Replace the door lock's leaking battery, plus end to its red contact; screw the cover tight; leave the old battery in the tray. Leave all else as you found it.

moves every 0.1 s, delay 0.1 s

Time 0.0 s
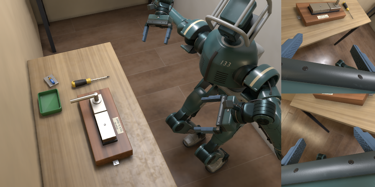C549 R514707511476561424415524547110e528717615 L549695393425555536531480593110e634725376

hold
R500499500 L500499500
R500495500e500495500 L500495500e500495500
R500491500e501490500 L500490500e500490500
R500486500e502485501 L500486500e501485500
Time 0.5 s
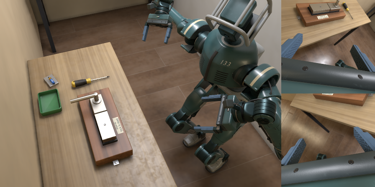C549 R514706511476561424415524547110e528716615 L549693393425555536531480593110e634725376

R500482500e498483499 L500482500e499483500
R500477500e494481497 L500477500e498479500
R500473500e492479496 L500474500e497476500
R500475500e496477498 L500475500e499476500
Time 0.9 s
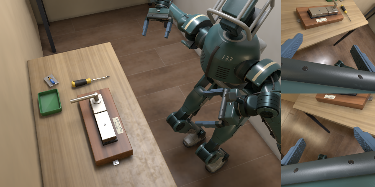C549 R514697512476561424415524547110e526709614 L549685393425555536531480593110e633717376

R500477500e500477500 L500477500e500476500
R500477500e500477500 L500477500e500477500
R500477500e500476500 L500477500e500477500
R500477500e501476501 L500478500e501477500
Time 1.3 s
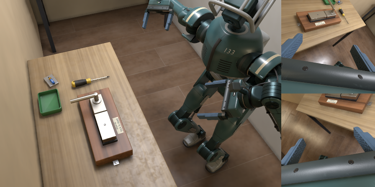C549 R514687512476561424415524547110e525700613 L549674393425555536531480593110e633707376

R500476500e499476500 L500477500e500476500
R500476500e499477499 L500476500e500476500
R500478500e501477501 L500478500e500478500
R500479500e502477501 L500478500e501478500
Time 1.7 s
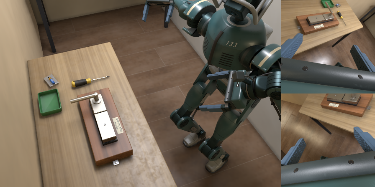C549 R514677512476561424415524547110e525690613 L549664393425555536531480593110e633697376

R500478500e501476501 L500478500e501477500
R500476500e499476499 L500476500e500476500
R500476500e499476499 L500476500e500477500
R500477500e501476501 L500477500e500477500
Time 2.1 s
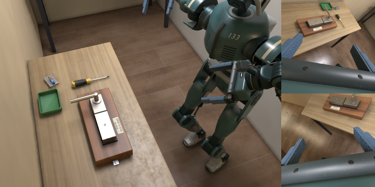C549 R514667512476561424415524547110e525680613 L549654393425555536531480593110e633687376

R500477500e501476501 L500477500e500477500
R500477500e501476500 L500477500e500477500
R500476500e499477499 L500476500e500477500
R500478500e501477500 L500478500e501478500
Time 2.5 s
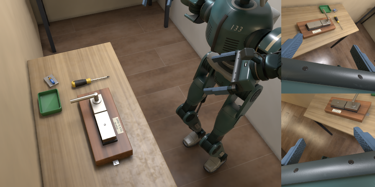C549 R514657512476561424415524547110e525670613 L549644393425555536531480593110e633677376

R500478500e500478500 L500478500e500478500
R500478500e500478500 L500479500e500478500
R500480500e503477502 L500480500e501479500
R500485499e510476506 L500484500e504481500
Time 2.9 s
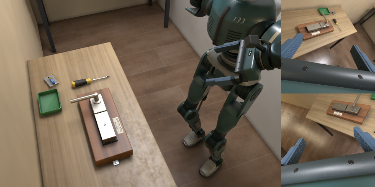C549 R514647512476561424415524547110e525660613 L549635393425555536531480593110e633668376

R500489500e509482505 L500489500e504486500
R500494500e503492502 L501494500
Re499498499 L500498500
R500499500
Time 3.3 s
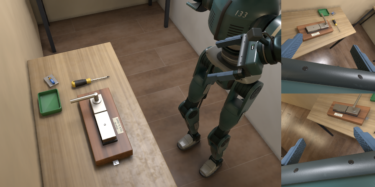C549 R514644511476561424415524547110e528653615 L549631393425555536531480593110e634662376

hold
hold
hold
B503500501
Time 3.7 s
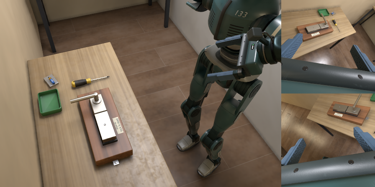C549 R514644512476561424415524547110e528653615 L549631393425555536531480593110e634662376

B511498503
B524496506
B538494510
R496501498 B550493513
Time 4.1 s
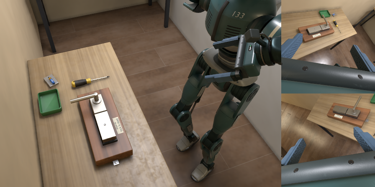C549 R509643508476560424414524546110e523653612 L545631390424555535530481594110e631661374

B557492515
B562491517
B563491517
B560492516
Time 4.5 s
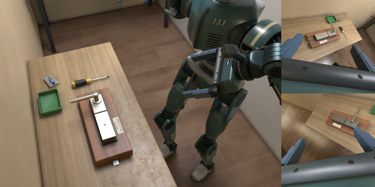C549 R486643492480561423412524542110e497653598 L528631375423555532525480595110e616662365

B554493515
B546493513
B535495509
B521497505
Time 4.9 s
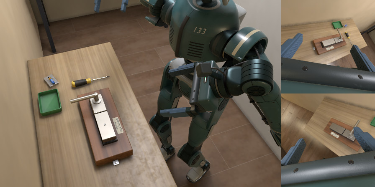C549 R466644476484561422411524538110e472653582 L513631362421555529521480596110e601661354

hold
hold
hold
hold
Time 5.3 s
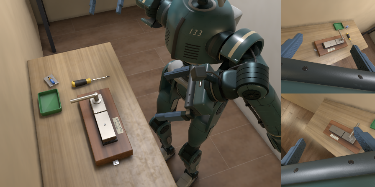C549 R464643474484561422410524537110e467653578 L511631360421555528521480596110e597661352

hold
hold
hold
hold
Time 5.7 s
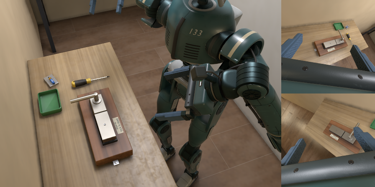C549 R464643474484561422411524537110e467653578 L511631360421555528521480596110e598661352

hold
R493507504502503499500
R485515509505506497481
R477527514510510495500
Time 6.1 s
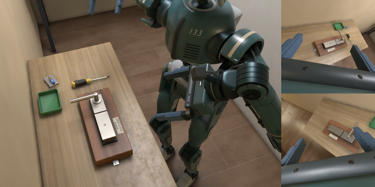C549 R462645475482562424412524540110e468653579 L511631360421555528521480596110e598661352

R471537517513514494460
R469546518514516494460
R471551518515516494460
R474554518514515494460
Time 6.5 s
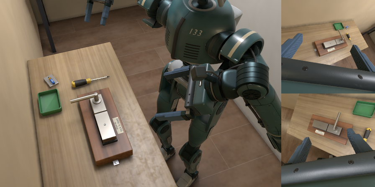C549 R450662482475577441424522561078e473650582 L511631360421555528521480596110e598661352

R476556517513514494462
R478556515511512495500
R480556514510511496500
R482557513510511496500
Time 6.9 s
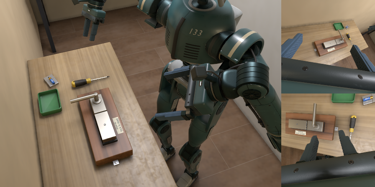C549 R440685488472588461439516578042e474647582 L511631360421555528521480596110e598661352

R483557512510510496500
R484557511509509496500
R486558510508508497500
R487558510507508497500
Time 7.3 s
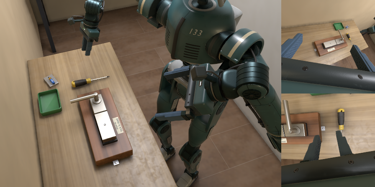C549 R433710493474594477452508587036e468649578 L511631360421555528521480596110e598661352

R488557509506507498500
R489557509505506498500
R490557507505505498500
R492552506504503499500
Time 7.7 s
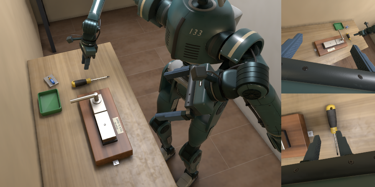C549 R427734496476596487461502592036e460657573 L511631360421555528521480596110e598661352

R495545504502502500500
R497534503
R499523501
R500511500
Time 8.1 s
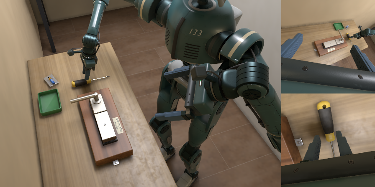C549 R425752498476597490463500593036e456666569 L511631360421555528521480596110e598661352

hold
hold
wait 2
R500503501
R500507501
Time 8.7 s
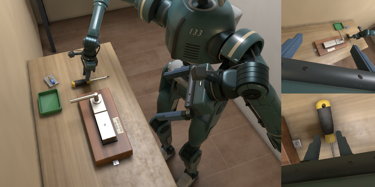C549 R425754498476597490463500593036e456667568 L511631360421555528521480596110e598661352

R501510501500501500500
R501512501
R501514501
R500515500
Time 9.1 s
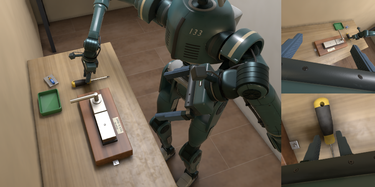C549 R426757498476597491464500593036e456669568 L511631360421555528521480596110e598661352

R500512500
R500508500
R500504500
Re498498498
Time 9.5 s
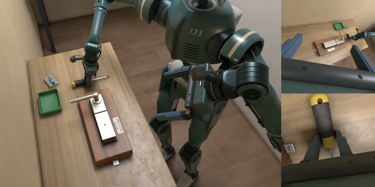C549 R426763498476597491464500593036e455672567 L511631360421555528521480596110e598661352

hold
R500499500500500500464
hold
R500500500
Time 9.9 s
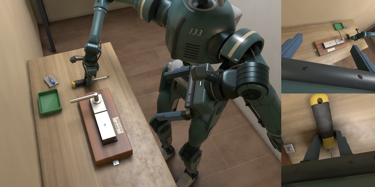C549 R426763498476597491464500593033e455671566 L511631360421555528521480596110e598661352

hold
hold
hold
R500490497
R500479492500499500500 L500501500
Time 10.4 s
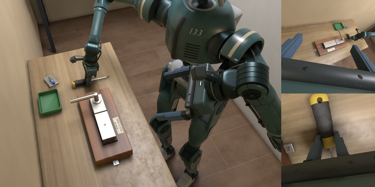C549 R426763498476597491464500593027e455671566 L511631360421555528521480596110e598661352

R500468481499496501500 L500505502499501501500
R501462470498492503500 L500510505498503501500
R502459458496487505500 L500516509496506502500
R503459451495483506500 L499521511494508503484
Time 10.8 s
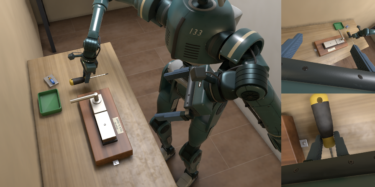C549 R426751491474596488459501591027e454670566 L511633361421554529523482596110e599663352

R505461447494480507500 L499525513492510504500
R507463446494479508500 L499527515491512505471
R510465445493477508500 L499528516491513505500
R512465443493475509500e486510476 L498528515491513505473
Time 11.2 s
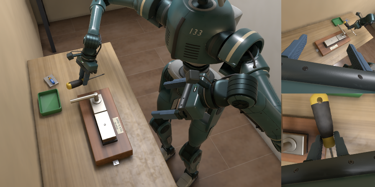C549 R428734470470591473435502576027e450674559 L510643367423554534537494593087e603668353

R516467444492474509500e487509473 L498528515490513505500
R521469444492473510500e487507471 L499527515490513505482
R526471445491472510500 L499527516491512505500
R530473446491471511500 L498528515491512505500
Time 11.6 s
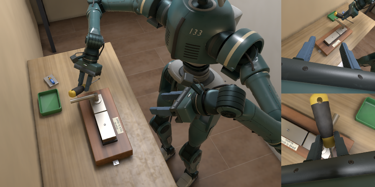C549 R435720446473583452412498547027e444678547 L509655373426554541554510584052e607674355

R536475449491470511500 L498528515491512505500
R541477452491469511500 L498528515491512505500
R546480456491469511500 L497528515491512504500
R550482459491469511500e494502467 L497528516491512504500
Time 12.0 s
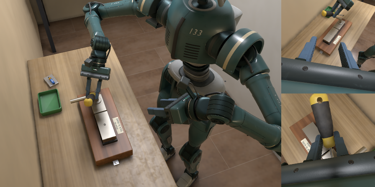C549 R451709425486572432401485506027e440681534 L508667380430554546566525570051e608680357

R554485463492470511500 L496527516492511504500
R555487467492471510500 L496526515493510504500
R553491473493475508500 L496524514494508503500
R546494479494480507500 L495521513495506502500
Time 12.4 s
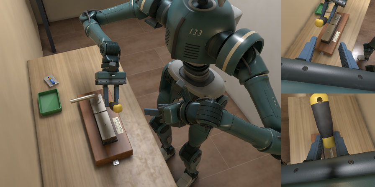C549 R473702409507562422411468466027e439683519 L507679386435556551575537555051e607685359

R535496485496487505500 L495514510
R523497490498493503500 L496509506
R512499495499497501500 L498504503500500500500
R504500499 L499501501
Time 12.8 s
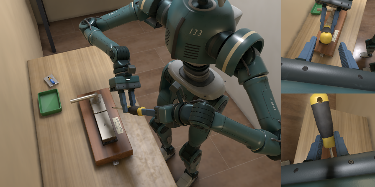C549 R489700402519558421423459451027e440685508 L505685390437558552577541549051e606688360

hold
hold
L496505503
L491510506
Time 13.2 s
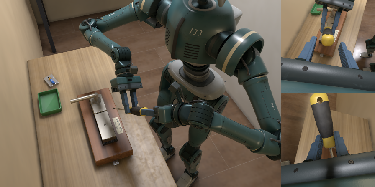C549 R490700402520558421424459451027e440685507 L504686391437558552577541549051e606689360

L488513508
L487513509
L486514511
L485514511499499500500
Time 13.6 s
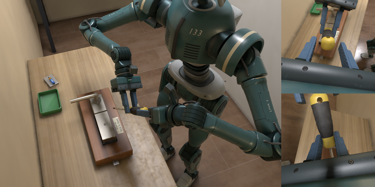C549 R490700402520558421423459451027e440685507 L500691394437557552577540549051e602692360

L488511509
L492507507
L495505504
L496504503
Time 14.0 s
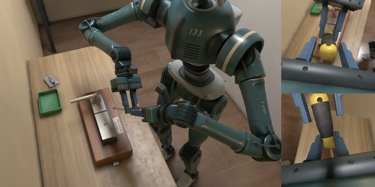C549 R490700402520558421423459451027e440685507 L495695398437558551577541549051e597695361

hold
hold
L500500500500500500460
L500500500500500500460
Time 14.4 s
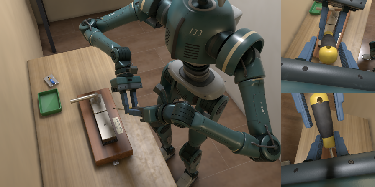C549 R490700402520558421423459451027e440685507 L494696398437558551577541549051e596696361

L500500500500500500460
L500500500500500500460
L500500500500500500466
hold
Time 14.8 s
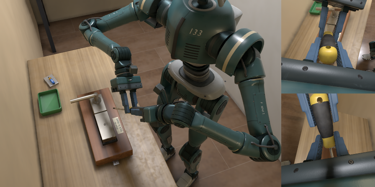C549 R490700402520558421423459451027e440685507 L494697398437558551577541549033e596696361

hold
hold
R500500500500500500519
hold
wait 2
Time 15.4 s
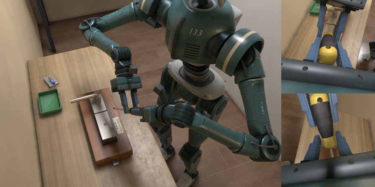C549 R490700402520558421423459451039e440685507 L494697398437558551577541549033e596696361

hold
hold
R499496504
R498488511
R497474514
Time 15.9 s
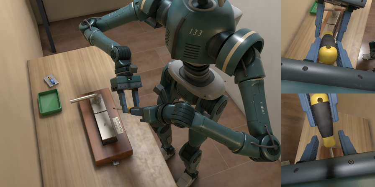C549 R489699403520558421423459451046e440685508 L494697398437558551577541549033e596696361

R497457511e491472504
R498449503
R501449493
R503458487
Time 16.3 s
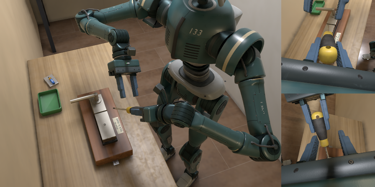C549 R488682406519558421424459451046e437675509 L494697399437558551577541549033e596696361

R504469486
R503482491
R501492496
hold
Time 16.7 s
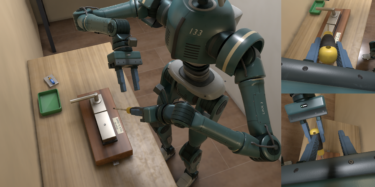C549 R490670402520558421424459450046e437667500 L494697398437558551577541549033e596696361

hold
R495507505500501499500 L494498504497505502500
R489515511500501497505 L488496509493512504500
R481525518501502495500 L481495513488519506500
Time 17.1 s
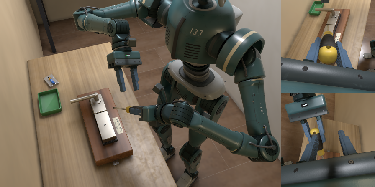C549 R489672403520558421423459451046e437668501 L492696399438558553579544544033e594696361

R475532524502503493515 L478495515483526508500
R472537528503504491500 L478496516480530509500
R471539530503504490515 L478497515478533509500
R470541530503505490500 L479498514477534508500
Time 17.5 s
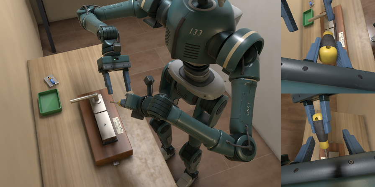C549 R478686413522558422417470454068e437676519 L483694405454567558582558499033e576694361

R469541530503505490506 L479498513477534507500
R470541530503505490500 L480499512477533506500
R470542530503504491500 L480500511476533506500
R471542529503504491500 L481501509476534505500
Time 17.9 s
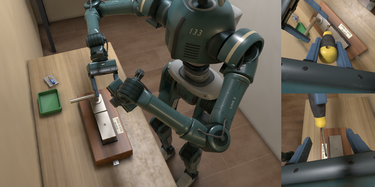C549 R465703425526558423410485459079e442680540 L474694411475582551561554442033e554685364

R472542529503504491500 L480501509475534503500
R475539526502504492500 L480503508475533501500e461461521
R479534522502503494500 L479504508474532500500e465460524
R486526515501502496500e504500507 L480506507476528500500e470461525
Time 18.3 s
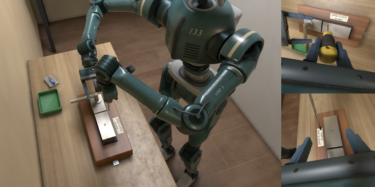C549 R453720436528557423407497464079e447680552 L466695414493596526521527406033e536671371

R491519509 L482509506479524499500e475470526
R496510504 L487512504486516499500
R499504501 L491514503493508499500
L496510501
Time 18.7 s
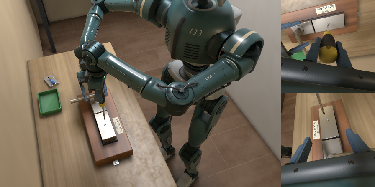C549 R450727440529557423406500465079e449680554 L459699416499600501491501400033e525659382

hold
hold
L500499500500500500500
L500500500
L500504500500499500500
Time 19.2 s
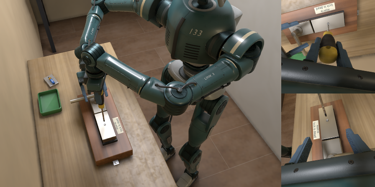C549 R450727440529557423406500465079e449681554 L458701417499600500491500400033e524659383

L500508501500497500500
L500509500500497500500
L500509500
L500509500
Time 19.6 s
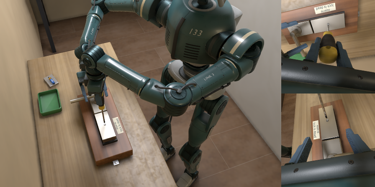C549 R450727440529557423406500465079e449681554 L458704417499600500493500400033e524661383

L500509500500496500500
L500505500500476500500
L500504500500453500500
L500503500500442500500
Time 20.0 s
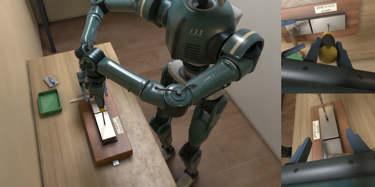C549 R450727440529557423406500465079e449680554 L458706417499600500507500400033e524662383

L500502499501439500500
L500502499501439500500
L500502500501439500500e499508502
L500502500500439500500
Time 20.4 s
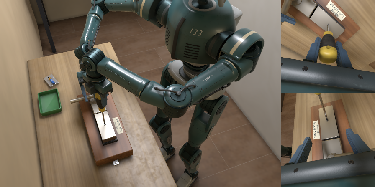C549 R450727440529557423406500465079e449681554 L458706416500600499580500440033e524663383

L500502500500438500500
L500502500500438500500
L500502500500439500500e501497499
L500502500500439500500
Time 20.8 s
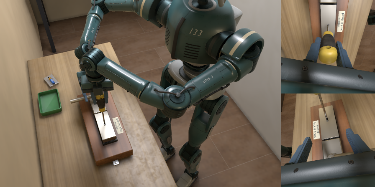C549 R450727440529557423406500465079e449680554 L458706417500600499597500525033e523665384

L500502500501439500500
L500502500500439500500
L500502500500439500500
L500502500500439500500
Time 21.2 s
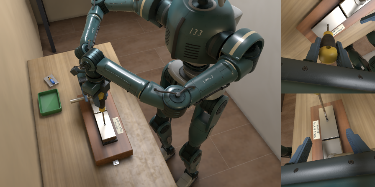C549 R450727440529557423406500465079e449680554 L458706416501600500543500590033e523665384

L500502500500439500500e502499498
L500502500500438500500
L500502500500438500500
L499502500500439500500
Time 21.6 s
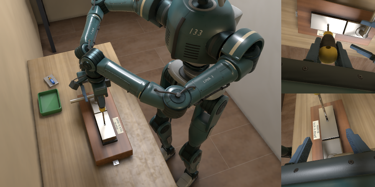C549 R450727440529557423406500465079e449680554 L459706417501600501457500590033e524665384

L499502500500439500500
L500502500500439500500
L500502500500439501500
L500502500500439500500
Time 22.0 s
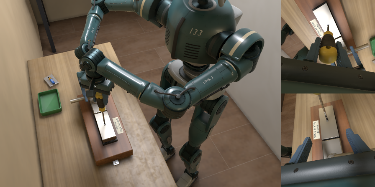C549 R450727440529557423406500465079e449680554 L458706417500600501403500524033e524666384

L499501499500442500500
L499497500500463500500
L500492500500490500500
L500490500500522500500e500482497
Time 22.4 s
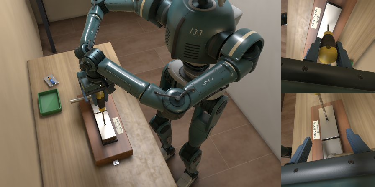C549 R450727440529557423406500465079e449680554 L458706417500600501413500452033e524668384

L500494500500547500500
L500498499500558500500
L500500500500560500500
L500499499499561500500
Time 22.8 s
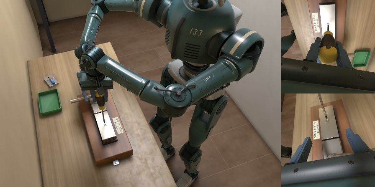C549 R450727440529557423406500465079e449680554 L458704417500600501400500504033e524663383

L501498500499561500500
L501499500500561500500
L500499500500557500500
L499499500500536500500
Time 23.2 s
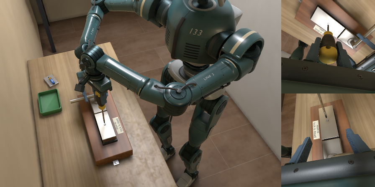C549 R450727440529557423406500465079e449680554 L459703417501600500440500580033e524661383

L500499500500514500500
L500500500
hold
L500500500500504500500
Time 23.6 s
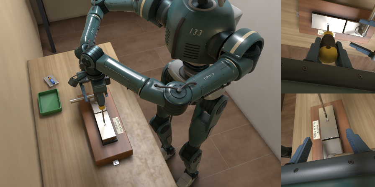C549 R450727440529557423406500465079e449680554 L458703416501600500469500595033e524660383

L500500500500524500500
L500500500500547500500
L500500500500558500500
L500501500500560500500
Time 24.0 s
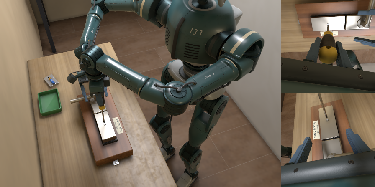C549 R450727440529557423406500465079e449680554 L458703417501600500503500600033e524659383

L500501500500561500500
L500500500500561500500
L500500500500561500500
L500500500500560500500
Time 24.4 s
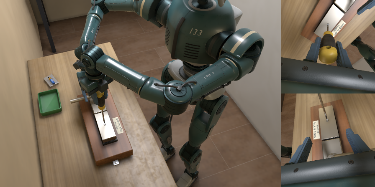C549 R450727440529557423406500465079e449680554 L458704417500600500579500561033e524658383

L500500500499560500500
L500500500499561500500
L500501500500561500500
L500501500500561500500e499502500
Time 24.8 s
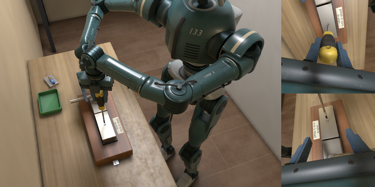C549 R450727440529557423406500465079e449680554 L458704417500600499598500478033e524657383

L500501500500561500500
L500500500500557500500
L500500500500536500500
L500500500499514500500
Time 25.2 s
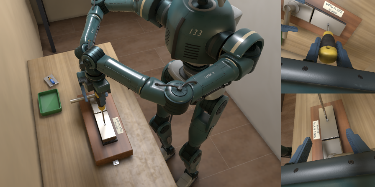C549 R450727440529557423406500465079e449680554 L458704417499600500546500411033e524658382

hold
hold
L500501500
L500503500
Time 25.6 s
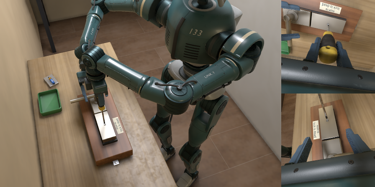C549 R450727440529557423406500465079e449680554 L458704417499600499535499406033e524658382

L500506500
L499508500501496500500
L500506500501476500500
L500503500500453500500
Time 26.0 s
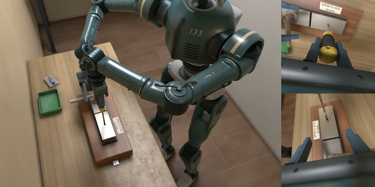C549 R450727440529557423406500465079e449680554 L458706417499600500537500407033e524659382

L500503500500441500500
L500503500501439500500
L500503500501438500500
L500503500501438500500e499506501
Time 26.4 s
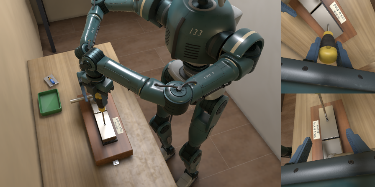C549 R450727440529557423406500465079e449680554 L458706416500600499591500458033e524659383

L500503500500438500500
L500503500500439500500
L500503500501439500500
L500503500501438500500
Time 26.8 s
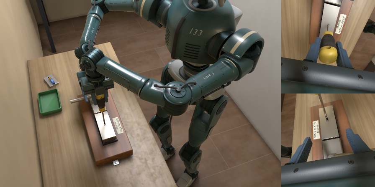C549 R450727440529557423406500465079e449680554 L458706416501600499590500544033e524660383

L500503500501438500500
L500503500500438500500
L500503500500438500500e502508499
L500503500500438500500
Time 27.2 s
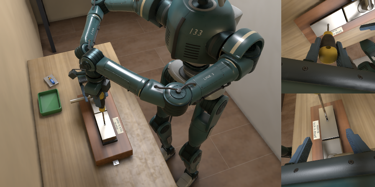C549 R450727440529557423406500465079e449680554 L458706416501600500523500597033e524661383

L500503500500438500500
L500503500500438500500
L500503500500438500500
L499503500500438500500
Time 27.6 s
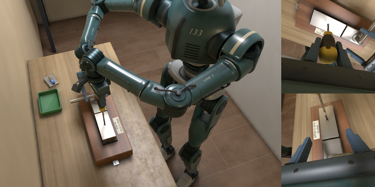C549 R450727440529557423406500465079e449680554 L459706417501600501439500579033e524663383

L499503500500438500500
L500503500500438500500
L500502500500439500500
L500502500500443500500e499508502
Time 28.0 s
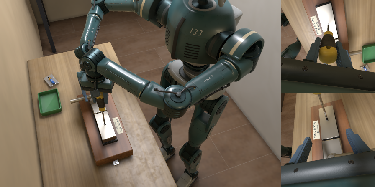C549 R450727440529557423406500465079e449680554 L458706417500600501400500502033e524664383

L500497500500463500500
L500492500500489500500
L500491500500521500500
L500496500500547500500
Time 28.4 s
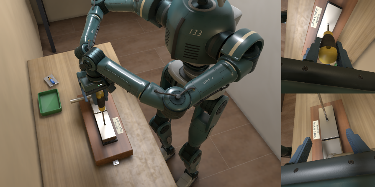C549 R450727440529557423406500465079e449681554 L458705417499600500413500452033e524665384

L500499500500558500500
L500500499500560500500
L501500500500561500500
L500500500500561500500
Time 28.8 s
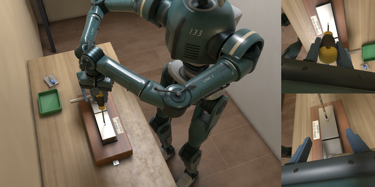C549 R450727440529557423406500465079e449681554 L458704417500600501403500525033e524663383

L500499500500561500500
L500500500500561500500
L500500499500561501500
L500500499500561501500
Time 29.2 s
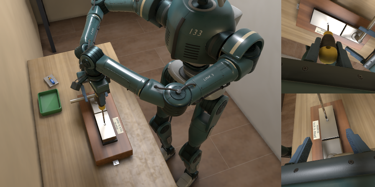C549 R450727440529557423406500465079e449681554 L458704417501600501459500591033e524661383

L500500499500561500500
L500500500499560500500
L500499500500560500500
L500499500500561500500
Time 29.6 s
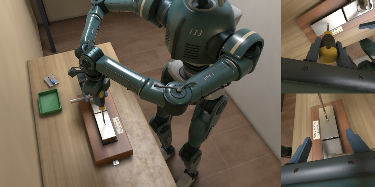C549 R450727440529557423406500465079e449681554 L458704416501600500544500590033e524660383

L499500499500561500500
L499500500500561500500
L500500500500561500500
L500500501500561500500e500501499
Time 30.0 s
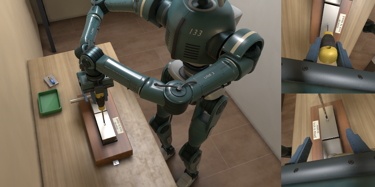C549 R450727440529557423406500465079e449681554 L458704416501600500597500522033e524659383

L500500500500561500500
L500500501500561500500
L500499500500561500500
L500499500500557500500
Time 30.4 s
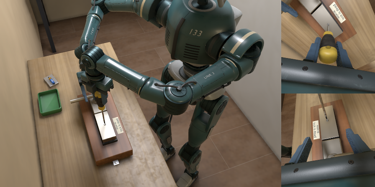C549 R450727440529557423406500465079e449681554 L458704417500600500579500438033e524659383

L500500500500536500500
L500500500499514500500
hold
hold
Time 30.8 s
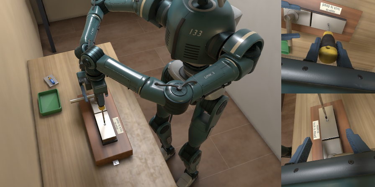C549 R450727440529557423406500465079e449681554 L458704416500600500535500406033e524658383

L500502500
L500504500
L500507500
L500508500501496500500
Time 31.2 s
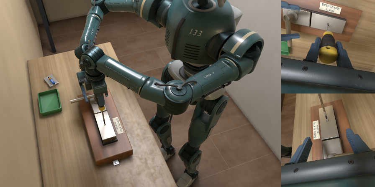C549 R450727440529557423406500465079e449681554 L458705417500600499535499406033e524658383

L500505500501475501500
L500503500500453500500
L499503500500442500500
Re500499500 L500503500500439500500e500506501
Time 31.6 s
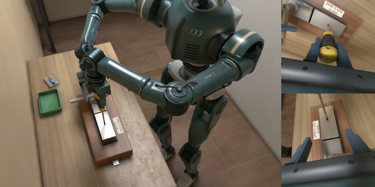C549 R450727440529557423406500465079e449681554 L458706416499600499564500423033e524659383

L500503499501438500500
L500503499501438500500
L500503500501438500500
L500503500500438500500
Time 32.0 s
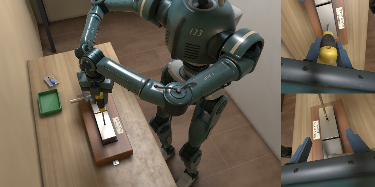C549 R450727440529557423406500465079e449680554 L458706416500600500600500501033e524661383

L500503500500439500500
L500503500500439500500
L500503500500438500500
L500503500500438500500
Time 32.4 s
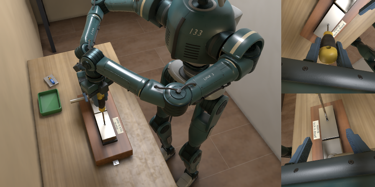C549 R450727440529557423406500465079e449680554 L458706416501600500563499578033e524661383

L500503500500438500500e501509500
L500503500500438500500
L500503500500438500500
L500503500500438500500
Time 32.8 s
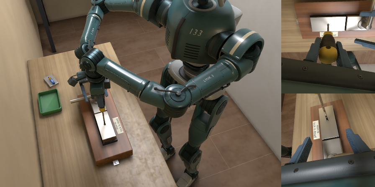C549 R450727440529557423406500465079e449680554 L459706417501600501479500598033e524663383

L499503500500438500500
L499503500500438500500
L499503500500438500500
L500502500500439500500
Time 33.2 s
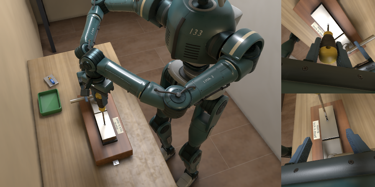C549 R450727440529557423406500465079e449680554 L458706417500600501411500545033e524665383

L500502500500439500500
L499501500500442500500
L499497500500463500500
L500492500500489500500
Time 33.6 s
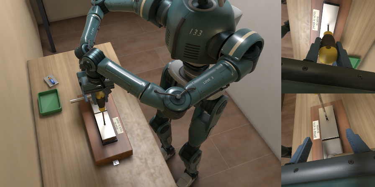C549 R450727440529557423406500465079e449680554 L458706417500600501408500461033e524666384

L500491500500522500500e501489498
L501496500500547500500e500488498
L500499500500558500500
L500500500500560500500
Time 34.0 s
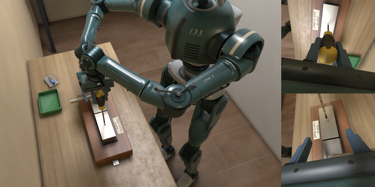C549 R450727440529557423406500465079e449680554 L458704417500600501402500482033e524663383

L500499500500561501500
L501500500500561501500
L501500499500561500500
L500500499499561500500
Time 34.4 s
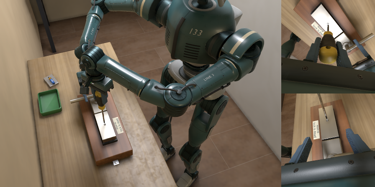C549 R450727440529557423406500465079e449680554 L458704417500600501423499564033e524661383

L499500500499561500500
L500500500500561500500
L500499500500561500500
L500499499500561500500
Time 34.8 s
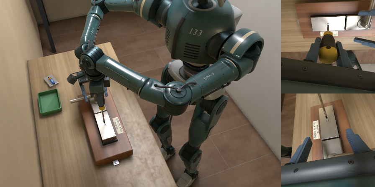C549 R450727440529557423406500465079e449680554 L458704417501600500502500600033e524660383

L499500500500561500500
L499500500500560500500
L500500500500560500500
L500500500500561500500
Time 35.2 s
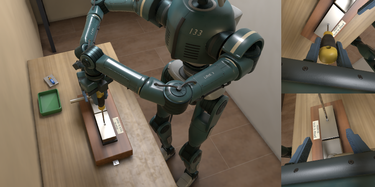C549 R450727440529557423406500465079e449680554 L458704416501600500578500562033e524658383

L500500500500561500500
L500499500500561500500
L500499500500561500500
L500500500500561500500
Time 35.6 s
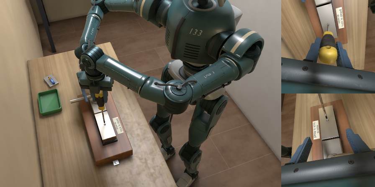C549 R450727440529557423406500465079e449680554 L458704416500600500598500478033e524658383

L500500500500561500500
L500500500500557500500
L500500501500536500500
L500500501500514500500
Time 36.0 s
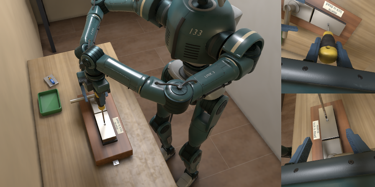C549 R450727440529557423406500465079e449680554 L458704416500600500546500411033e524657383

hold
hold
L500502500
L500504500
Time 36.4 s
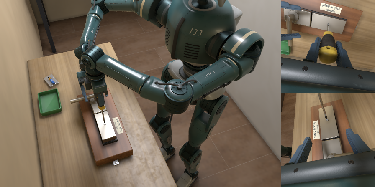C549 R450727440529557423406500465079e449680554 L458704417500600500535500406033e524657383

L500507500
L500508499499496501500e500507499
L500505499499476501500e501508500
L500503499500453500500e499505501
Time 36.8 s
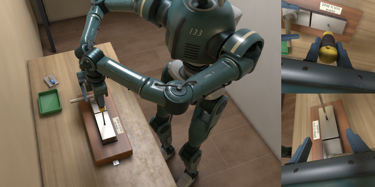C549 R450727440529557423406500465079e449681554 L458706417499600500537500407033e524658382

L499503499501441500500
L500503499500439500500
L500503500500438500500
L500503500500438500500
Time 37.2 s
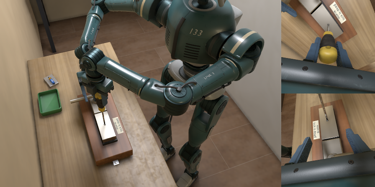C549 R450727440529557423406500465079e449680554 L458706416500600499591500458033e524659383

L500503499501438500500
L500503499501438500500
L500503500500438500500
L500503500500439500500
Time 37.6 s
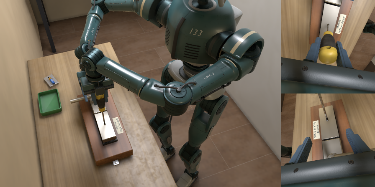C549 R450727440529557423406500465079e449680554 L458706416501600500590500544033e524660383

L500503500500439501500
L500503500500438501500e500508500
L500503500501438500500
L500503500501438500500
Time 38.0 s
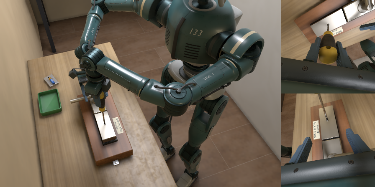C549 R450727440529557423406500465079e449680554 L459706417501600500523500597033e524661383

L500503500500438500500
L500503500500438500500
L499503500500438500500
L499503500500438500500
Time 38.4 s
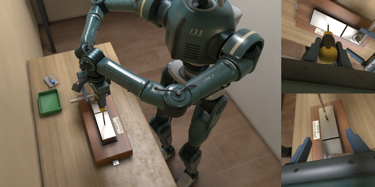C549 R450727440529557423406500465079e449680554 L459706417501600501439500579033e524663383

L499503500500438500500
L499503500500438501500
L499503500500439501500
L499502500500443500500e501508501
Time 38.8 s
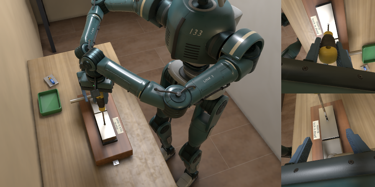C549 R450727440529557423406500465079e449680554 L458706417500600501400500502033e524664383

L499497500500463500500
L500492499500489500500
L500491499500521501500
L501496500500547501500
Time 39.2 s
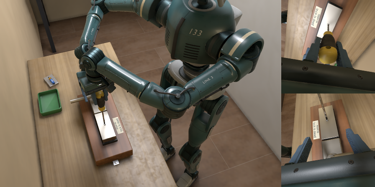C549 R450727440529557423406500465079e449680554 L458705417500600501413500451033e524665384

L501499500500558500500
L500500500499560500500
L500500500499561500500
L500500500500561500500
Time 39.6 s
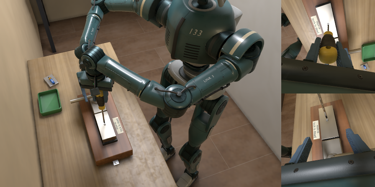C549 R450727440529557423406500465079e449680554 L458704417500600501403499525033e524663383

L500499499500561500500
L500500499499561500500
L500500499499561500500
L500500500500560500500
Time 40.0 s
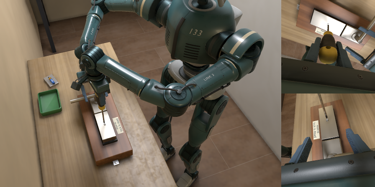C549 R450727440529557423406500465079e449680554 L458704416500600500459500591033e524661383

L500500500500560500500
L500500500500561500500
L500499500500561500500
L499499500500561500500e498501502
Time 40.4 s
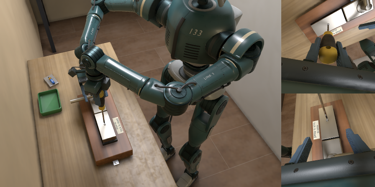C549 R450727440529557423406500465079e449680554 L458704416500600500544500590033e524660383

L499500499499561500500
L500501500499561500500
L500500500500561500500
L500499500500561500500
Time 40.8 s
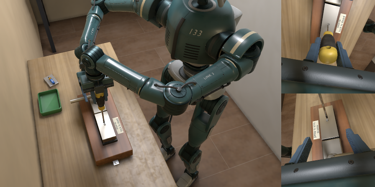C549 R450727440529557423406500465079e449681554 L458704416500600499597500522033e524659383

L499499500500561500500
L500500501499561500500
L500500501499561500500
L500500500500557500500
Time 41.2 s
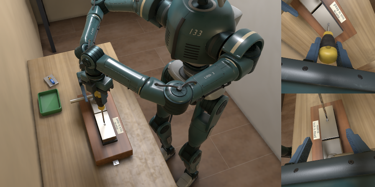C549 R450727440529557423406500465079e449681554 L458704416499600499579500438033e524658383

L500500500500536499500
L500500500500514500500
hold
hold
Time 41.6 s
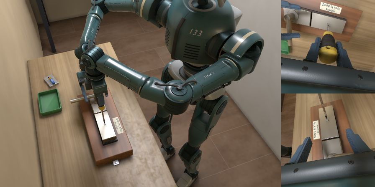C549 R450727440529557423406500465079e449681554 L458704417499600500535500406033e524658383

L500501500
L500503500
L500506500
L500508500500496500500
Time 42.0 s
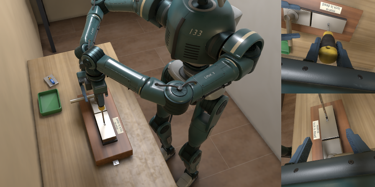C549 R450727440529557423406500465079e449681554 L458705417499600500535500406033e524658382

L500506500500475500500
L500503500500453500500
L500503500500442500500
L500503499500439500500
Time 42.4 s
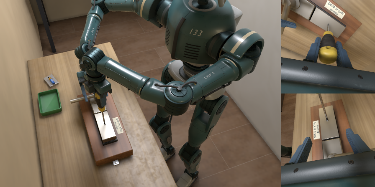C549 R450727440529557423406500465079e449681554 L458706417499600499572500431033e524659383

L500503499501438500500e499506501
L500502499501438500500
L500502500500438500500
L500503500500438500500
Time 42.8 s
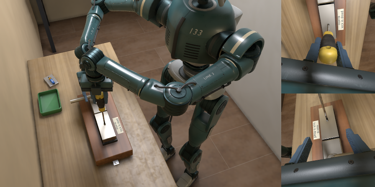C549 R450727440529557423406500465079e449680554 L458706416500600499599500512033e524660383

L500502500500438500500
L500502499500438501500
L500502500500439501500
L500502500500439501500e500508500
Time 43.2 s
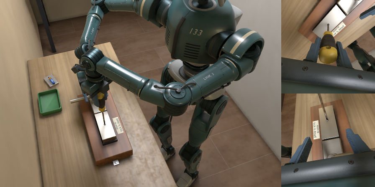C549 R450727440529557423406500465079e449680554 L458706416501600500553500585033e524661383

L500502500500438500500
L500502500500438500500
L500502500500438501500
L500502500500438501500
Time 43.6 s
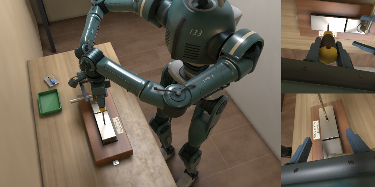C549 R450727440529557423406500465079e449681554 L459706417501600500468500595033e524663383

L500502500500438500500
L499502500500438500500
L499502500500438500500
L500502500500438500500
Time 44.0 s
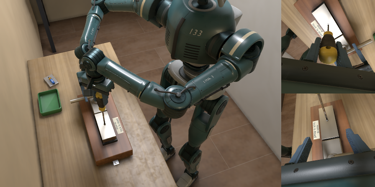C549 R450727440529557423406500465079e449681554 L459706417500600501406500534033e524664383

L500502500500439500500e501509501
L500501500500443500500
L499497500500463500500
L500492500500489500500e499489499
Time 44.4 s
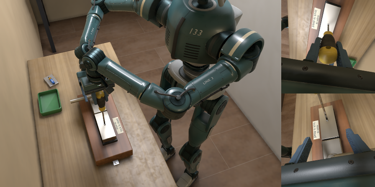C549 R450727440529557423406500465079e449680554 L458706417499600501411500454033e524667384

L500491499500522500500e500483497
L501495499499547500500e500488498
L501499500500558500500
L500500500500560500500
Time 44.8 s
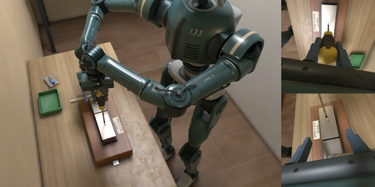C549 R450727440529557423406500465079e449681554 L459703417500600500400500492033e524663383

L500500499500561500500
L500500499499561500500
L500500499499561500500
L500500500500561500500
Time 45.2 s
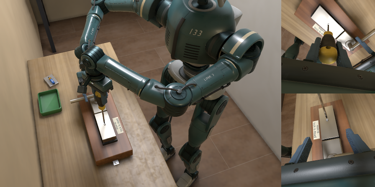C549 R450727440529557423406500465079e449681554 L459704416500600500431500572033e524661383

L500499500500561500500
L500499499500560500500
L499500499500561500500
L499500499500561500500
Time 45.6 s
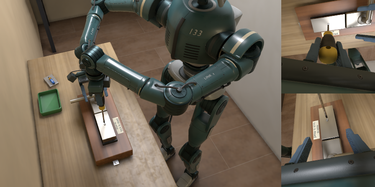C549 R450727440529557423406500465079e449681554 L459703416501600500512500599033e524659383

L500500500500561500500
L500500500500561500500
L499500500499561500500
L499499500499561500500
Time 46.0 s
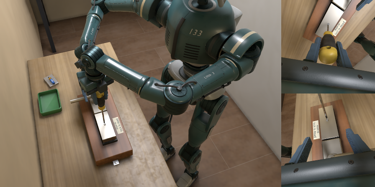C549 R450727440529557423406500465079e449681554 L458704416500600500585500553033e524658383

L499499501500561500500
L500500501500561500500
L500500500500560500500
L500500500499561499500
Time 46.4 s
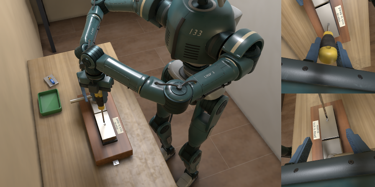C549 R450727440529557423406500465079e449681554 L458703416499600499595500467033e524657383

L500500501499561499500
L500500501500557500500
L500500501500536500500
L500500500500514500500
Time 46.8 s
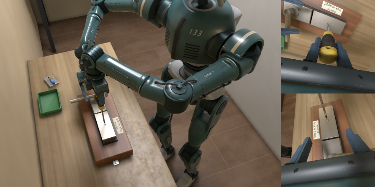C549 R450727440529557423406500465079e449681554 L458703417499600499540500408033e524657383

hold
hold
L500501500
L500503500
L500506500
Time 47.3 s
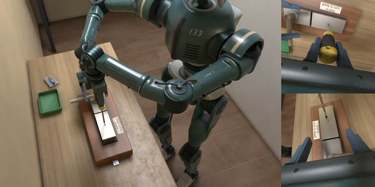C549 R450727440529557423406500465079e449681554 L458704417499600499535500406033e524657383

L500508500500496500500
Re500499500 L500506499500475500500e500508500
L500503499500453500500
L500503499500442500500
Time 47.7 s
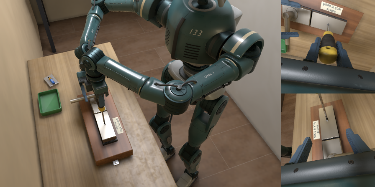C549 R450727440529557423406500465079e449680554 L458706417499600499548500412033e524659383

L500503499500439500500
L500503499500438500500
L500503499500438500500
L501503499500438500500
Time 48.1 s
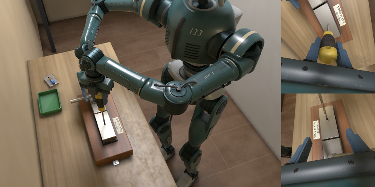C549 R450727440529557423406500465079e449680554 L458706416500600499598499479033e524659383

L501502499500438501500
L501503500500438501500
L500503500500439500500
L500502500500439500500
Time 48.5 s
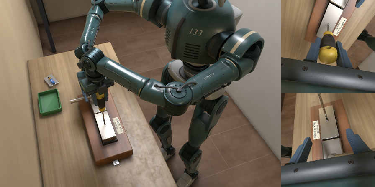C549 R450727440529557423406500465079e449680554 L458706416501600500578500563033e524660383

L500502500500438500500
L500502500500438500500e501509500
L500502500500438501500
L500502500500438501500
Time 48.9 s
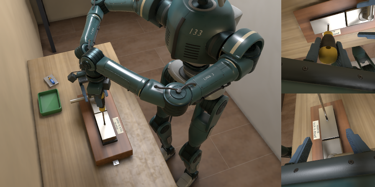C549 R450727440529557423406500465079e449680554 L459706416501600500501500600033e524662383

L500502500500438500500
L499502500500438500500
L499502500500438500500
L500502500500439500500
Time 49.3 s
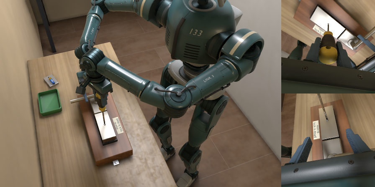C549 R450727440529557423406500465079e449680554 L459706417500600501423500563033e524663383

L500502500500439500500
L499502500500438500500
L499501500500442500500
L499497500500463500500
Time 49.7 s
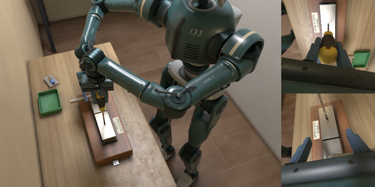C549 R450727440529557423406500465079e449680554 L458706417500600501402500480033e524665383

L500492500500489500500
L500491500500522500500
L501495500499547500500
L501499500499558500500
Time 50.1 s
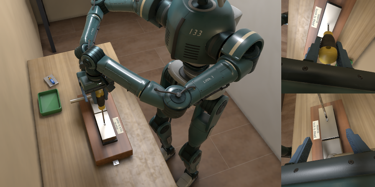C549 R450727440529557423406500465079e448680554 L458703417499600501408500462033e524664383

L501500500500560500500
L500500499500561500500
L500500499500561500500
L500500499500561500500
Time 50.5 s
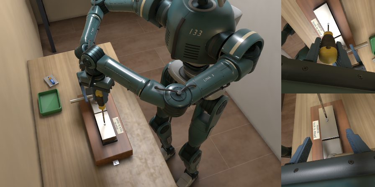C549 R450727440529557423406500465079e449680554 L459703417500600501411500546033e524662383

L500500499500561500500
L500499499500561500500
L500499499500561500500
L499500500500561500500
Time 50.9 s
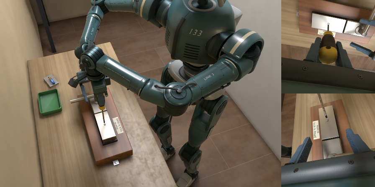C549 R450727440529557423406500465079e449680554 L459703416501600501479500598033e524660383

L499501500500561500500e500502501
L499500500500561500500
L500500500500561500500
L500500500500560500500
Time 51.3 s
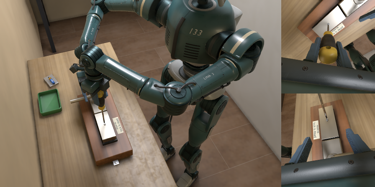C549 R450727440529557423406500465079e449680554 L458703416501600500563499578033e524660383

L499500500500561500500
L499499500500561500500
L499499501500561500500
L500500501500561500500
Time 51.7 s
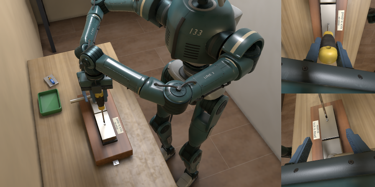C549 R450727440529557423406500465079e449680554 L458703416501600499600499500033e524659383

L500500501500561500500
L500500500500561500500
L500499500500557500500
L500499500500536500500
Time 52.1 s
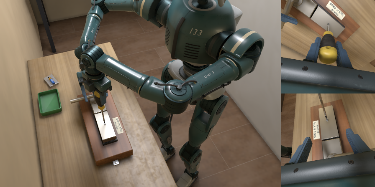C549 R450727440529557423406500465079e449680554 L458703417500600500563500422033e524658383

hold
L500500500500502500500
hold
hold
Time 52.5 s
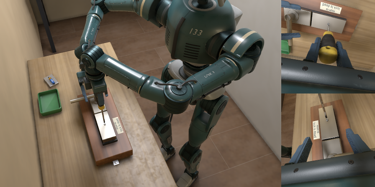C549 R450727440529557423406500465079e449680554 L458703417500600500535500406033e524657383

L500502500
L500504500
L500507500
L500507500500496500500
L500504500500476500500
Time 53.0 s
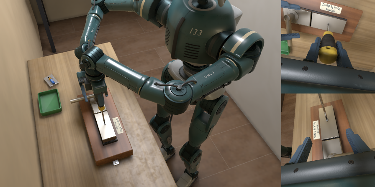C549 R450727440529557423406500465079e449680554 L458705417500600500535500406033e524658383

L500500500500453500500
L500500499500442500500e501505500
L500500499500440500500
L501500499500439500500
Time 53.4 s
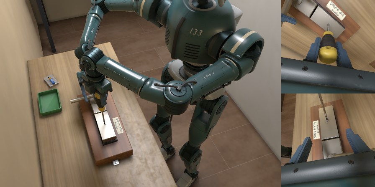C549 R450727440529557423406500465079e449680554 L458706416500600499580500439033e524659383

L501500500500438501500
L501500500500439500500
L500500500500439500500
L500500500500439500500
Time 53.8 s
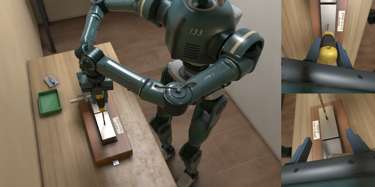C549 R450727440529557423406500465079e449680554 L458706416500600499597500524033e524660383

L501500500500439500500
L501500500500439501500
L501500500500439501500e501506499
L500500500500439500500
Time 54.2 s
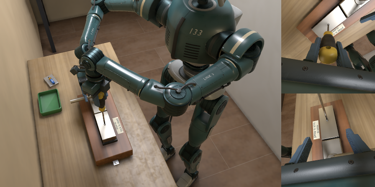C549 R450727440529557423406500465079e449680554 L459706416501600500543500590033e524661383

L500500500500439500500
L500500501500439500500
L500500501500439500500
L500500501500439500500
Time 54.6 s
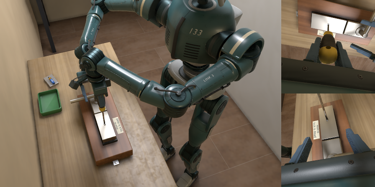C549 R450727440529557423406500465079e449680554 L459706416501600501457500590033e524663383

L500500501500439500500
L500500501500439500500
L500500500500439500500
L499500500500440500500e501498499
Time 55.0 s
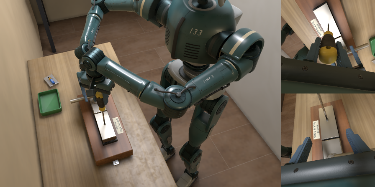C549 R450727440529557423406500465079e449680554 L459706417500600501403500523033e524664383

L499499500500444500500
L500495500500464500500
L500492500500486500500
L500493500
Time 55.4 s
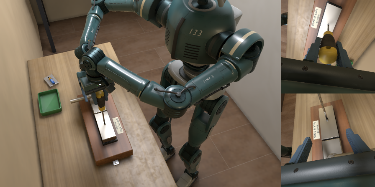C549 R450727440529557423406500465079e449680554 L458705417500600500413500452033e524664383

hold
L500499501500500500500
hold
hold
R503499493502500500500 L503491497500500501500
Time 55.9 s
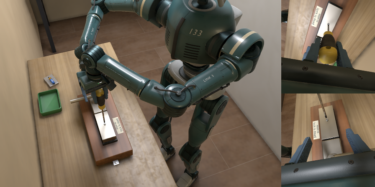C549 R450727440529557423406500465079e449680554 L458703417500600500414500449033e524663383

R506499484503500501500 L507481492500500502500
R510500473505500502500 L516477480499500505500
R512504466507500503500 L527479470497500508500
R514511461508501503500 L535483460497500512500
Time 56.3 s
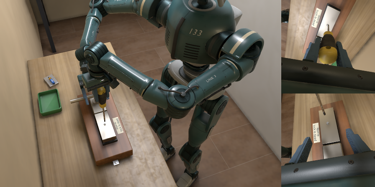C549 R452727434528561426406500465079e446682548 L462697413496600500414496450033e527660379

R514519462508501503500 L539488456496500515500
R511526471507500503500 L540494454496500516500e568493455
R507529481504500502500e498508482 L540497455496500516500e573497463
R504525491e503511487 L541499455496500516500e576510472
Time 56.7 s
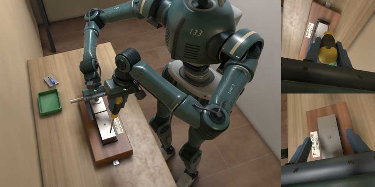C549 R458734418525570433406500465079e442689530 L478692396475597494417475450033e551660360

R501519497 L541501455496500516500
R501515500 L541502454496500516500
R500512500 L540503455496500515500
R500509500 L537504459496500513500
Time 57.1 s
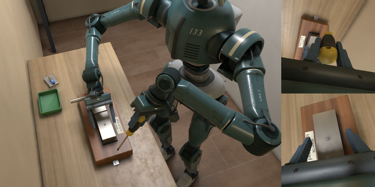C549 R459743416525570433406500466079e444693527 L495692377452587488426453453033e585664351

R500506501501500500471 L532504464497499511500
R500503501 L524503473498499508500
R500500500500500500500 L516502482498500504500
L508501491499500502500
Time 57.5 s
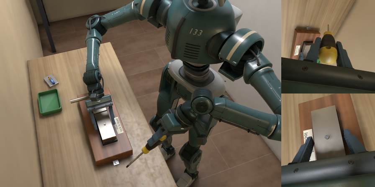C549 R459746416525571434406500466065e444694526 L509693362439577484435439455033e614664356

hold
hold
hold
R500499500
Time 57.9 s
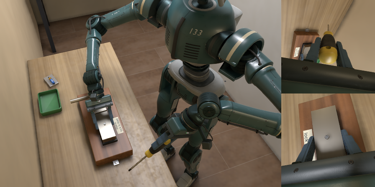C549 R459746416525571434406500466058e444694526 L511694360437576483436437456033e618663358

R500497500
R500495500
R500494500
R500494500
R499494500
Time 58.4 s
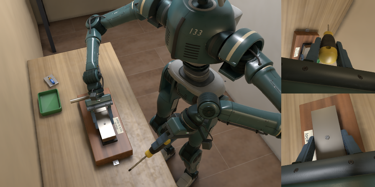C549 R459744416525571434406500466058e444693527 L511694360438576483436437456033e618664358

R500496500
R500498500
hold
hold
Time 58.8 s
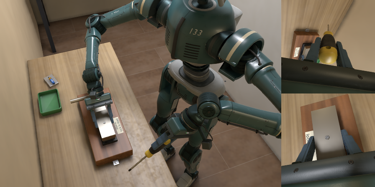C549 R459742416525571434406500466058e444693527 L511694360438576483436437455033e618664358

R500493500
R501486499
R502481497
R504481493
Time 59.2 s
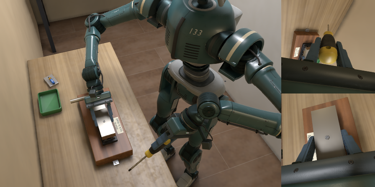C549 R459739416525571434406500465058e443692527 L511694360438576483436437456033e618664358

R511480482
R518481471
R524486463
R526492458
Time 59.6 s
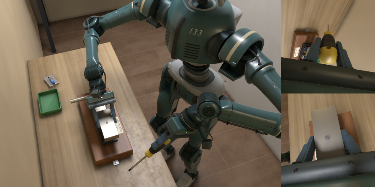C549 R464731407525571434406500465058e442691520 L511694360438576483436438455033e618664358

R528497456500500501500
R528502457
R528507457
R527511458500500500500e516505455
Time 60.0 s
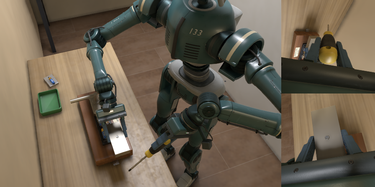C549 R477731389525571434406500465058e445694500 L511694360438576483436438455033e618664358

R526515459
R525520461
R524528465500500500500
R521534469 L500500500
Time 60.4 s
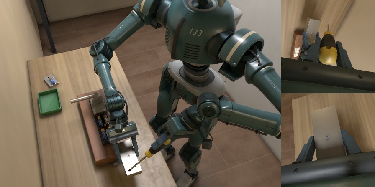C549 R488738371525572435406501465058e453696482 L511694360438576483436438455033e618664358

R514536477500500501500
R509535486
R504529494
R502521498
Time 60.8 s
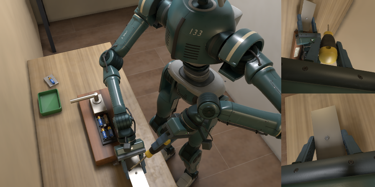C549 R494752363524572435406500465058e465701472 L511694360438576483436437455033e618664358

R500515500
R500512501
R500509501
R500506500500500500520
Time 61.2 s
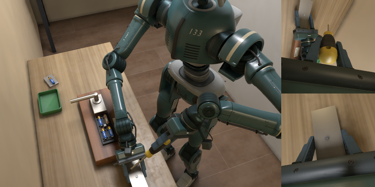C549 R494759362524572435406500465058e468704471 L511694360438576483436437455033e618664358

hold
R499501500
hold
hold
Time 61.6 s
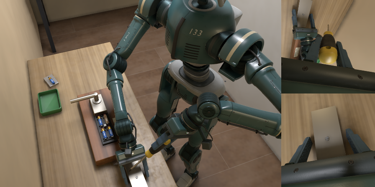C549 R494760362524572435406500465078e469704470 L511694360438576483436437455033e618664358

hold
R499491502
R497480506
R491470516501500500500
R485466527503500500480
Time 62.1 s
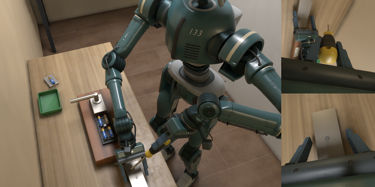C549 R493756363524572435406500465078e466703472 L511694360437576483436437455033e618664358

R479465538504500501500
R475469545504500501460
R473474549505500502466
R472479552506500502461
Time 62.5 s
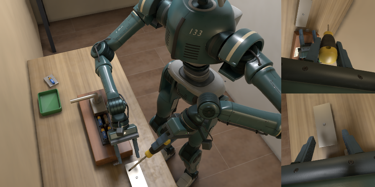C549 R485742378523575438406500466057e453698485 L511694360437576483436437455033e618664358

R471482553506500501500
R470486555505500501500
R470490555505500501500
R471494555506500502500
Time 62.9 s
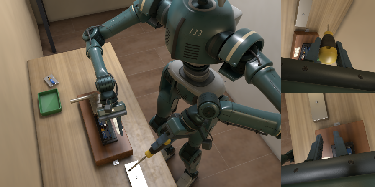C549 R473734400520580444406500466021e443691504 L511694360437576483436437455033e618664358

R473501550505499502500e494485544
R477507543504499501500e497486539
R485512529503500500500e500493526
R492514516e502501514
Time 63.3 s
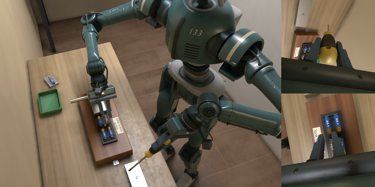C549 R461734421518584449406500465018e440685523 L511694360437576483436437456033e618664358

R497510506
R499504502
hold
hold
R500505500
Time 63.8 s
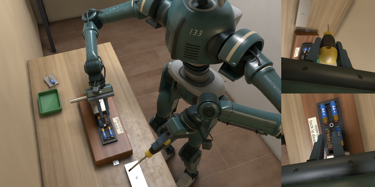C549 R459738425518585450406500466018e440686527 L511694360438576483436438455033e618664358

R501510500
R501513500
R501513499500499500500
R501513500
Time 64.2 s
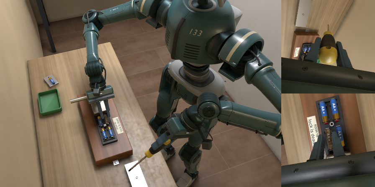C549 R459741425518585450406500466018e441687527 L511694360438576483436437455033e618664358

R500512500
R499509500
R500506500
hold
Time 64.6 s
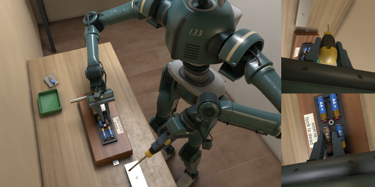C549 R459746425519585450406500465018e442689526 L511694360438576483436437456033e618664358

hold
R500500500500500500482
hold
hold
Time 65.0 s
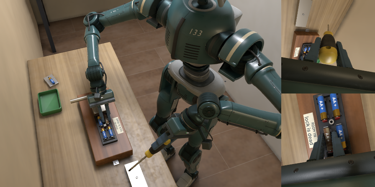C549 R460747425519585450406500465014e442689526 L511694360438576483436437455033e618664358

hold
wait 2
R499498500
R499495500
R499492500
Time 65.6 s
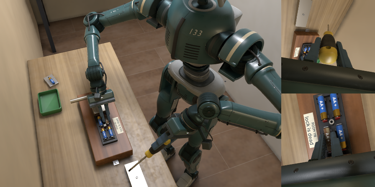C549 R460747425519585450406500465013e442689526 L511694360438576483436438455033e618664358

R500491500
R501492500
R500492500
R500492500
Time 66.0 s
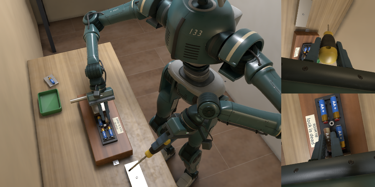C549 R459743425519585450406500465013e441688526 L511694360438576483436437455033e618664358

R500494500
R500497500
R500499500
hold
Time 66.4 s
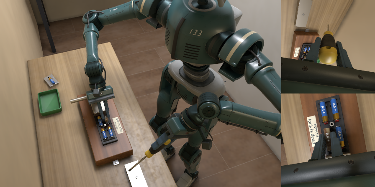C549 R459741425519585450406500465013e441687527 L511694360438576483436437455033e618664358

hold
R496491501500501500500
R490481504500502500500
R479472510500505500500
R467468516500508500500
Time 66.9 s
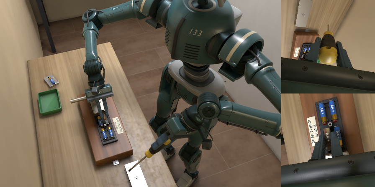C549 R458737426518585450406500466013e440685528 L511694360438576483436438455033e618664358

R456469521500512500500
R449474524500514500500
R445482527500516500500
R443490528500517501500
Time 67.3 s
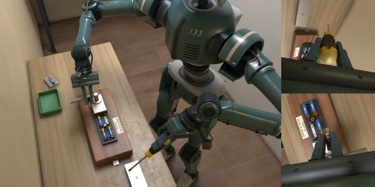C549 R440725434510585448402500481013e440678537 L511694360437576483436437456033e618664358

R442500528500517501500
R443508528500517500500e504493513
R445517527500516500500
R446524527500516501500
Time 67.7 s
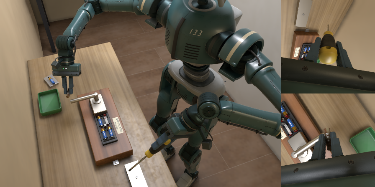C549 R416724445497585447400500506013e442674545 L511694360437576483436437456033e618664358

R450532525500515501500
R454536523501513501500
R462538519501510500500
R471536515500508501500
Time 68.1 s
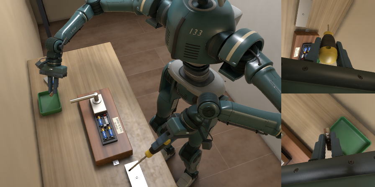C549 R394736456486585449404500527013e443677545 L511694360438576483436437456033e618664358

R482530510
R490521506
R496511501500500500500
R499504500
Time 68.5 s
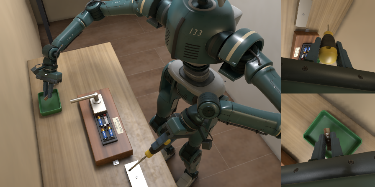C549 R385749460481585450406500534013e443682542 L511694360438576483436438456033e618664358

hold
hold
hold
R500507500
R499514499
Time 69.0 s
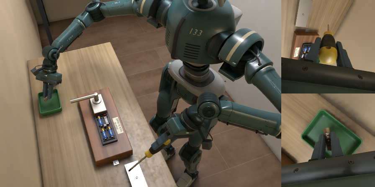C549 R384750460481585450406500534013e443682541 L511694360438576483436437455033e618664358

R499519499
R499520499
R500518500
R500513500
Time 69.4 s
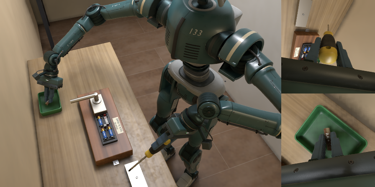C549 R384758460482585450406500534013e443686539 L511694360438576483436438455033e618664358

R499508500
R500506500500500500510
hold
hold
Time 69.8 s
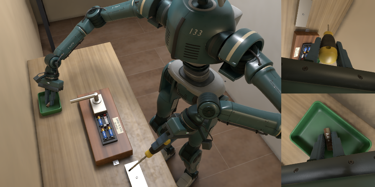C549 R384761460482585450406500534022e444688537 L511694360438576483436437455033e618664358

hold
hold
hold
hold
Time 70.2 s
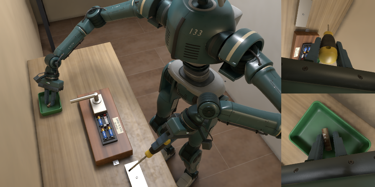C549 R384761460482585450406500534023e444688537 L511694360438576483436437455033e618664358

hold
R500491502
R499480506502497500500
R498471517506488501500
R498468528511478501497
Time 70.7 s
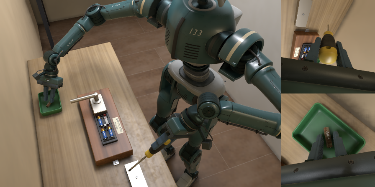C549 R384756462483586451405499531023e443686539 L511694360438576483436437455033e618664358

R497473537515470501500
R496480542517465501496
R496488545518463501500
R496494545518463502500
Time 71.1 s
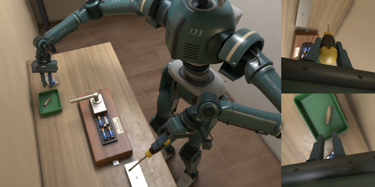C549 R382746478499594467401494486019e442679541 L511694360438576483436437455033e618664358

R496501542516466502500
R496506537514471501500
R497512526510481501500
R498514515506490501500
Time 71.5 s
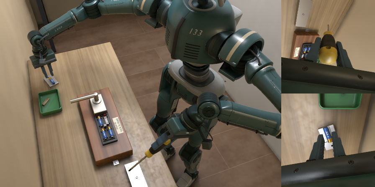C549 R380747495505599490418499442019e440676538 L511694360438576483436437456033e618664358

R499510507502496500500
hold
R500500500500500500500
hold
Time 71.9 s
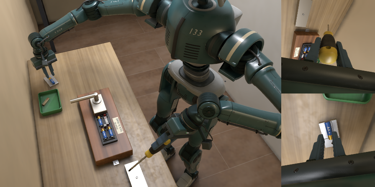C549 R380750497506600493422500438019e440678537 L511694360438576483436437455033e618664358

R500501500
R499505499
R499510498
R499513498
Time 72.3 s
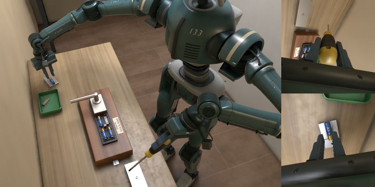C549 R380752497505600493422500438019e440678537 L511694360438576483436437456033e618664358

R499514499
R499514500
R500512500
R500509500
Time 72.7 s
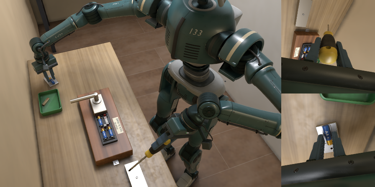C549 R379757496506600493422500438019e440681534 L511694360438576483436437455033e618664358

R500506500
hold
hold
R500500500500500500481
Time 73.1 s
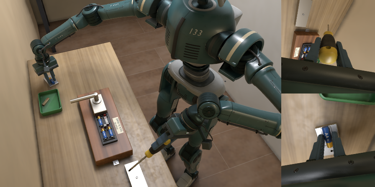C549 R379760496506600493422500438019e440682533 L511694360438576483436437455033e618664358

hold
hold
hold
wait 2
R501490499
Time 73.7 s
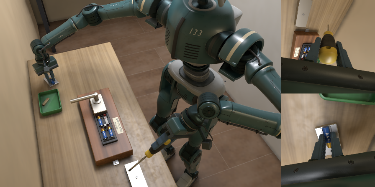C549 R379760496505600493422500438013e440682533 L511694360438576483436437455033e618664358

R502478498
R505464495500501500500
R511455490
R519451482500502500500
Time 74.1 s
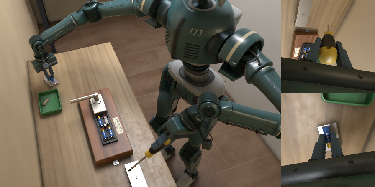C549 R380751495505600493421500438013e440678537 L511694360438576483436438455033e618664358

R527453476500503500500
R533458470500504500500
R537464466500504499500e500487505
R540471462500505499500
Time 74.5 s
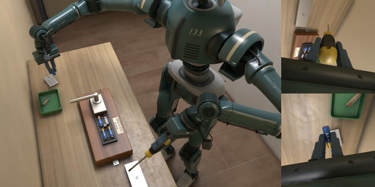C549 R391731486504600493419499441013e441671544 L511694360438576483436437455033e618664358

R543477460500505499500
R544482458499505500500
R545486458499506500500
R546491458500506499500
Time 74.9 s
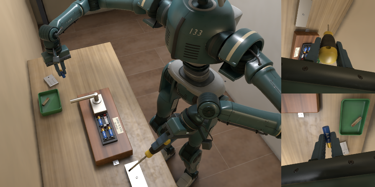C549 R409721470504600493415499447013e440669542 L511694360438576483436438455033e618664358

R546495458500506499500
R546500458500506500500
R546504458500506500500
R546509458500505500500e496508463
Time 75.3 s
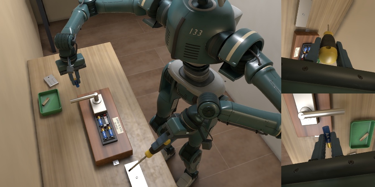C549 R429718453504600493411500455013e437671531 L511694360438576483436438455033e618664358

R545513459499505500500e498508461
R543520461499505500500
R540527464500505500500
R532533471
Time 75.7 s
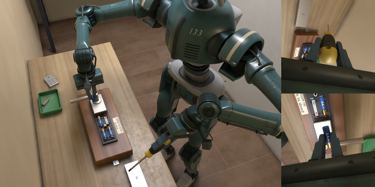C549 R448724436503600492408500462013e436675514 L511694360438576483436438455033e618664358

R523535479499502500500
R513530489
R505522496
R501512499500500500500
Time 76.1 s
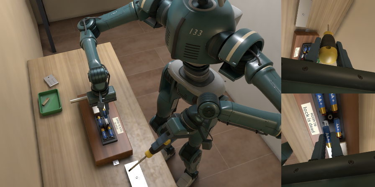C549 R459737426503600492406500465013e439682504 L511694360438576483436438455033e618664358

hold
hold
hold
R500503501
R500506501
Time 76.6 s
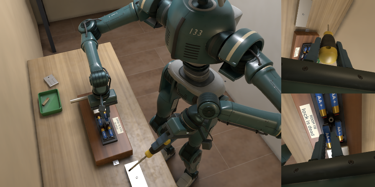C549 R459740426503600492406500465013e440684503 L511694360437576483436437455033e618664358

R500509502
R500509502
R500508501
R499506500
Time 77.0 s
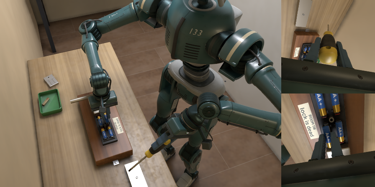C549 R460744426503600492406500465013e440685504 L511694360438576483436438455033e618664358

R500506500
R500507500
R500507500
R500507501
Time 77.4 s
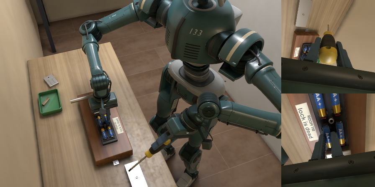C549 R459746426503600492406500465013e441686504 L511694360438576483436437455033e618664358

R500508501
R500508501
hold
hold
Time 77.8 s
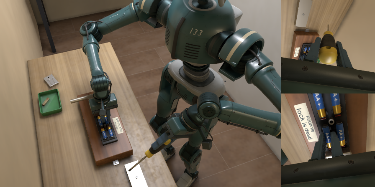C549 R459748426503600491406500465013e441687504 L511694360437576483436437456033e618664358

hold
R500503501
R500500501
R500499501
hold
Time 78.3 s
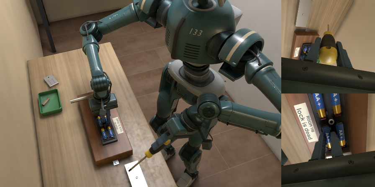C549 R459748426503600492406500465013e441687504 L511694360438576483436438455033e618664358

hold
R500499500500500500510
R500499500500500500504
hold
hold
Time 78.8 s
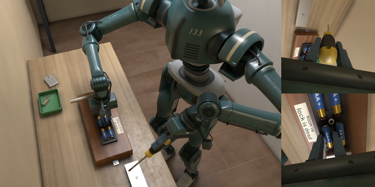C549 R459748426503600492406500465018e441687504 L511694360438576483436437456033e618664358

R501495499
R502486496
R507479486497500499503
R515477472493500498500
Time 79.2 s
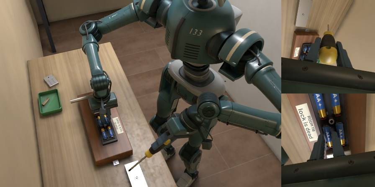C549 R460745426503600492406500465017e441686503 L511694360438576483436437456033e618664358

R522481459489500496528
R526489450486500495500
R528496446483500494540
R529501444482500494533
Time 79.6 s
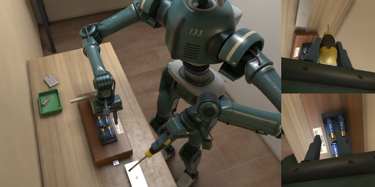C549 R468737410508597477406500465038e443686495 L511694360438576483436438455033e618664358

R529505444482500494531
R529510445482500494500
R529513447482500494500
R528516448483500495500
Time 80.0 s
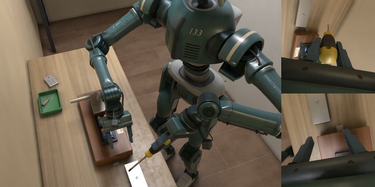C549 R481739387517587454406500465074e450693484 L511694360438576483436438455033e618664358

R525519452485500495500
R521522460487500496500
R515522471491500498500
R509520483495500499500
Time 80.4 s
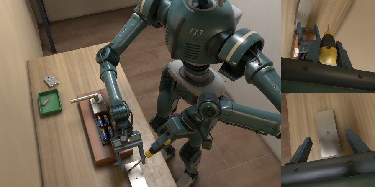C549 R491746367524574437406501465078e462701475 L511694360438576483436438455033e618664358

R504515493
hold
R500502500
hold
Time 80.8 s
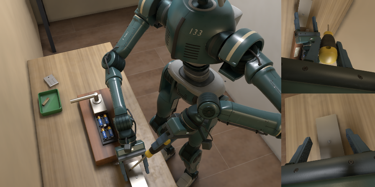C549 R494752362524571434406500465078e467704472 L511694360437576483436437456033e618664358

hold
R499504500
R499509500
R500512500
R501512500
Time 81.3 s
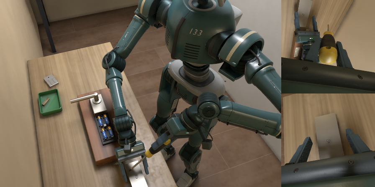C549 R494754362524571434406500466078e468704472 L511694360438576483436437455033e618664358

R500513500
R500511500
R500508500
R500506500
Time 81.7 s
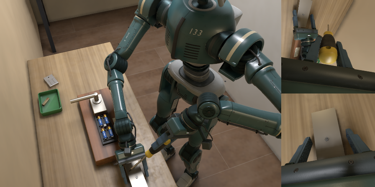C549 R494759362524571434406500466078e470706471 L511694360438576483436438455033e618664358

hold
hold
hold
R500500500500500500472
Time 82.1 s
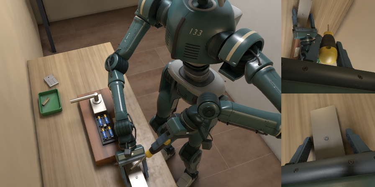C549 R494761362524571434406500466078e470706471 L511694360438576483436437455033e618664358

hold
hold
hold
hold
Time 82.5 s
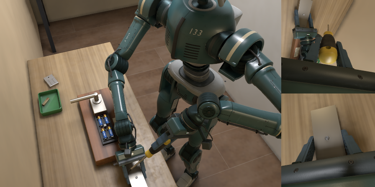C549 R494761362524571434406500466058e470706471 L511694360438576483436437455033e618664358

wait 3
R499491502
R497480505
R493469510
R490461516
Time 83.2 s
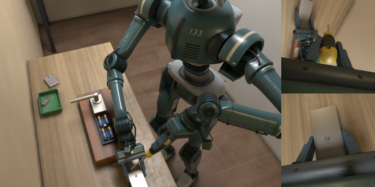C549 R493757363524571434406500466058e468705473 L511694360437576483436437455033e618664358

R485457523
R482457528
R480460532500500499500
R478463535
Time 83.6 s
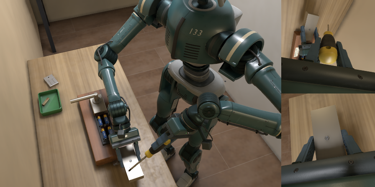C549 R487740372524571434406500466058e457701482 L511694360437576483436437455033e618664358

R475469539
R473475542499500500500
R471486545
R471496546500500499500
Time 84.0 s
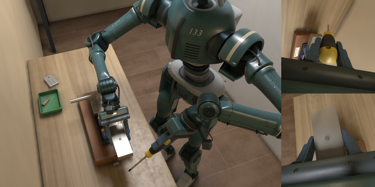C549 R477726388524570433406499466058e446695498 L511694360437576483436437455033e618664358

R471508546
R472517544
R477524538
R482526529
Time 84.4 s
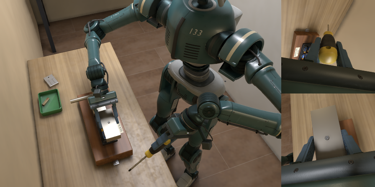C549 R464728407524570433406500466058e443693519 L511694360437576483436437455033e618664358

R489524518
R494519509
R498510503
R500504501
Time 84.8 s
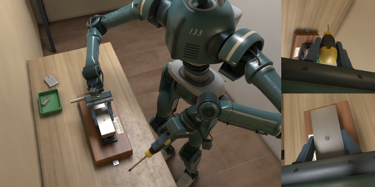C549 R459738416524570433406500466058e445694528 L511694360438576483436438455033e618664358

hold
hold
R500500499501499500500
R500501499
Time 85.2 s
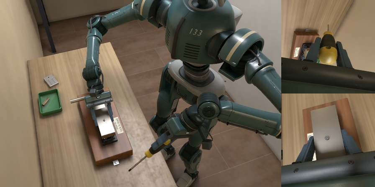C549 R459739416524570433406500466058e445695528 L511694360438576483436437456033e618664358

R500504499501499500500
R500508500
R500509501
R500508501e499499499
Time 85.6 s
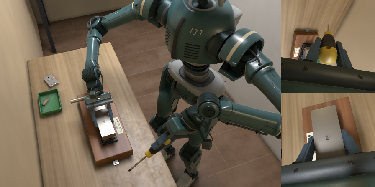C549 R459741416525571434406500465058e445695527 L511694360438576483436437455033e618664358

R500504500e499498499
hold
hold
hold
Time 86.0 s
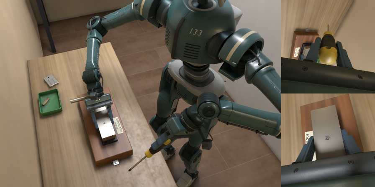C549 R459743416525571434406500465058e445695527 L511694360437576483436437456033e618664358

R500505500
R500510500
R501508501
hold
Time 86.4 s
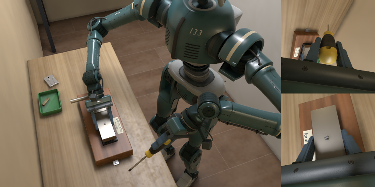C549 R459746416525571434406501465058e445696526 L511694360438576483436438455033e618664358

R500500500500500501500
hold
hold
R500500500
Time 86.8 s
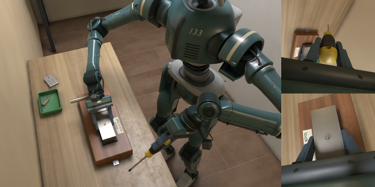C549 R459746416524572434406500465058e445696526 L511694360438576483436438455033e618664358

R500501500
R500502500499500499500
R500503500
R500503501
hold
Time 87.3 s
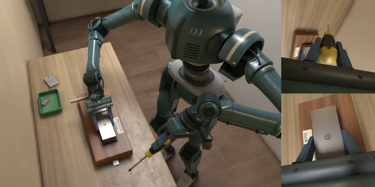C549 R459746416525570433406500465058e446697527 L511694360437576483436437456033e618664358

R500503501501500500500
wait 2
R500503500501500500520
hold
R500501500
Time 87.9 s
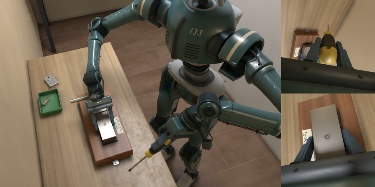C549 R459747416525571434406500465068e446697527 L511694360438576483436438455033e618664358

hold
R500498501 L499499501
R500491501 L494495506502500499500
R498482504 L487490514504500498500
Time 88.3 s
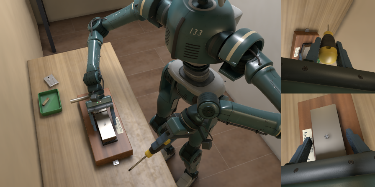C549 R459747416525571434406500465078e446697527 L511693360438576483436438455033e618664358

R495472511498500499500 L477489526508501496500e462502487
R492465520496500498500 L469490536511501493500e443501486
R489463529494500498500 L462491544513501490500e429499488
R487466535492500497500 L460492547512502487500
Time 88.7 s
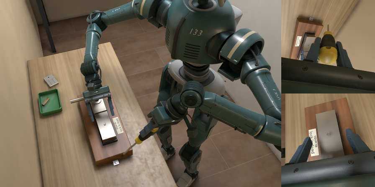C549 R457734422525568431406500465078e444692533 L500689372444583494431450448033e602665353

R487474537492500496500 L460495548510504484500
R487480534493500497500 L460497548507504483500
R490491526495500498500 L460500547504504482500
R494498517496500499500 L460502546501504482500
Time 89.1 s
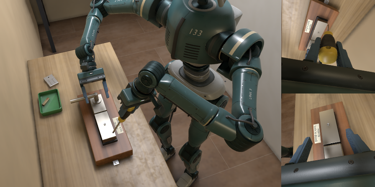C549 R451724437528559424406500465078e447683551 L482688392465593509419475446033e568662353

R497501509 L460505545497504482500
R499501503 L461508544494503483500
L465512539493502487500
L471517531494502491500
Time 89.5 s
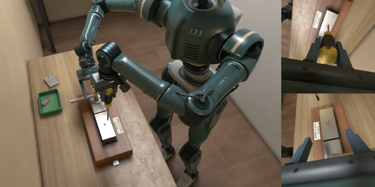C549 R450724440528557423406499465078e449681555 L466690410492600505413496451033e536655370

L481519519496501495500
L490518509
L496511503500500500500
hold
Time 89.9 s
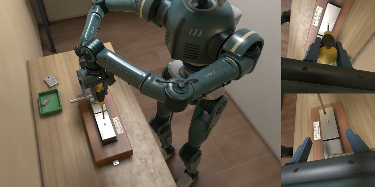C549 R450724440528557423406499465078e449681555 L459698417499600501412499452033e524655383

L500500500
hold
L500501500500498500500
L500506499500490500500
L499511498500482500500
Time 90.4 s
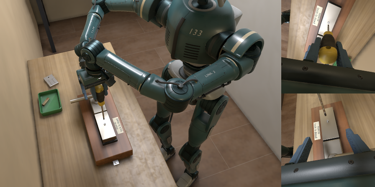C549 R450724440528557423406499465078e449681555 L458698417499600501413500451033e524656383

L499515498500486500500
L500515499
L500513500
L500510500500504500500
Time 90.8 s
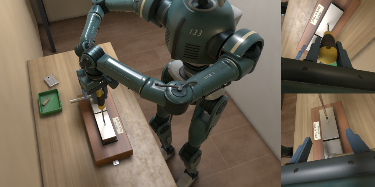C549 R450724440528557423406499465078e449681555 L458704417499600501422500437033e524659382

L500506500500524500500
L500505500499546500500
L500505500500557499500
L500504500500559499500
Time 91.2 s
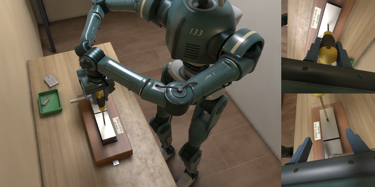C549 R450724440528557423406499465078e449681555 L458706417499600501406499466033e524659382

L501504500500560500500
L501504499500560500500
L501504499500560500500
L500504499499560500500
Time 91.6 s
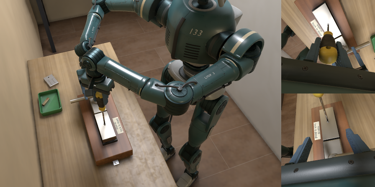C549 R450724440528557423406499465078e449681555 L459706417500600501413500549033e524659382

L500504499499560500500
L500504499499560500500
L500504499500560500500
L499504499500560500500
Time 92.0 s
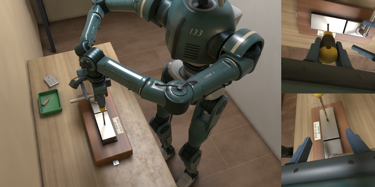C549 R450724440528557423406499465078e449681555 L459706417500600500480500598033e524658382

L499504499499560500500
L499504500499560500500
L499504499500560500500
L499504499500560500500
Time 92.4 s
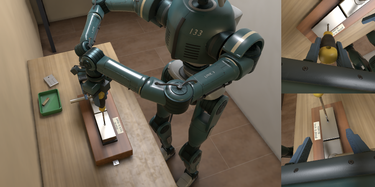C549 R450724440528557423406499465078e449681555 L459706416501600500562500579033e524657383

L499504499500560500500
L499504500500560500500
L499504500500560500500
L499504500500561500500
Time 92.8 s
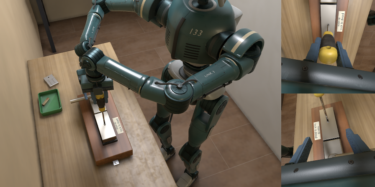C549 R450724440528557423406499465078e449681555 L458706416500600499600500504033e524657383

L499504500500561500500
L500504500500560500500
L500504501500560500500
L500504501500560500500
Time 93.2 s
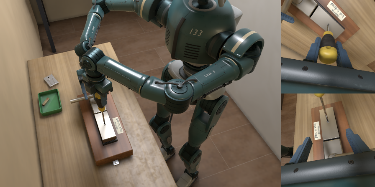C549 R450724440528557423406499465078e449681555 L458706416499600499568500426033e524657382

L500504501500560500500
L500503500500556499500
L500498500500536499500
L500493500500510500500
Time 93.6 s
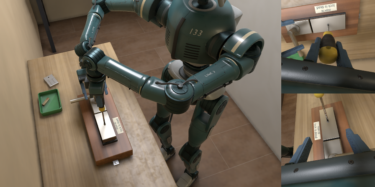C549 R450724440528557423406499465078e449681555 L458706417499600500490500400033e524656382

L500492500500479500500
L500495500500454500500
L500499500500442500500
L500500500500439500500
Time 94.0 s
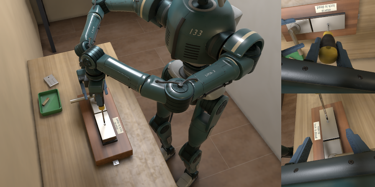C549 R450724440528557423406499465078e449681555 L458704416499600500512500401033e524655382

L500500500500439500500
L500500500500439500500
L501500499500439500500e500503500
L501500499500439500500
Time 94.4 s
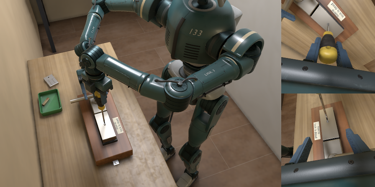C549 R450724440528557423406499465078e449681555 L458704416500600499584499446033e524655383

L501500499501439501500
L500499500500439501500
L500500500500439500500
L500500501500440500500
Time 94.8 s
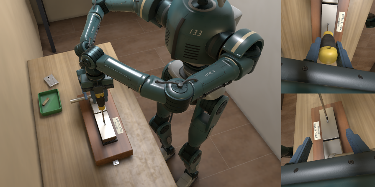C549 R450724440528557423406499465078e449681555 L458704416500600499595500532033e524656383

L501500500500440500500
L501500500500439500500
L500500500500439500500
L500500501500439500500
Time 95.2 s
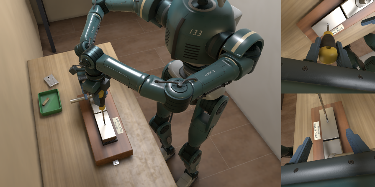C549 R450724440528557423406499465078e449681555 L459704416501600500536500593033e524655383

L500500501500439501500
L500499500500439501500
L500499500500439500500e501504499
L500500501500439500500
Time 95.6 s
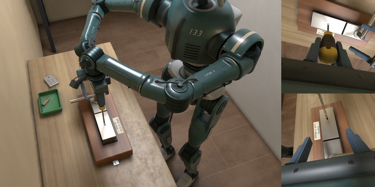C549 R450724440528557423406499465078e449681555 L458704416500600500450500586033e524655382

L500501501500439500500
L500500501500443500500
L500499500501464500500
L500499500501486500500
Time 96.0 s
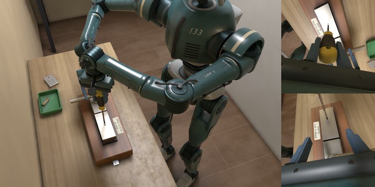C549 R450724440528557423406499465078e449680555 L458704417500600500402500517033e524656382

L500500500
hold
hold
L500502500
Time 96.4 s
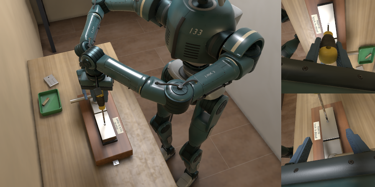C549 R450724440528557423406499465078e449680555 L458704417500600501400500505033e524657382

L500504500499500500500
L500506501
L500507501500504500500
L500506500500525500500
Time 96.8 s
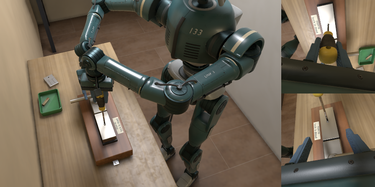C549 R450724440528557423406499465078e449680555 L458706417500600500400500505033e524657382

L500504499500547500500
L500504499500559499500
L500504499500561499500
L501504499500561500500
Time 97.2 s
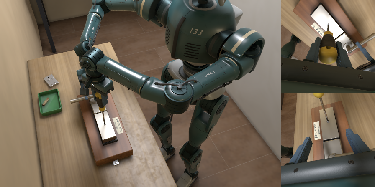C549 R450724440528557423406499465078e449680555 L458706417501600501425500566033e524657383

L501504499500562500500
L500504499500562500500
L500504499500562499500
L500504499500562500500
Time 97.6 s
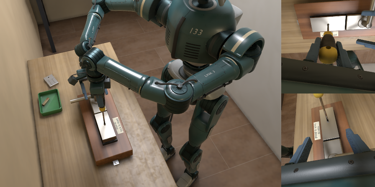C549 R450724440528557423406499465078e449680555 L459706417501600500504500600033e524657382

L500504499500562500500
L500504498500561500500
L499504499500561499500
L499504499499562499500
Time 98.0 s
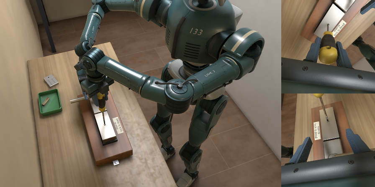C549 R450724440528557423406499465078e449680555 L459706416500600500580500560033e524656382

L499504499499562500500
L499504499500562500500
L499504499500561499500
L499504500499561499500
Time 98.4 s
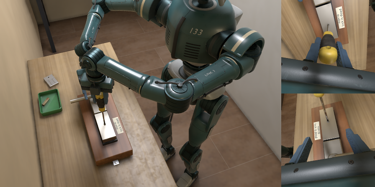C549 R450724440528557423406499465078e449680555 L458706416500600499597500476033e524656382

L499504500499562500500
L500504499500562500500
L500504499500562500500
L499504500500562499500
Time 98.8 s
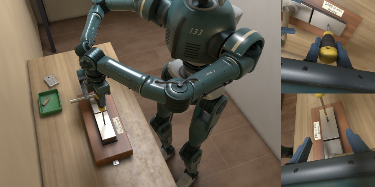C549 R450724440528557423406499465078e449680555 L458706416499600500543500410033e524656382

L499503500499558499500
L500498500499537500500
L500493499500510500500
L500492499500478500500
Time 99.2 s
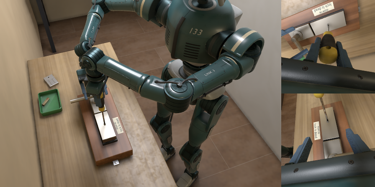C549 R450724440528557423406500465078e449680555 L458706417499600500479500402033e524655382

L500496500500454500500
L500499500500442500500
L500500499500439500500
L501500499500439501500e499503500
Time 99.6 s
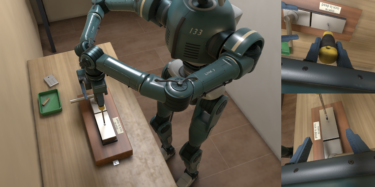C549 R450724440528557423406499465078e449680555 L458704416500600499544499410033e524654383

L501500499500439501500
L501500499501439500500
L501500500500439500500
L501500500500440500500
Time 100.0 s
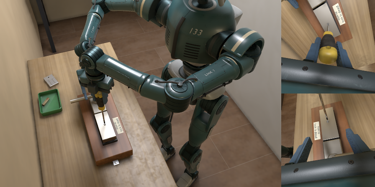C549 R450724440528557423406499465078e449680555 L458704416500600499597500477033e524655382

L501499501500440501500
L500499500500439501500
L500500500500439500500
L501500501500439500500
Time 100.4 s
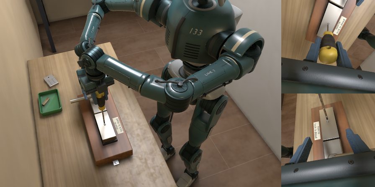C549 R450724440528557423406499465078e449680555 L458704416500600499579500561033e524655382

L501500501500439500500
L500500501500439501500
L500500500500439501500
L500500500500439500500
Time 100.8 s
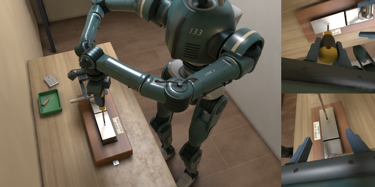C549 R450724440528557423406499465078e449680555 L459704417500600500503500600033e524655383

L500499501501439500500
L499500501500439500500
L499500501500439500500
L499500501500439500500
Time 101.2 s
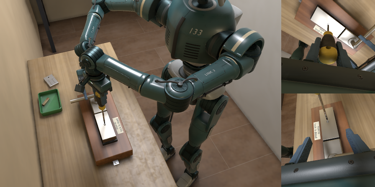C549 R450724440528557423406499465078e449680555 L458704417501600500424500565033e524655382

L500499500500443501500
L500500500500464500500
L500500500500486500500
hold
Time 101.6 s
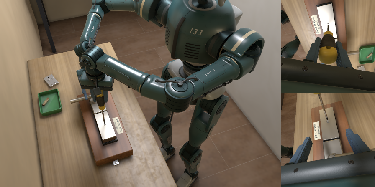C549 R450724440528557423406499465078e449680555 L458704417500600501400500506033e524654382

hold
L500501499
L500503500
L500507500
L500508500500504500500
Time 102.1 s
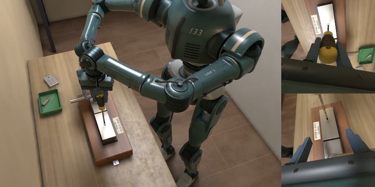C549 R450724440528557423406499465078e449680555 L458704417500600500400500505033e524655382

L500506500500525500500
L501504499500547500500
L501504499500559500500
L500504499500561500500
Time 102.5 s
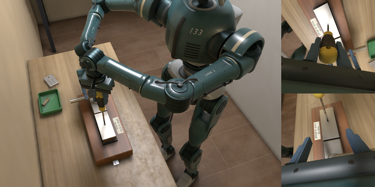C549 R450724440528557423406499465078e449680555 L458706417500600501408500538033e524656382

L500504499499562499500
L500504499499562500500
L500504499499562500500
L500504498500561500500
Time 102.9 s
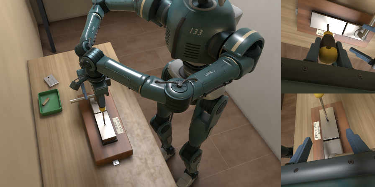C549 R450724440528557423406499465078e449680555 L459706417500600500471500596033e524655382

L500504498500561500500
L500504499499562500500
L499504499499562500500
L499504499499562500500
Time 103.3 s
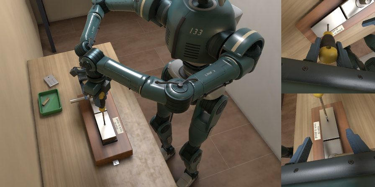C549 R450724440528557423406499465078e449680555 L459706416500600500556500583033e524655382

L499504499499562500500
L499504499499562500500
L499504499499561500500
L499504499499561500500
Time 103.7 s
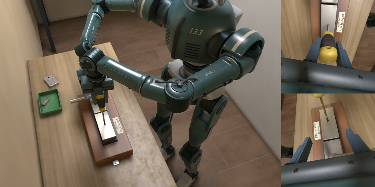C549 R450724440528557423406499465078e449680555 L458706416500600499600500509033e524655382

L499504499499562500500
L499504500500562500500
L499504500500562500500
L499504500499562500500
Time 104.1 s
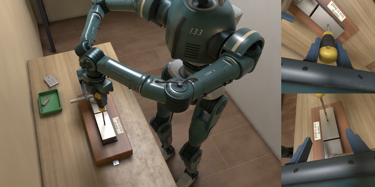C549 R450724440528557423406499465078e449680555 L458706416500600499570500428033e524655382

L499504500499562500500
L499503500500557500500
L499498500500537500500
L500493500500511500500
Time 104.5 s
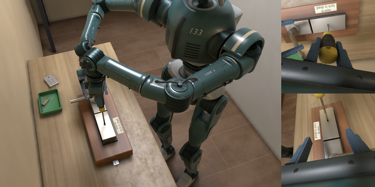C549 R450724440528557423406499465078e449680555 L458706417499600500491500400033e524655382

L500492500500479500500
L500495500500453500500
L500499499500441500500
L500500499500440500500
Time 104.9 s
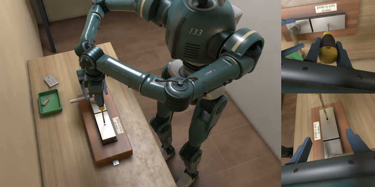C549 R450724440528557423406499465078e449680555 L458704417499600500512500401033e524654383

L500500499500440500500e499503501
L501500500500439500500
L501500500500439501500
L500499499500439501500
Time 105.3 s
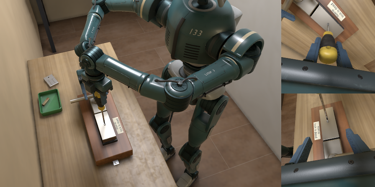C549 R450724440528557423406500465078e449681555 L458704416500600499584499446033e524655383

L500500499500439500500
L501500500500439500500
L501500501500439500500
L501500500500439500500
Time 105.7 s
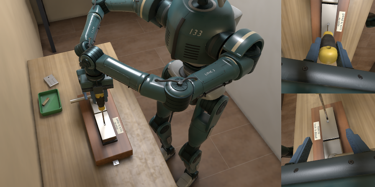C549 R450724440528557423406499465078e449681555 L458704416501600499595500532033e524654383

L500500500500439500500
L500500501500439501500
L500500501500439501500
L501499501500439500500
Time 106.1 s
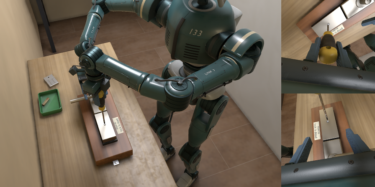C549 R450724440528557423406499465078e449681555 L458704416501600500535500594033e524654383

L501499501501439500500
L500500501500439500500
L500500500500439500500
L499500501500440500500
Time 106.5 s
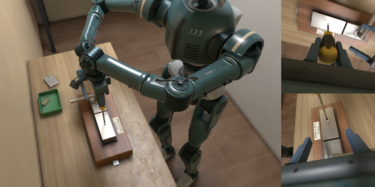C549 R450724440528557423406499465078e449681555 L459704417501600501449500586033e524654382

L499500500500440500500
L500500500500443500500
L500500500500463500500
L500500500500486500500
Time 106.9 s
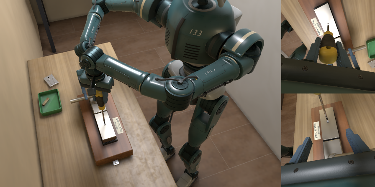C549 R450724440528557423406499465078e449681555 L458704417500600501402500518033e524653382

hold
hold
L500501500
L500503500
L500507500
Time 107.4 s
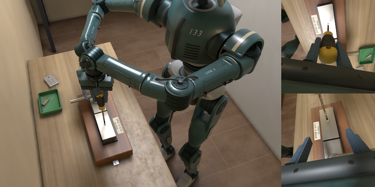C549 R450724440528557423406499465078e449681555 L458704417500600501400500505033e524653382

L500508500500503500500
L500506500500524500500
L500504500500547500500
L500504500500559500500
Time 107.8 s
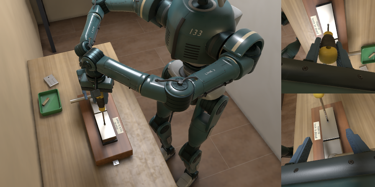C549 R450724440528557423406499465078e449681555 L458706417500600501402500519033e524654382

L500504500500561500500
L500504499500562500500
L500504499500562500500
L500504499500562500500
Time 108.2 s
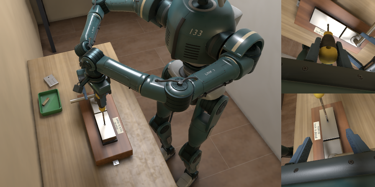C549 R450724440528557423406499465078e449681555 L458706417500600500450500587033e524654382

L500504500500562500500
L500504500500562500500
L500504500500562500500
L499504499500562500500
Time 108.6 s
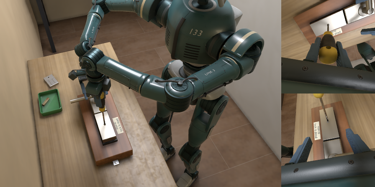C549 R450724440528557423406499465078e449681555 L458706417500600500536500593033e524655382

L499504499500561500500
L499504500500561500500
L499504500499562500500
L499504500499562500500
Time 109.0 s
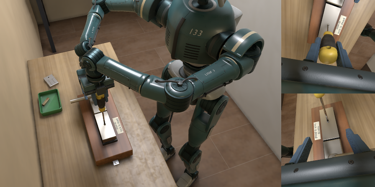C549 R450724440528557423406499465078e449681555 L458706416500600500595500531033e524655382

L499504499500562500500
L499504499500562500500
L500504500500562500500
L500504500499561500500
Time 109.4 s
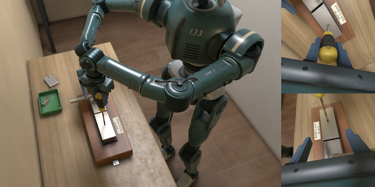C549 R450724440528557423406499465078e449681555 L458706416500600499584500445033e524655382

L499504500500561500500
L499504500500562500500
L499503500500558500500
L500498500500537500500
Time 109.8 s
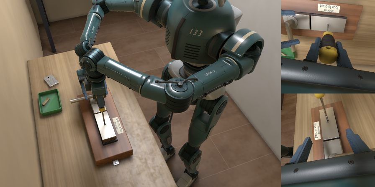C549 R450724440528557423406499465078e449681555 L458706417499600500511500401033e524655382

L500493500500511500500
L500492500500479500500
L500495500500454500500
L500499500500442500500
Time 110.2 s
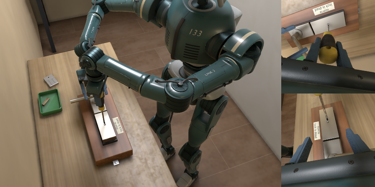C549 R450724440528557423406499465078e449681555 L458704417499600500492500400033e524654382

L500500499500439500500
L500500500500439500500
L500499500500439500500
L501500500500439500500
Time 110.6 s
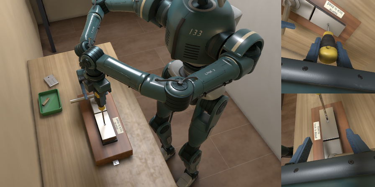C549 R450724440528557423406499465078e449681555 L458704416500600499571500429033e524654383

L501500499500439501500
L500500499500439501500
L500500500500439500500
L500500501501439500500
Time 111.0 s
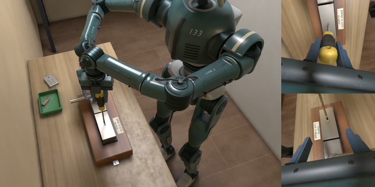C549 R450724440528557423406499465078e449681555 L458704416500600499599500510033e524653383

L500500500500439500500
L501500500500439500500
L501500501500440500500
L500499500500440501500
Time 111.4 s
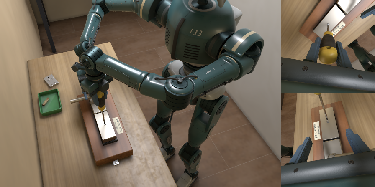C549 R450724440528557423406499465078e449681555 L458704416501600500555500584033e524653383

L500499500500439501500e500502499
L500500500500439500500
L500500501501439500500
L500500501500439500500
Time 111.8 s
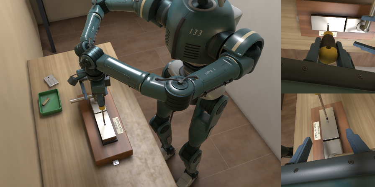C549 R450724440528557423406499465078e449681555 L458704417500600500470500595033e524653382

L500500500500439500500
L500500500500439500500
L499500500500443500500
L500500500500464500500
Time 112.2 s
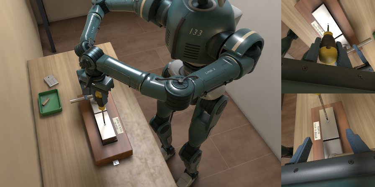C549 R450724440528557423406499465078e449681555 L458704417500600500407500537033e525652382

L500499501500486500500
L500499500
hold
hold
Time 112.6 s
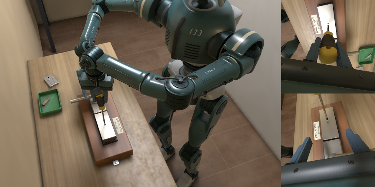C549 R450724440528557423406499465078e449681555 L458704417500600500400500505033e524652382

L500502500
L500504500
L501506500
L501508500501504500500
L500506500501524500500
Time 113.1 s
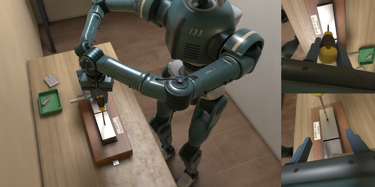C549 R450724440528557423406499465078e449681555 L458706417500600500400500505033e524653382

L500504500500547500500
L500504500499559500500
L500504500500561500500
L499504500500562500500
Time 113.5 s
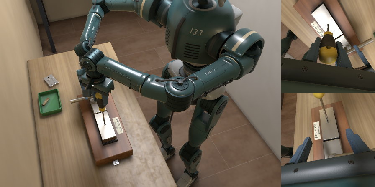C549 R450724440528557423406499465078e449681555 L458706417500600501418500557033e525654382

L499504500500562500500
L499503500500562500500
L500503500500562500500
L500503500500562500500
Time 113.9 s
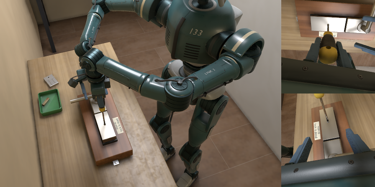C549 R450724440528557423406499465078e449681555 L458706417501600500492500600033e524654383

L500503500500562500500
L499503500500561500500
L499503500500561500500
L499503500500562500500
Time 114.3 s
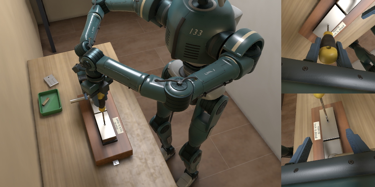C549 R450724440528557423406499465078e449681555 L458706417501600499573500569033e524654383

L499503500500562500500
L500503500500562500500
L500503500500562500500
L500503500500562500500
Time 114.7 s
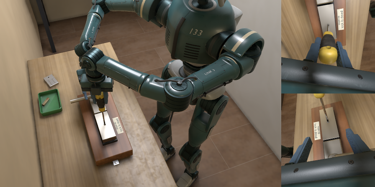C549 R450724440528557423406499465078e449681555 L458706417500600499599500487033e524655383

L499503500500562500500
L499503500500562500500
L500503501500561500500
L500503501500561500500
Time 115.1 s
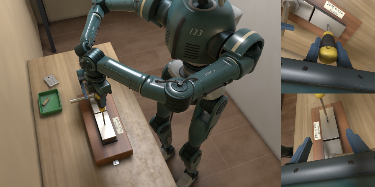C549 R450724440528557423406499465078e449681555 L458706417499600500552500415033e524655382

L500502500500558500500
L500498500500538500500
L500493500500511500500
L500492500500478500500
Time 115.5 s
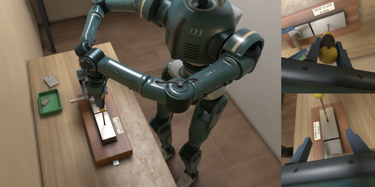C549 R450724440528557423406499465078e449681555 L458706417499600500480500402033e525655382

L500495501500453500500
L499499501500442500500
L499500500500440500500
L500500499501439500500
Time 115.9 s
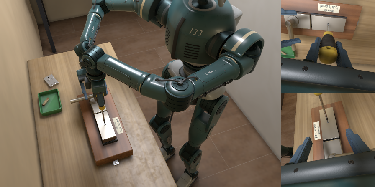C549 R450724440528557423406499465078e449681555 L458704417499600499533500406033e524654382

L501499499501439500500
L500500499500439500500
L500500500500439500500
L500500500500439500500
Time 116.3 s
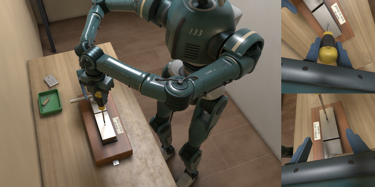C549 R450724440528557423406499465078e449681555 L458704416500600499594500466033e524653383

L500500500500439500500
L500500500500440500500
L500500500500440501500
L500500500500439501500
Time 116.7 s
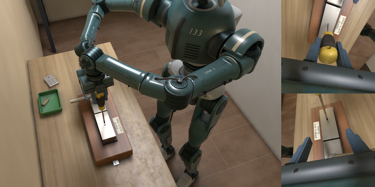C549 R450724440528557423406499465078e449681555 L458704417501600500586500552033e524653383

L501500500501439500500
L501499500501439500500
L500499500500439500500
L500500500500439500500
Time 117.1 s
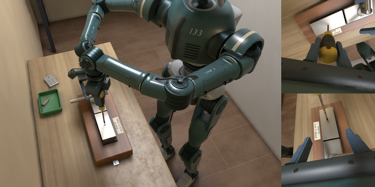C549 R450724440528557423406499465078e449681555 L458704417500600501514499599033e524652382

L500500500500439500500
L500500500500439500500
L500500500500439500500
L500500501500439500500
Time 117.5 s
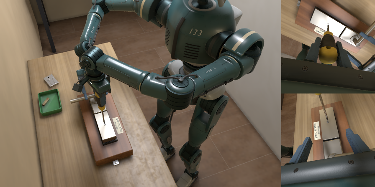C549 R450724440528557423406499465078e449681555 L458704417500600501432500573033e525651382

L500499500501443500500
L500499501501464500500
L500500500500486500500
hold
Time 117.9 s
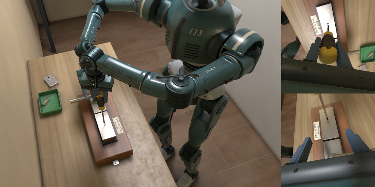C549 R450724440528557423406499465078e449681555 L458704417499600501400499507033e525651382

hold
L501501500
L501503500
L500507500
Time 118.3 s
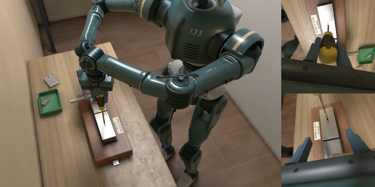C549 R450724440528557423406499465078e449681555 L458705417499600501400499505033e525651382

L500508500500504500500
L500506500500525500500
L500503500500547500500
L500503500500559499500
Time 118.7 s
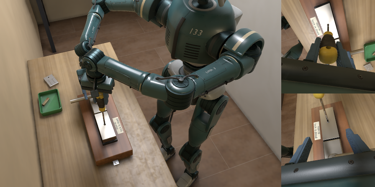C549 R450724440528557423406499465078e449681555 L458706417499600501404499528033e525652382

L500503500500561499500
L500503500500562500500
L500503499500562500500
L500503499500562500500
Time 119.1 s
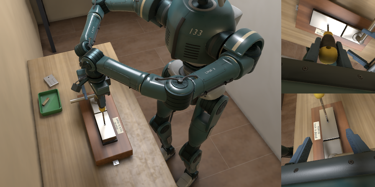C549 R450724440528557423406499465078e449681555 L458706417500600500461500592033e524653382

L500503499500561500500
L500503499500561500500
L500503499500562500500
L499503500499562500500
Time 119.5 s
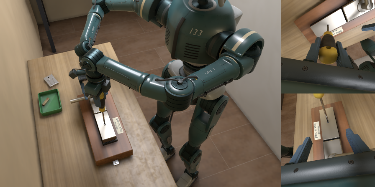C549 R450724440528557423406499465078e449681555 L458706416500600500546500589033e524653382

L499503500499562500500
L499503499500562500500
L499503499500562500500
L499503499500561500500
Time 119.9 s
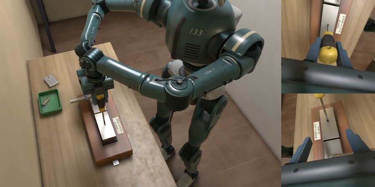C549 R450724440528557423406499465078e449681555 L458706417500600500598500520033e524654383

L499503500500561500500
L499503500500562500500
L500503500500562500500
L500503500500562501500
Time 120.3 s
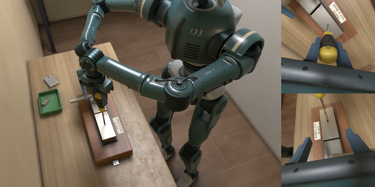C549 R450724440528557423406499465078e449681555 L458706417500600499577499436033e524654383

L500503500500562500500
L499503500500562500500
L499502500500557500500
L500497500500537500500
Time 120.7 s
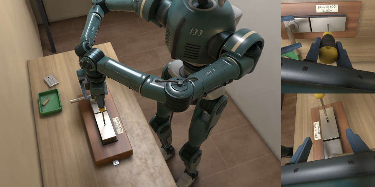C549 R450724440528557423406499465078e449681555 L458706417500600500500500400033e524655382

L500493500500511500500
L500492500500479500500
L500496500500453500500
L500499500500441500500
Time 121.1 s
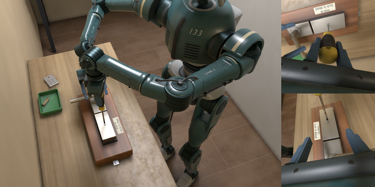C549 R450724440528557423406499465078e449681555 L458704417500600500501500400033e524654382

L500500500500440501500
L500500500500440501500
L500499499501439500500
L500500499501439500500
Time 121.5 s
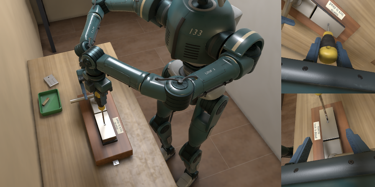C549 R450724440528557423406499465078e449681555 L458704417499600499578500437033e524653382

L500500500500439500500
L500500500500439500500
L500499500500439500500
L500500499500439500500
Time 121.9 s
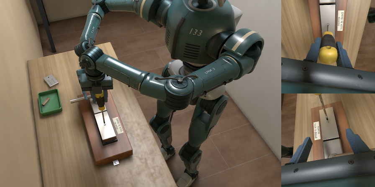C549 R450724440528557423406499465078e449681555 L458704417500600499598500521033e524652383

L501500500500439500500
L501500500500439500500
L500499500500439500500
L500499500500439500500
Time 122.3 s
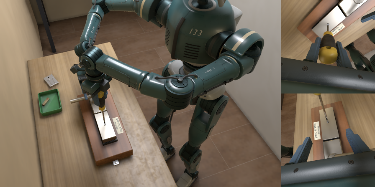C549 R450724440528557423406499465078e449681555 L458704416501600500545499589033e524652383

L500500500500439500500
L501500500500439500500
L501500500500439500500
L500500501500440500500
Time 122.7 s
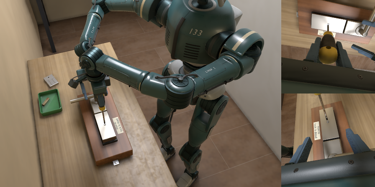C549 R450724440528557423406499465078e449681555 L458704416501600501459500591033e524651383

L500500501500440500500
L500500501500439500500
L500500500500443500500
L500500500500464500500
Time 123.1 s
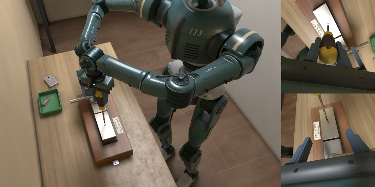C549 R450724440528557423406499465078e449681555 L458704417500600501404500527033e525650382

L500499500500486500500
hold
hold
L500502500500500500500
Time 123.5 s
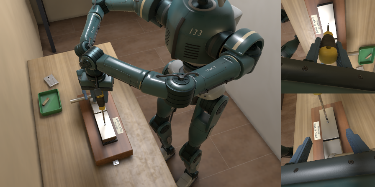C549 R450724440528557423406499465078e449681555 L458704417500600501400500505033e525649382

L499504500
L500507500
L500508500500504500500
L500505500500524500500
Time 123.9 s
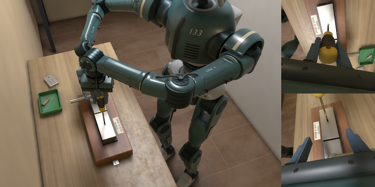C549 R450724440528557423406499465078e449681555 L458706417500600501400500506033e525650382

L500503500500546500500
L500503500500557500500
L500503500500559500500
L500503500500560500500
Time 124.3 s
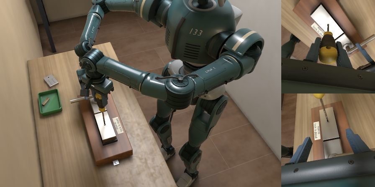C549 R450724440528557423406499465078e449681555 L458706417500600501423500564033e525651382

L500503500500560500500
L499503500500560500500
L499503500500560500500
L500503500500560500500
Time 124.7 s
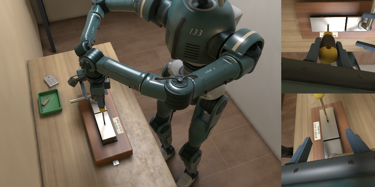C549 R450724440528557423406499465078e449681555 L458707417501600500499500600033e524652383

L500503500500560500500
L500503500500560500500
L499503500500560500500
L499503500500561500500
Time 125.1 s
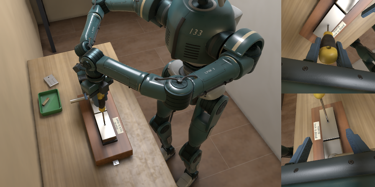C549 R450724440528557423406499465078e449681555 L458707417500600499575500566033e524653383

L500503500500561500500
L500503500500560500500
L500503500500556500500
L499503500500537500500
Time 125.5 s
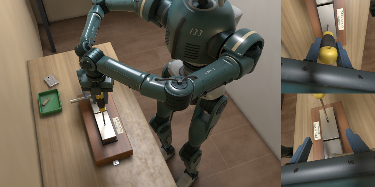C549 R450724440528557423406499465078e449681555 L458707417500600499599500487033e524653383

L499503500500516500500
hold
L500503500
L500503500501505500500
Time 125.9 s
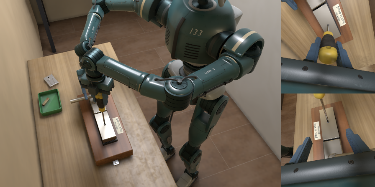C549 R450724440528557423406499465078e449681555 L458707417500600499594499466033e524654383

L500503500501517500500
L500503500500531500500
L500503500500538500500
L500503500500537500500
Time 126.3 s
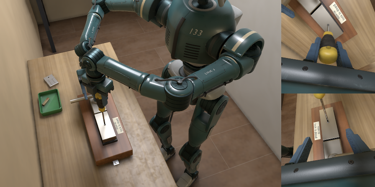C549 R450724440528557423406499465078e449681555 L458707417500600499581500442033e524654383

L500503500500525500500
L500503500500512500500
hold
hold
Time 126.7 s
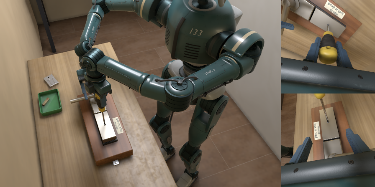C549 R450724440528557423406499465078e449681555 L458707417499600499563500423033e524654382

L500502500500498500500
L500501500500493500500
L500498500500493500500
L500494500
L500490500
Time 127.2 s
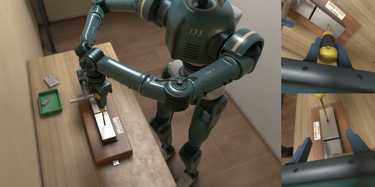C549 R450724440528557423406499465078e449681555 L458707417500600499569500427033e524654383

L500489500
L500493500
hold
hold
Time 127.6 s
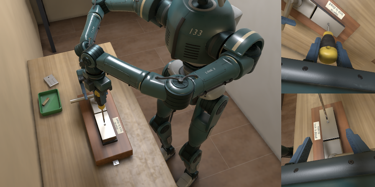C549 R450724440528557423406499465078e449681555 L458703417499600499569500427033e524652383

R499496498499503494500 L499493500503498504500
R499492497498506487494 L497487500506497509500
R499489495497510480500 L494489499511494518500
R498487493496513474486 L491495499516492526500
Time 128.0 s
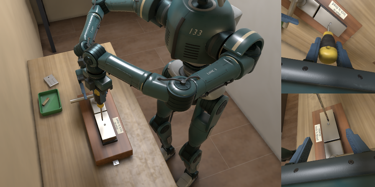C549 R449722439530554421405508469074e449681555 L457700417493600503570507429033e527652380

R497484491495516469500 L490499499520490532500
R496483491494517466485 L490500499521489534500
R495484491494517466500 L490501499522489535500
R495484491494517466493 L491500498522489536500
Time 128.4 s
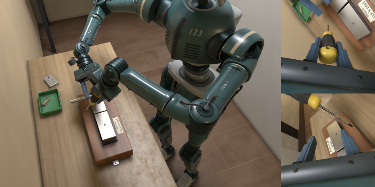C549 R448716436531535412413547487052e451684556 L453699416450584522566553447033e543662364

R495484491494517467500 L492501497522489535500
R495484492494517468500 L493500497521490533500
R494485492494517467500 L494500497519490531500
R493485490494517466500 L495500495517491529500
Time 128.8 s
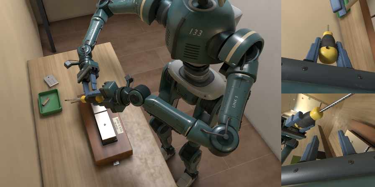C549 R446709433520514403444583500045e454688558 L450700415414540531534591478033e561686361

R493486490495516469500 L497502495513493523500
R493487490496514473500 L498503494509494515500e516548538
R494490489496510480500 L499502497505496508500
R496493489497507487500
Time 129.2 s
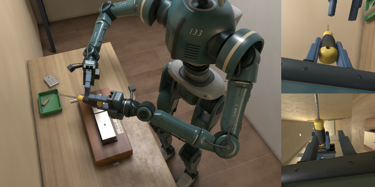C549 R443703429501502400487599502045e457694557 L449701413403503525503600499033e571712375

R498496492499504493500 L499500500500500501500
hold
L500500500
hold
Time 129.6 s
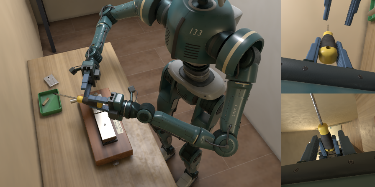C549 R442701425495500400501600500045e457696554 L449701413403500524500600500033e572715378

R500500500
R500497496
R499494492500501500500
R499493487
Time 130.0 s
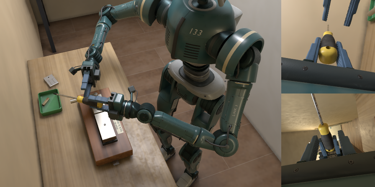C549 R442700425495500400500600500045e457696554 L449701413403500524500600500033e572715378

R499494485500501499500
R499496484
R499499485
R499500487
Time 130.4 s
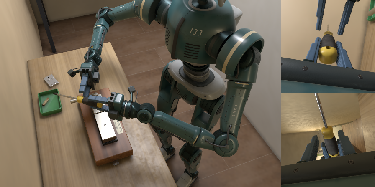C549 R441698418494500400501600500045e453696549 L449701413403500524500600500033e572715378

R499500491
R499500495
hold
hold
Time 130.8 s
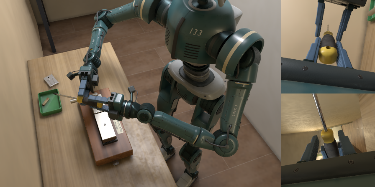C549 R441698415494500400501600500045e451697545 L449701413403500524500600500033e572715378

R500500500500500501460
R500500500500500501460
R500500500500500500460
R501500501500500500464
hold
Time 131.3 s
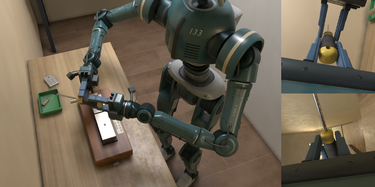C549 R441698415494500400501600500027e451697545 L449701413403500524500600500033e572715378

hold
R500500500
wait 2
L500500500500500500517
hold
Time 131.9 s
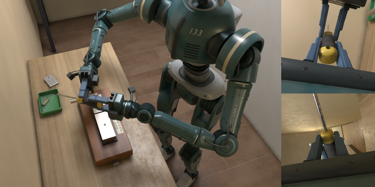C549 R441698415493500400500600500027e451697545 L449701413403500524500600500033e572715378

hold
hold
hold
L506500498
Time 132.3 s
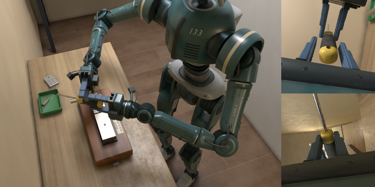C549 R441699415494500400501600500027e451697545 L449701413403500524500600500050e572715378

L515500496e516506501
L527500493e528508502
L536500491e537505500
L539500490e541501499
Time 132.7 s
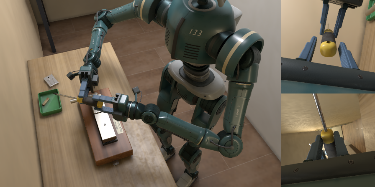C549 R441699415494500400500600500027e451697545 L455701411403500524500600500050e578717378

L537501490e540499500
L530500492
L521500494500499501500
L511500497
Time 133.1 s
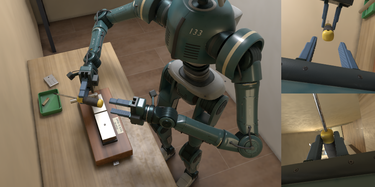C549 R441698415494500400500600500027e451697545 L470701408403501524501600500050e595716377

L503500499500500500500e504502502
hold
hold
R498503509500504496500 L500492500500500500507
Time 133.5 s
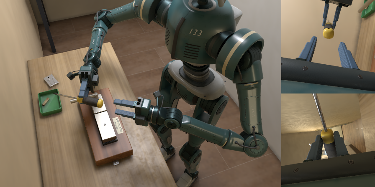C549 R441699415494500400500600500027e451697545 L473701407403500524500600500050e598716378

R495508518500509491500 L500483500500500500526
R492513528500516483500 L501473500
R489516534500521477500 L501469501
R488519539500526473500 L500473500
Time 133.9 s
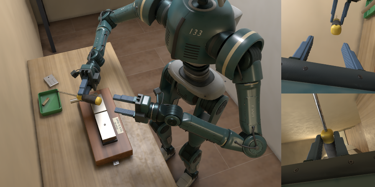C549 R439702422481502402514599500027e457701551 L473695407403500524500600500069e596716377

R487521542500528471500 L500481500
R487522543500530470500 L500490500
R488523543500530470500e535519508
R489525543500530470500
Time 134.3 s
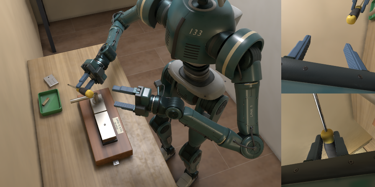C549 R434710439449518416551585487027e473709559 L473686407403500524500600500076e593715376

R490526543500529470500
R492526543500529470500
R493527544501529469500
R494528544501530469500
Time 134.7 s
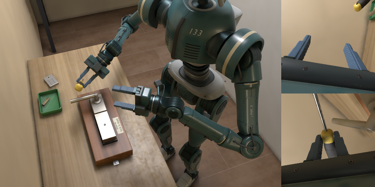C549 R429721457432545441572557461027e484715560 L473686407403500524500600500076e593715376

R495529543501530470500
R496531543501530470500
R497533544500529469500
R497536544500529469500
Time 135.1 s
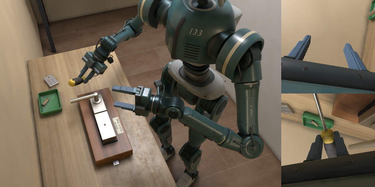C549 R427733476441575470567526431027e487719557 L473686407403500524500600500076e593715376

R498538543501528471500
R499539536501523476500
R500538529500516483500
R500531518500509491500
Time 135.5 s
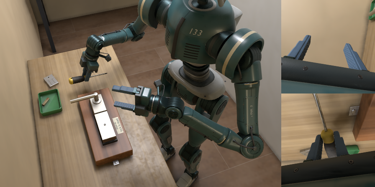C549 R426749493469594489542503409027e489722553 L473686407403500524500600500076e593715376

R500522508
R500516502
R500513501
R500508500
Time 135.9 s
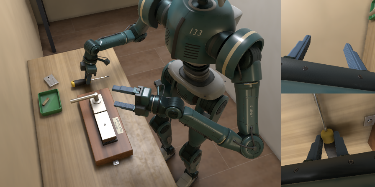C549 R426760498476597491534500406027e493723553 L473686407403500524500600500076e593715376

R500505500500500500513
hold
R500505500
hold
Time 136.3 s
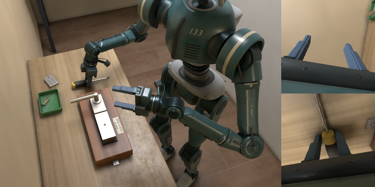C549 R426763498476597491534500406037e494724553 L473686407403500524500600500076e593715376

hold
hold
hold
R500490500
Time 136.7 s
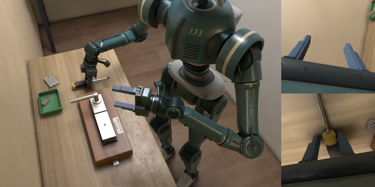C549 R426763498476597491534500406040e494724553 L473686407403500524500600500076e593715376

R500478500500500500515
R499463500
R499454500500500500532
R499452500e475487505
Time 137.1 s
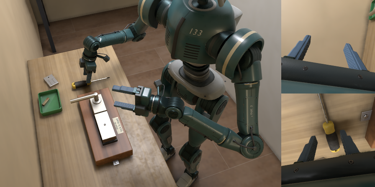C549 R426752498475596491534500406057e491723554 L473686407403500524500600500076e593715376

R499455500e469477514
R499465500e471475516
R500477500e479479513
R500488500e490488507
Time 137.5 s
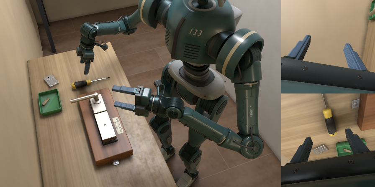C549 R426735498475596491535500406076e480715558 L473686407403500524500600500076e593715376

hold
hold
hold
hold
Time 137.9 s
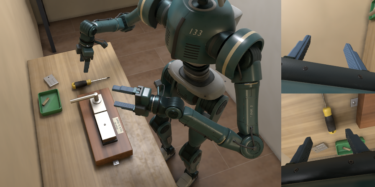C549 R426733498476597491535500406076e477712560 L473686407403500524500600500076e593715376

hold
hold
hold
hold
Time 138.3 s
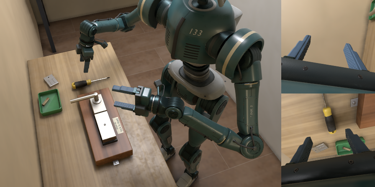C549 R426733498476597491535500406076e477712560 L473686407403500524500600500076e593715376

hold
hold
hold
hold
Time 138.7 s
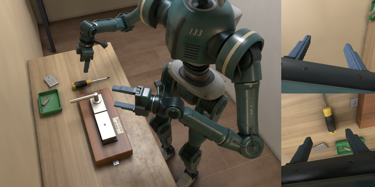C549 R426733498476597491535500406076e477712560 L473686407403500524500600500076e593715376

done
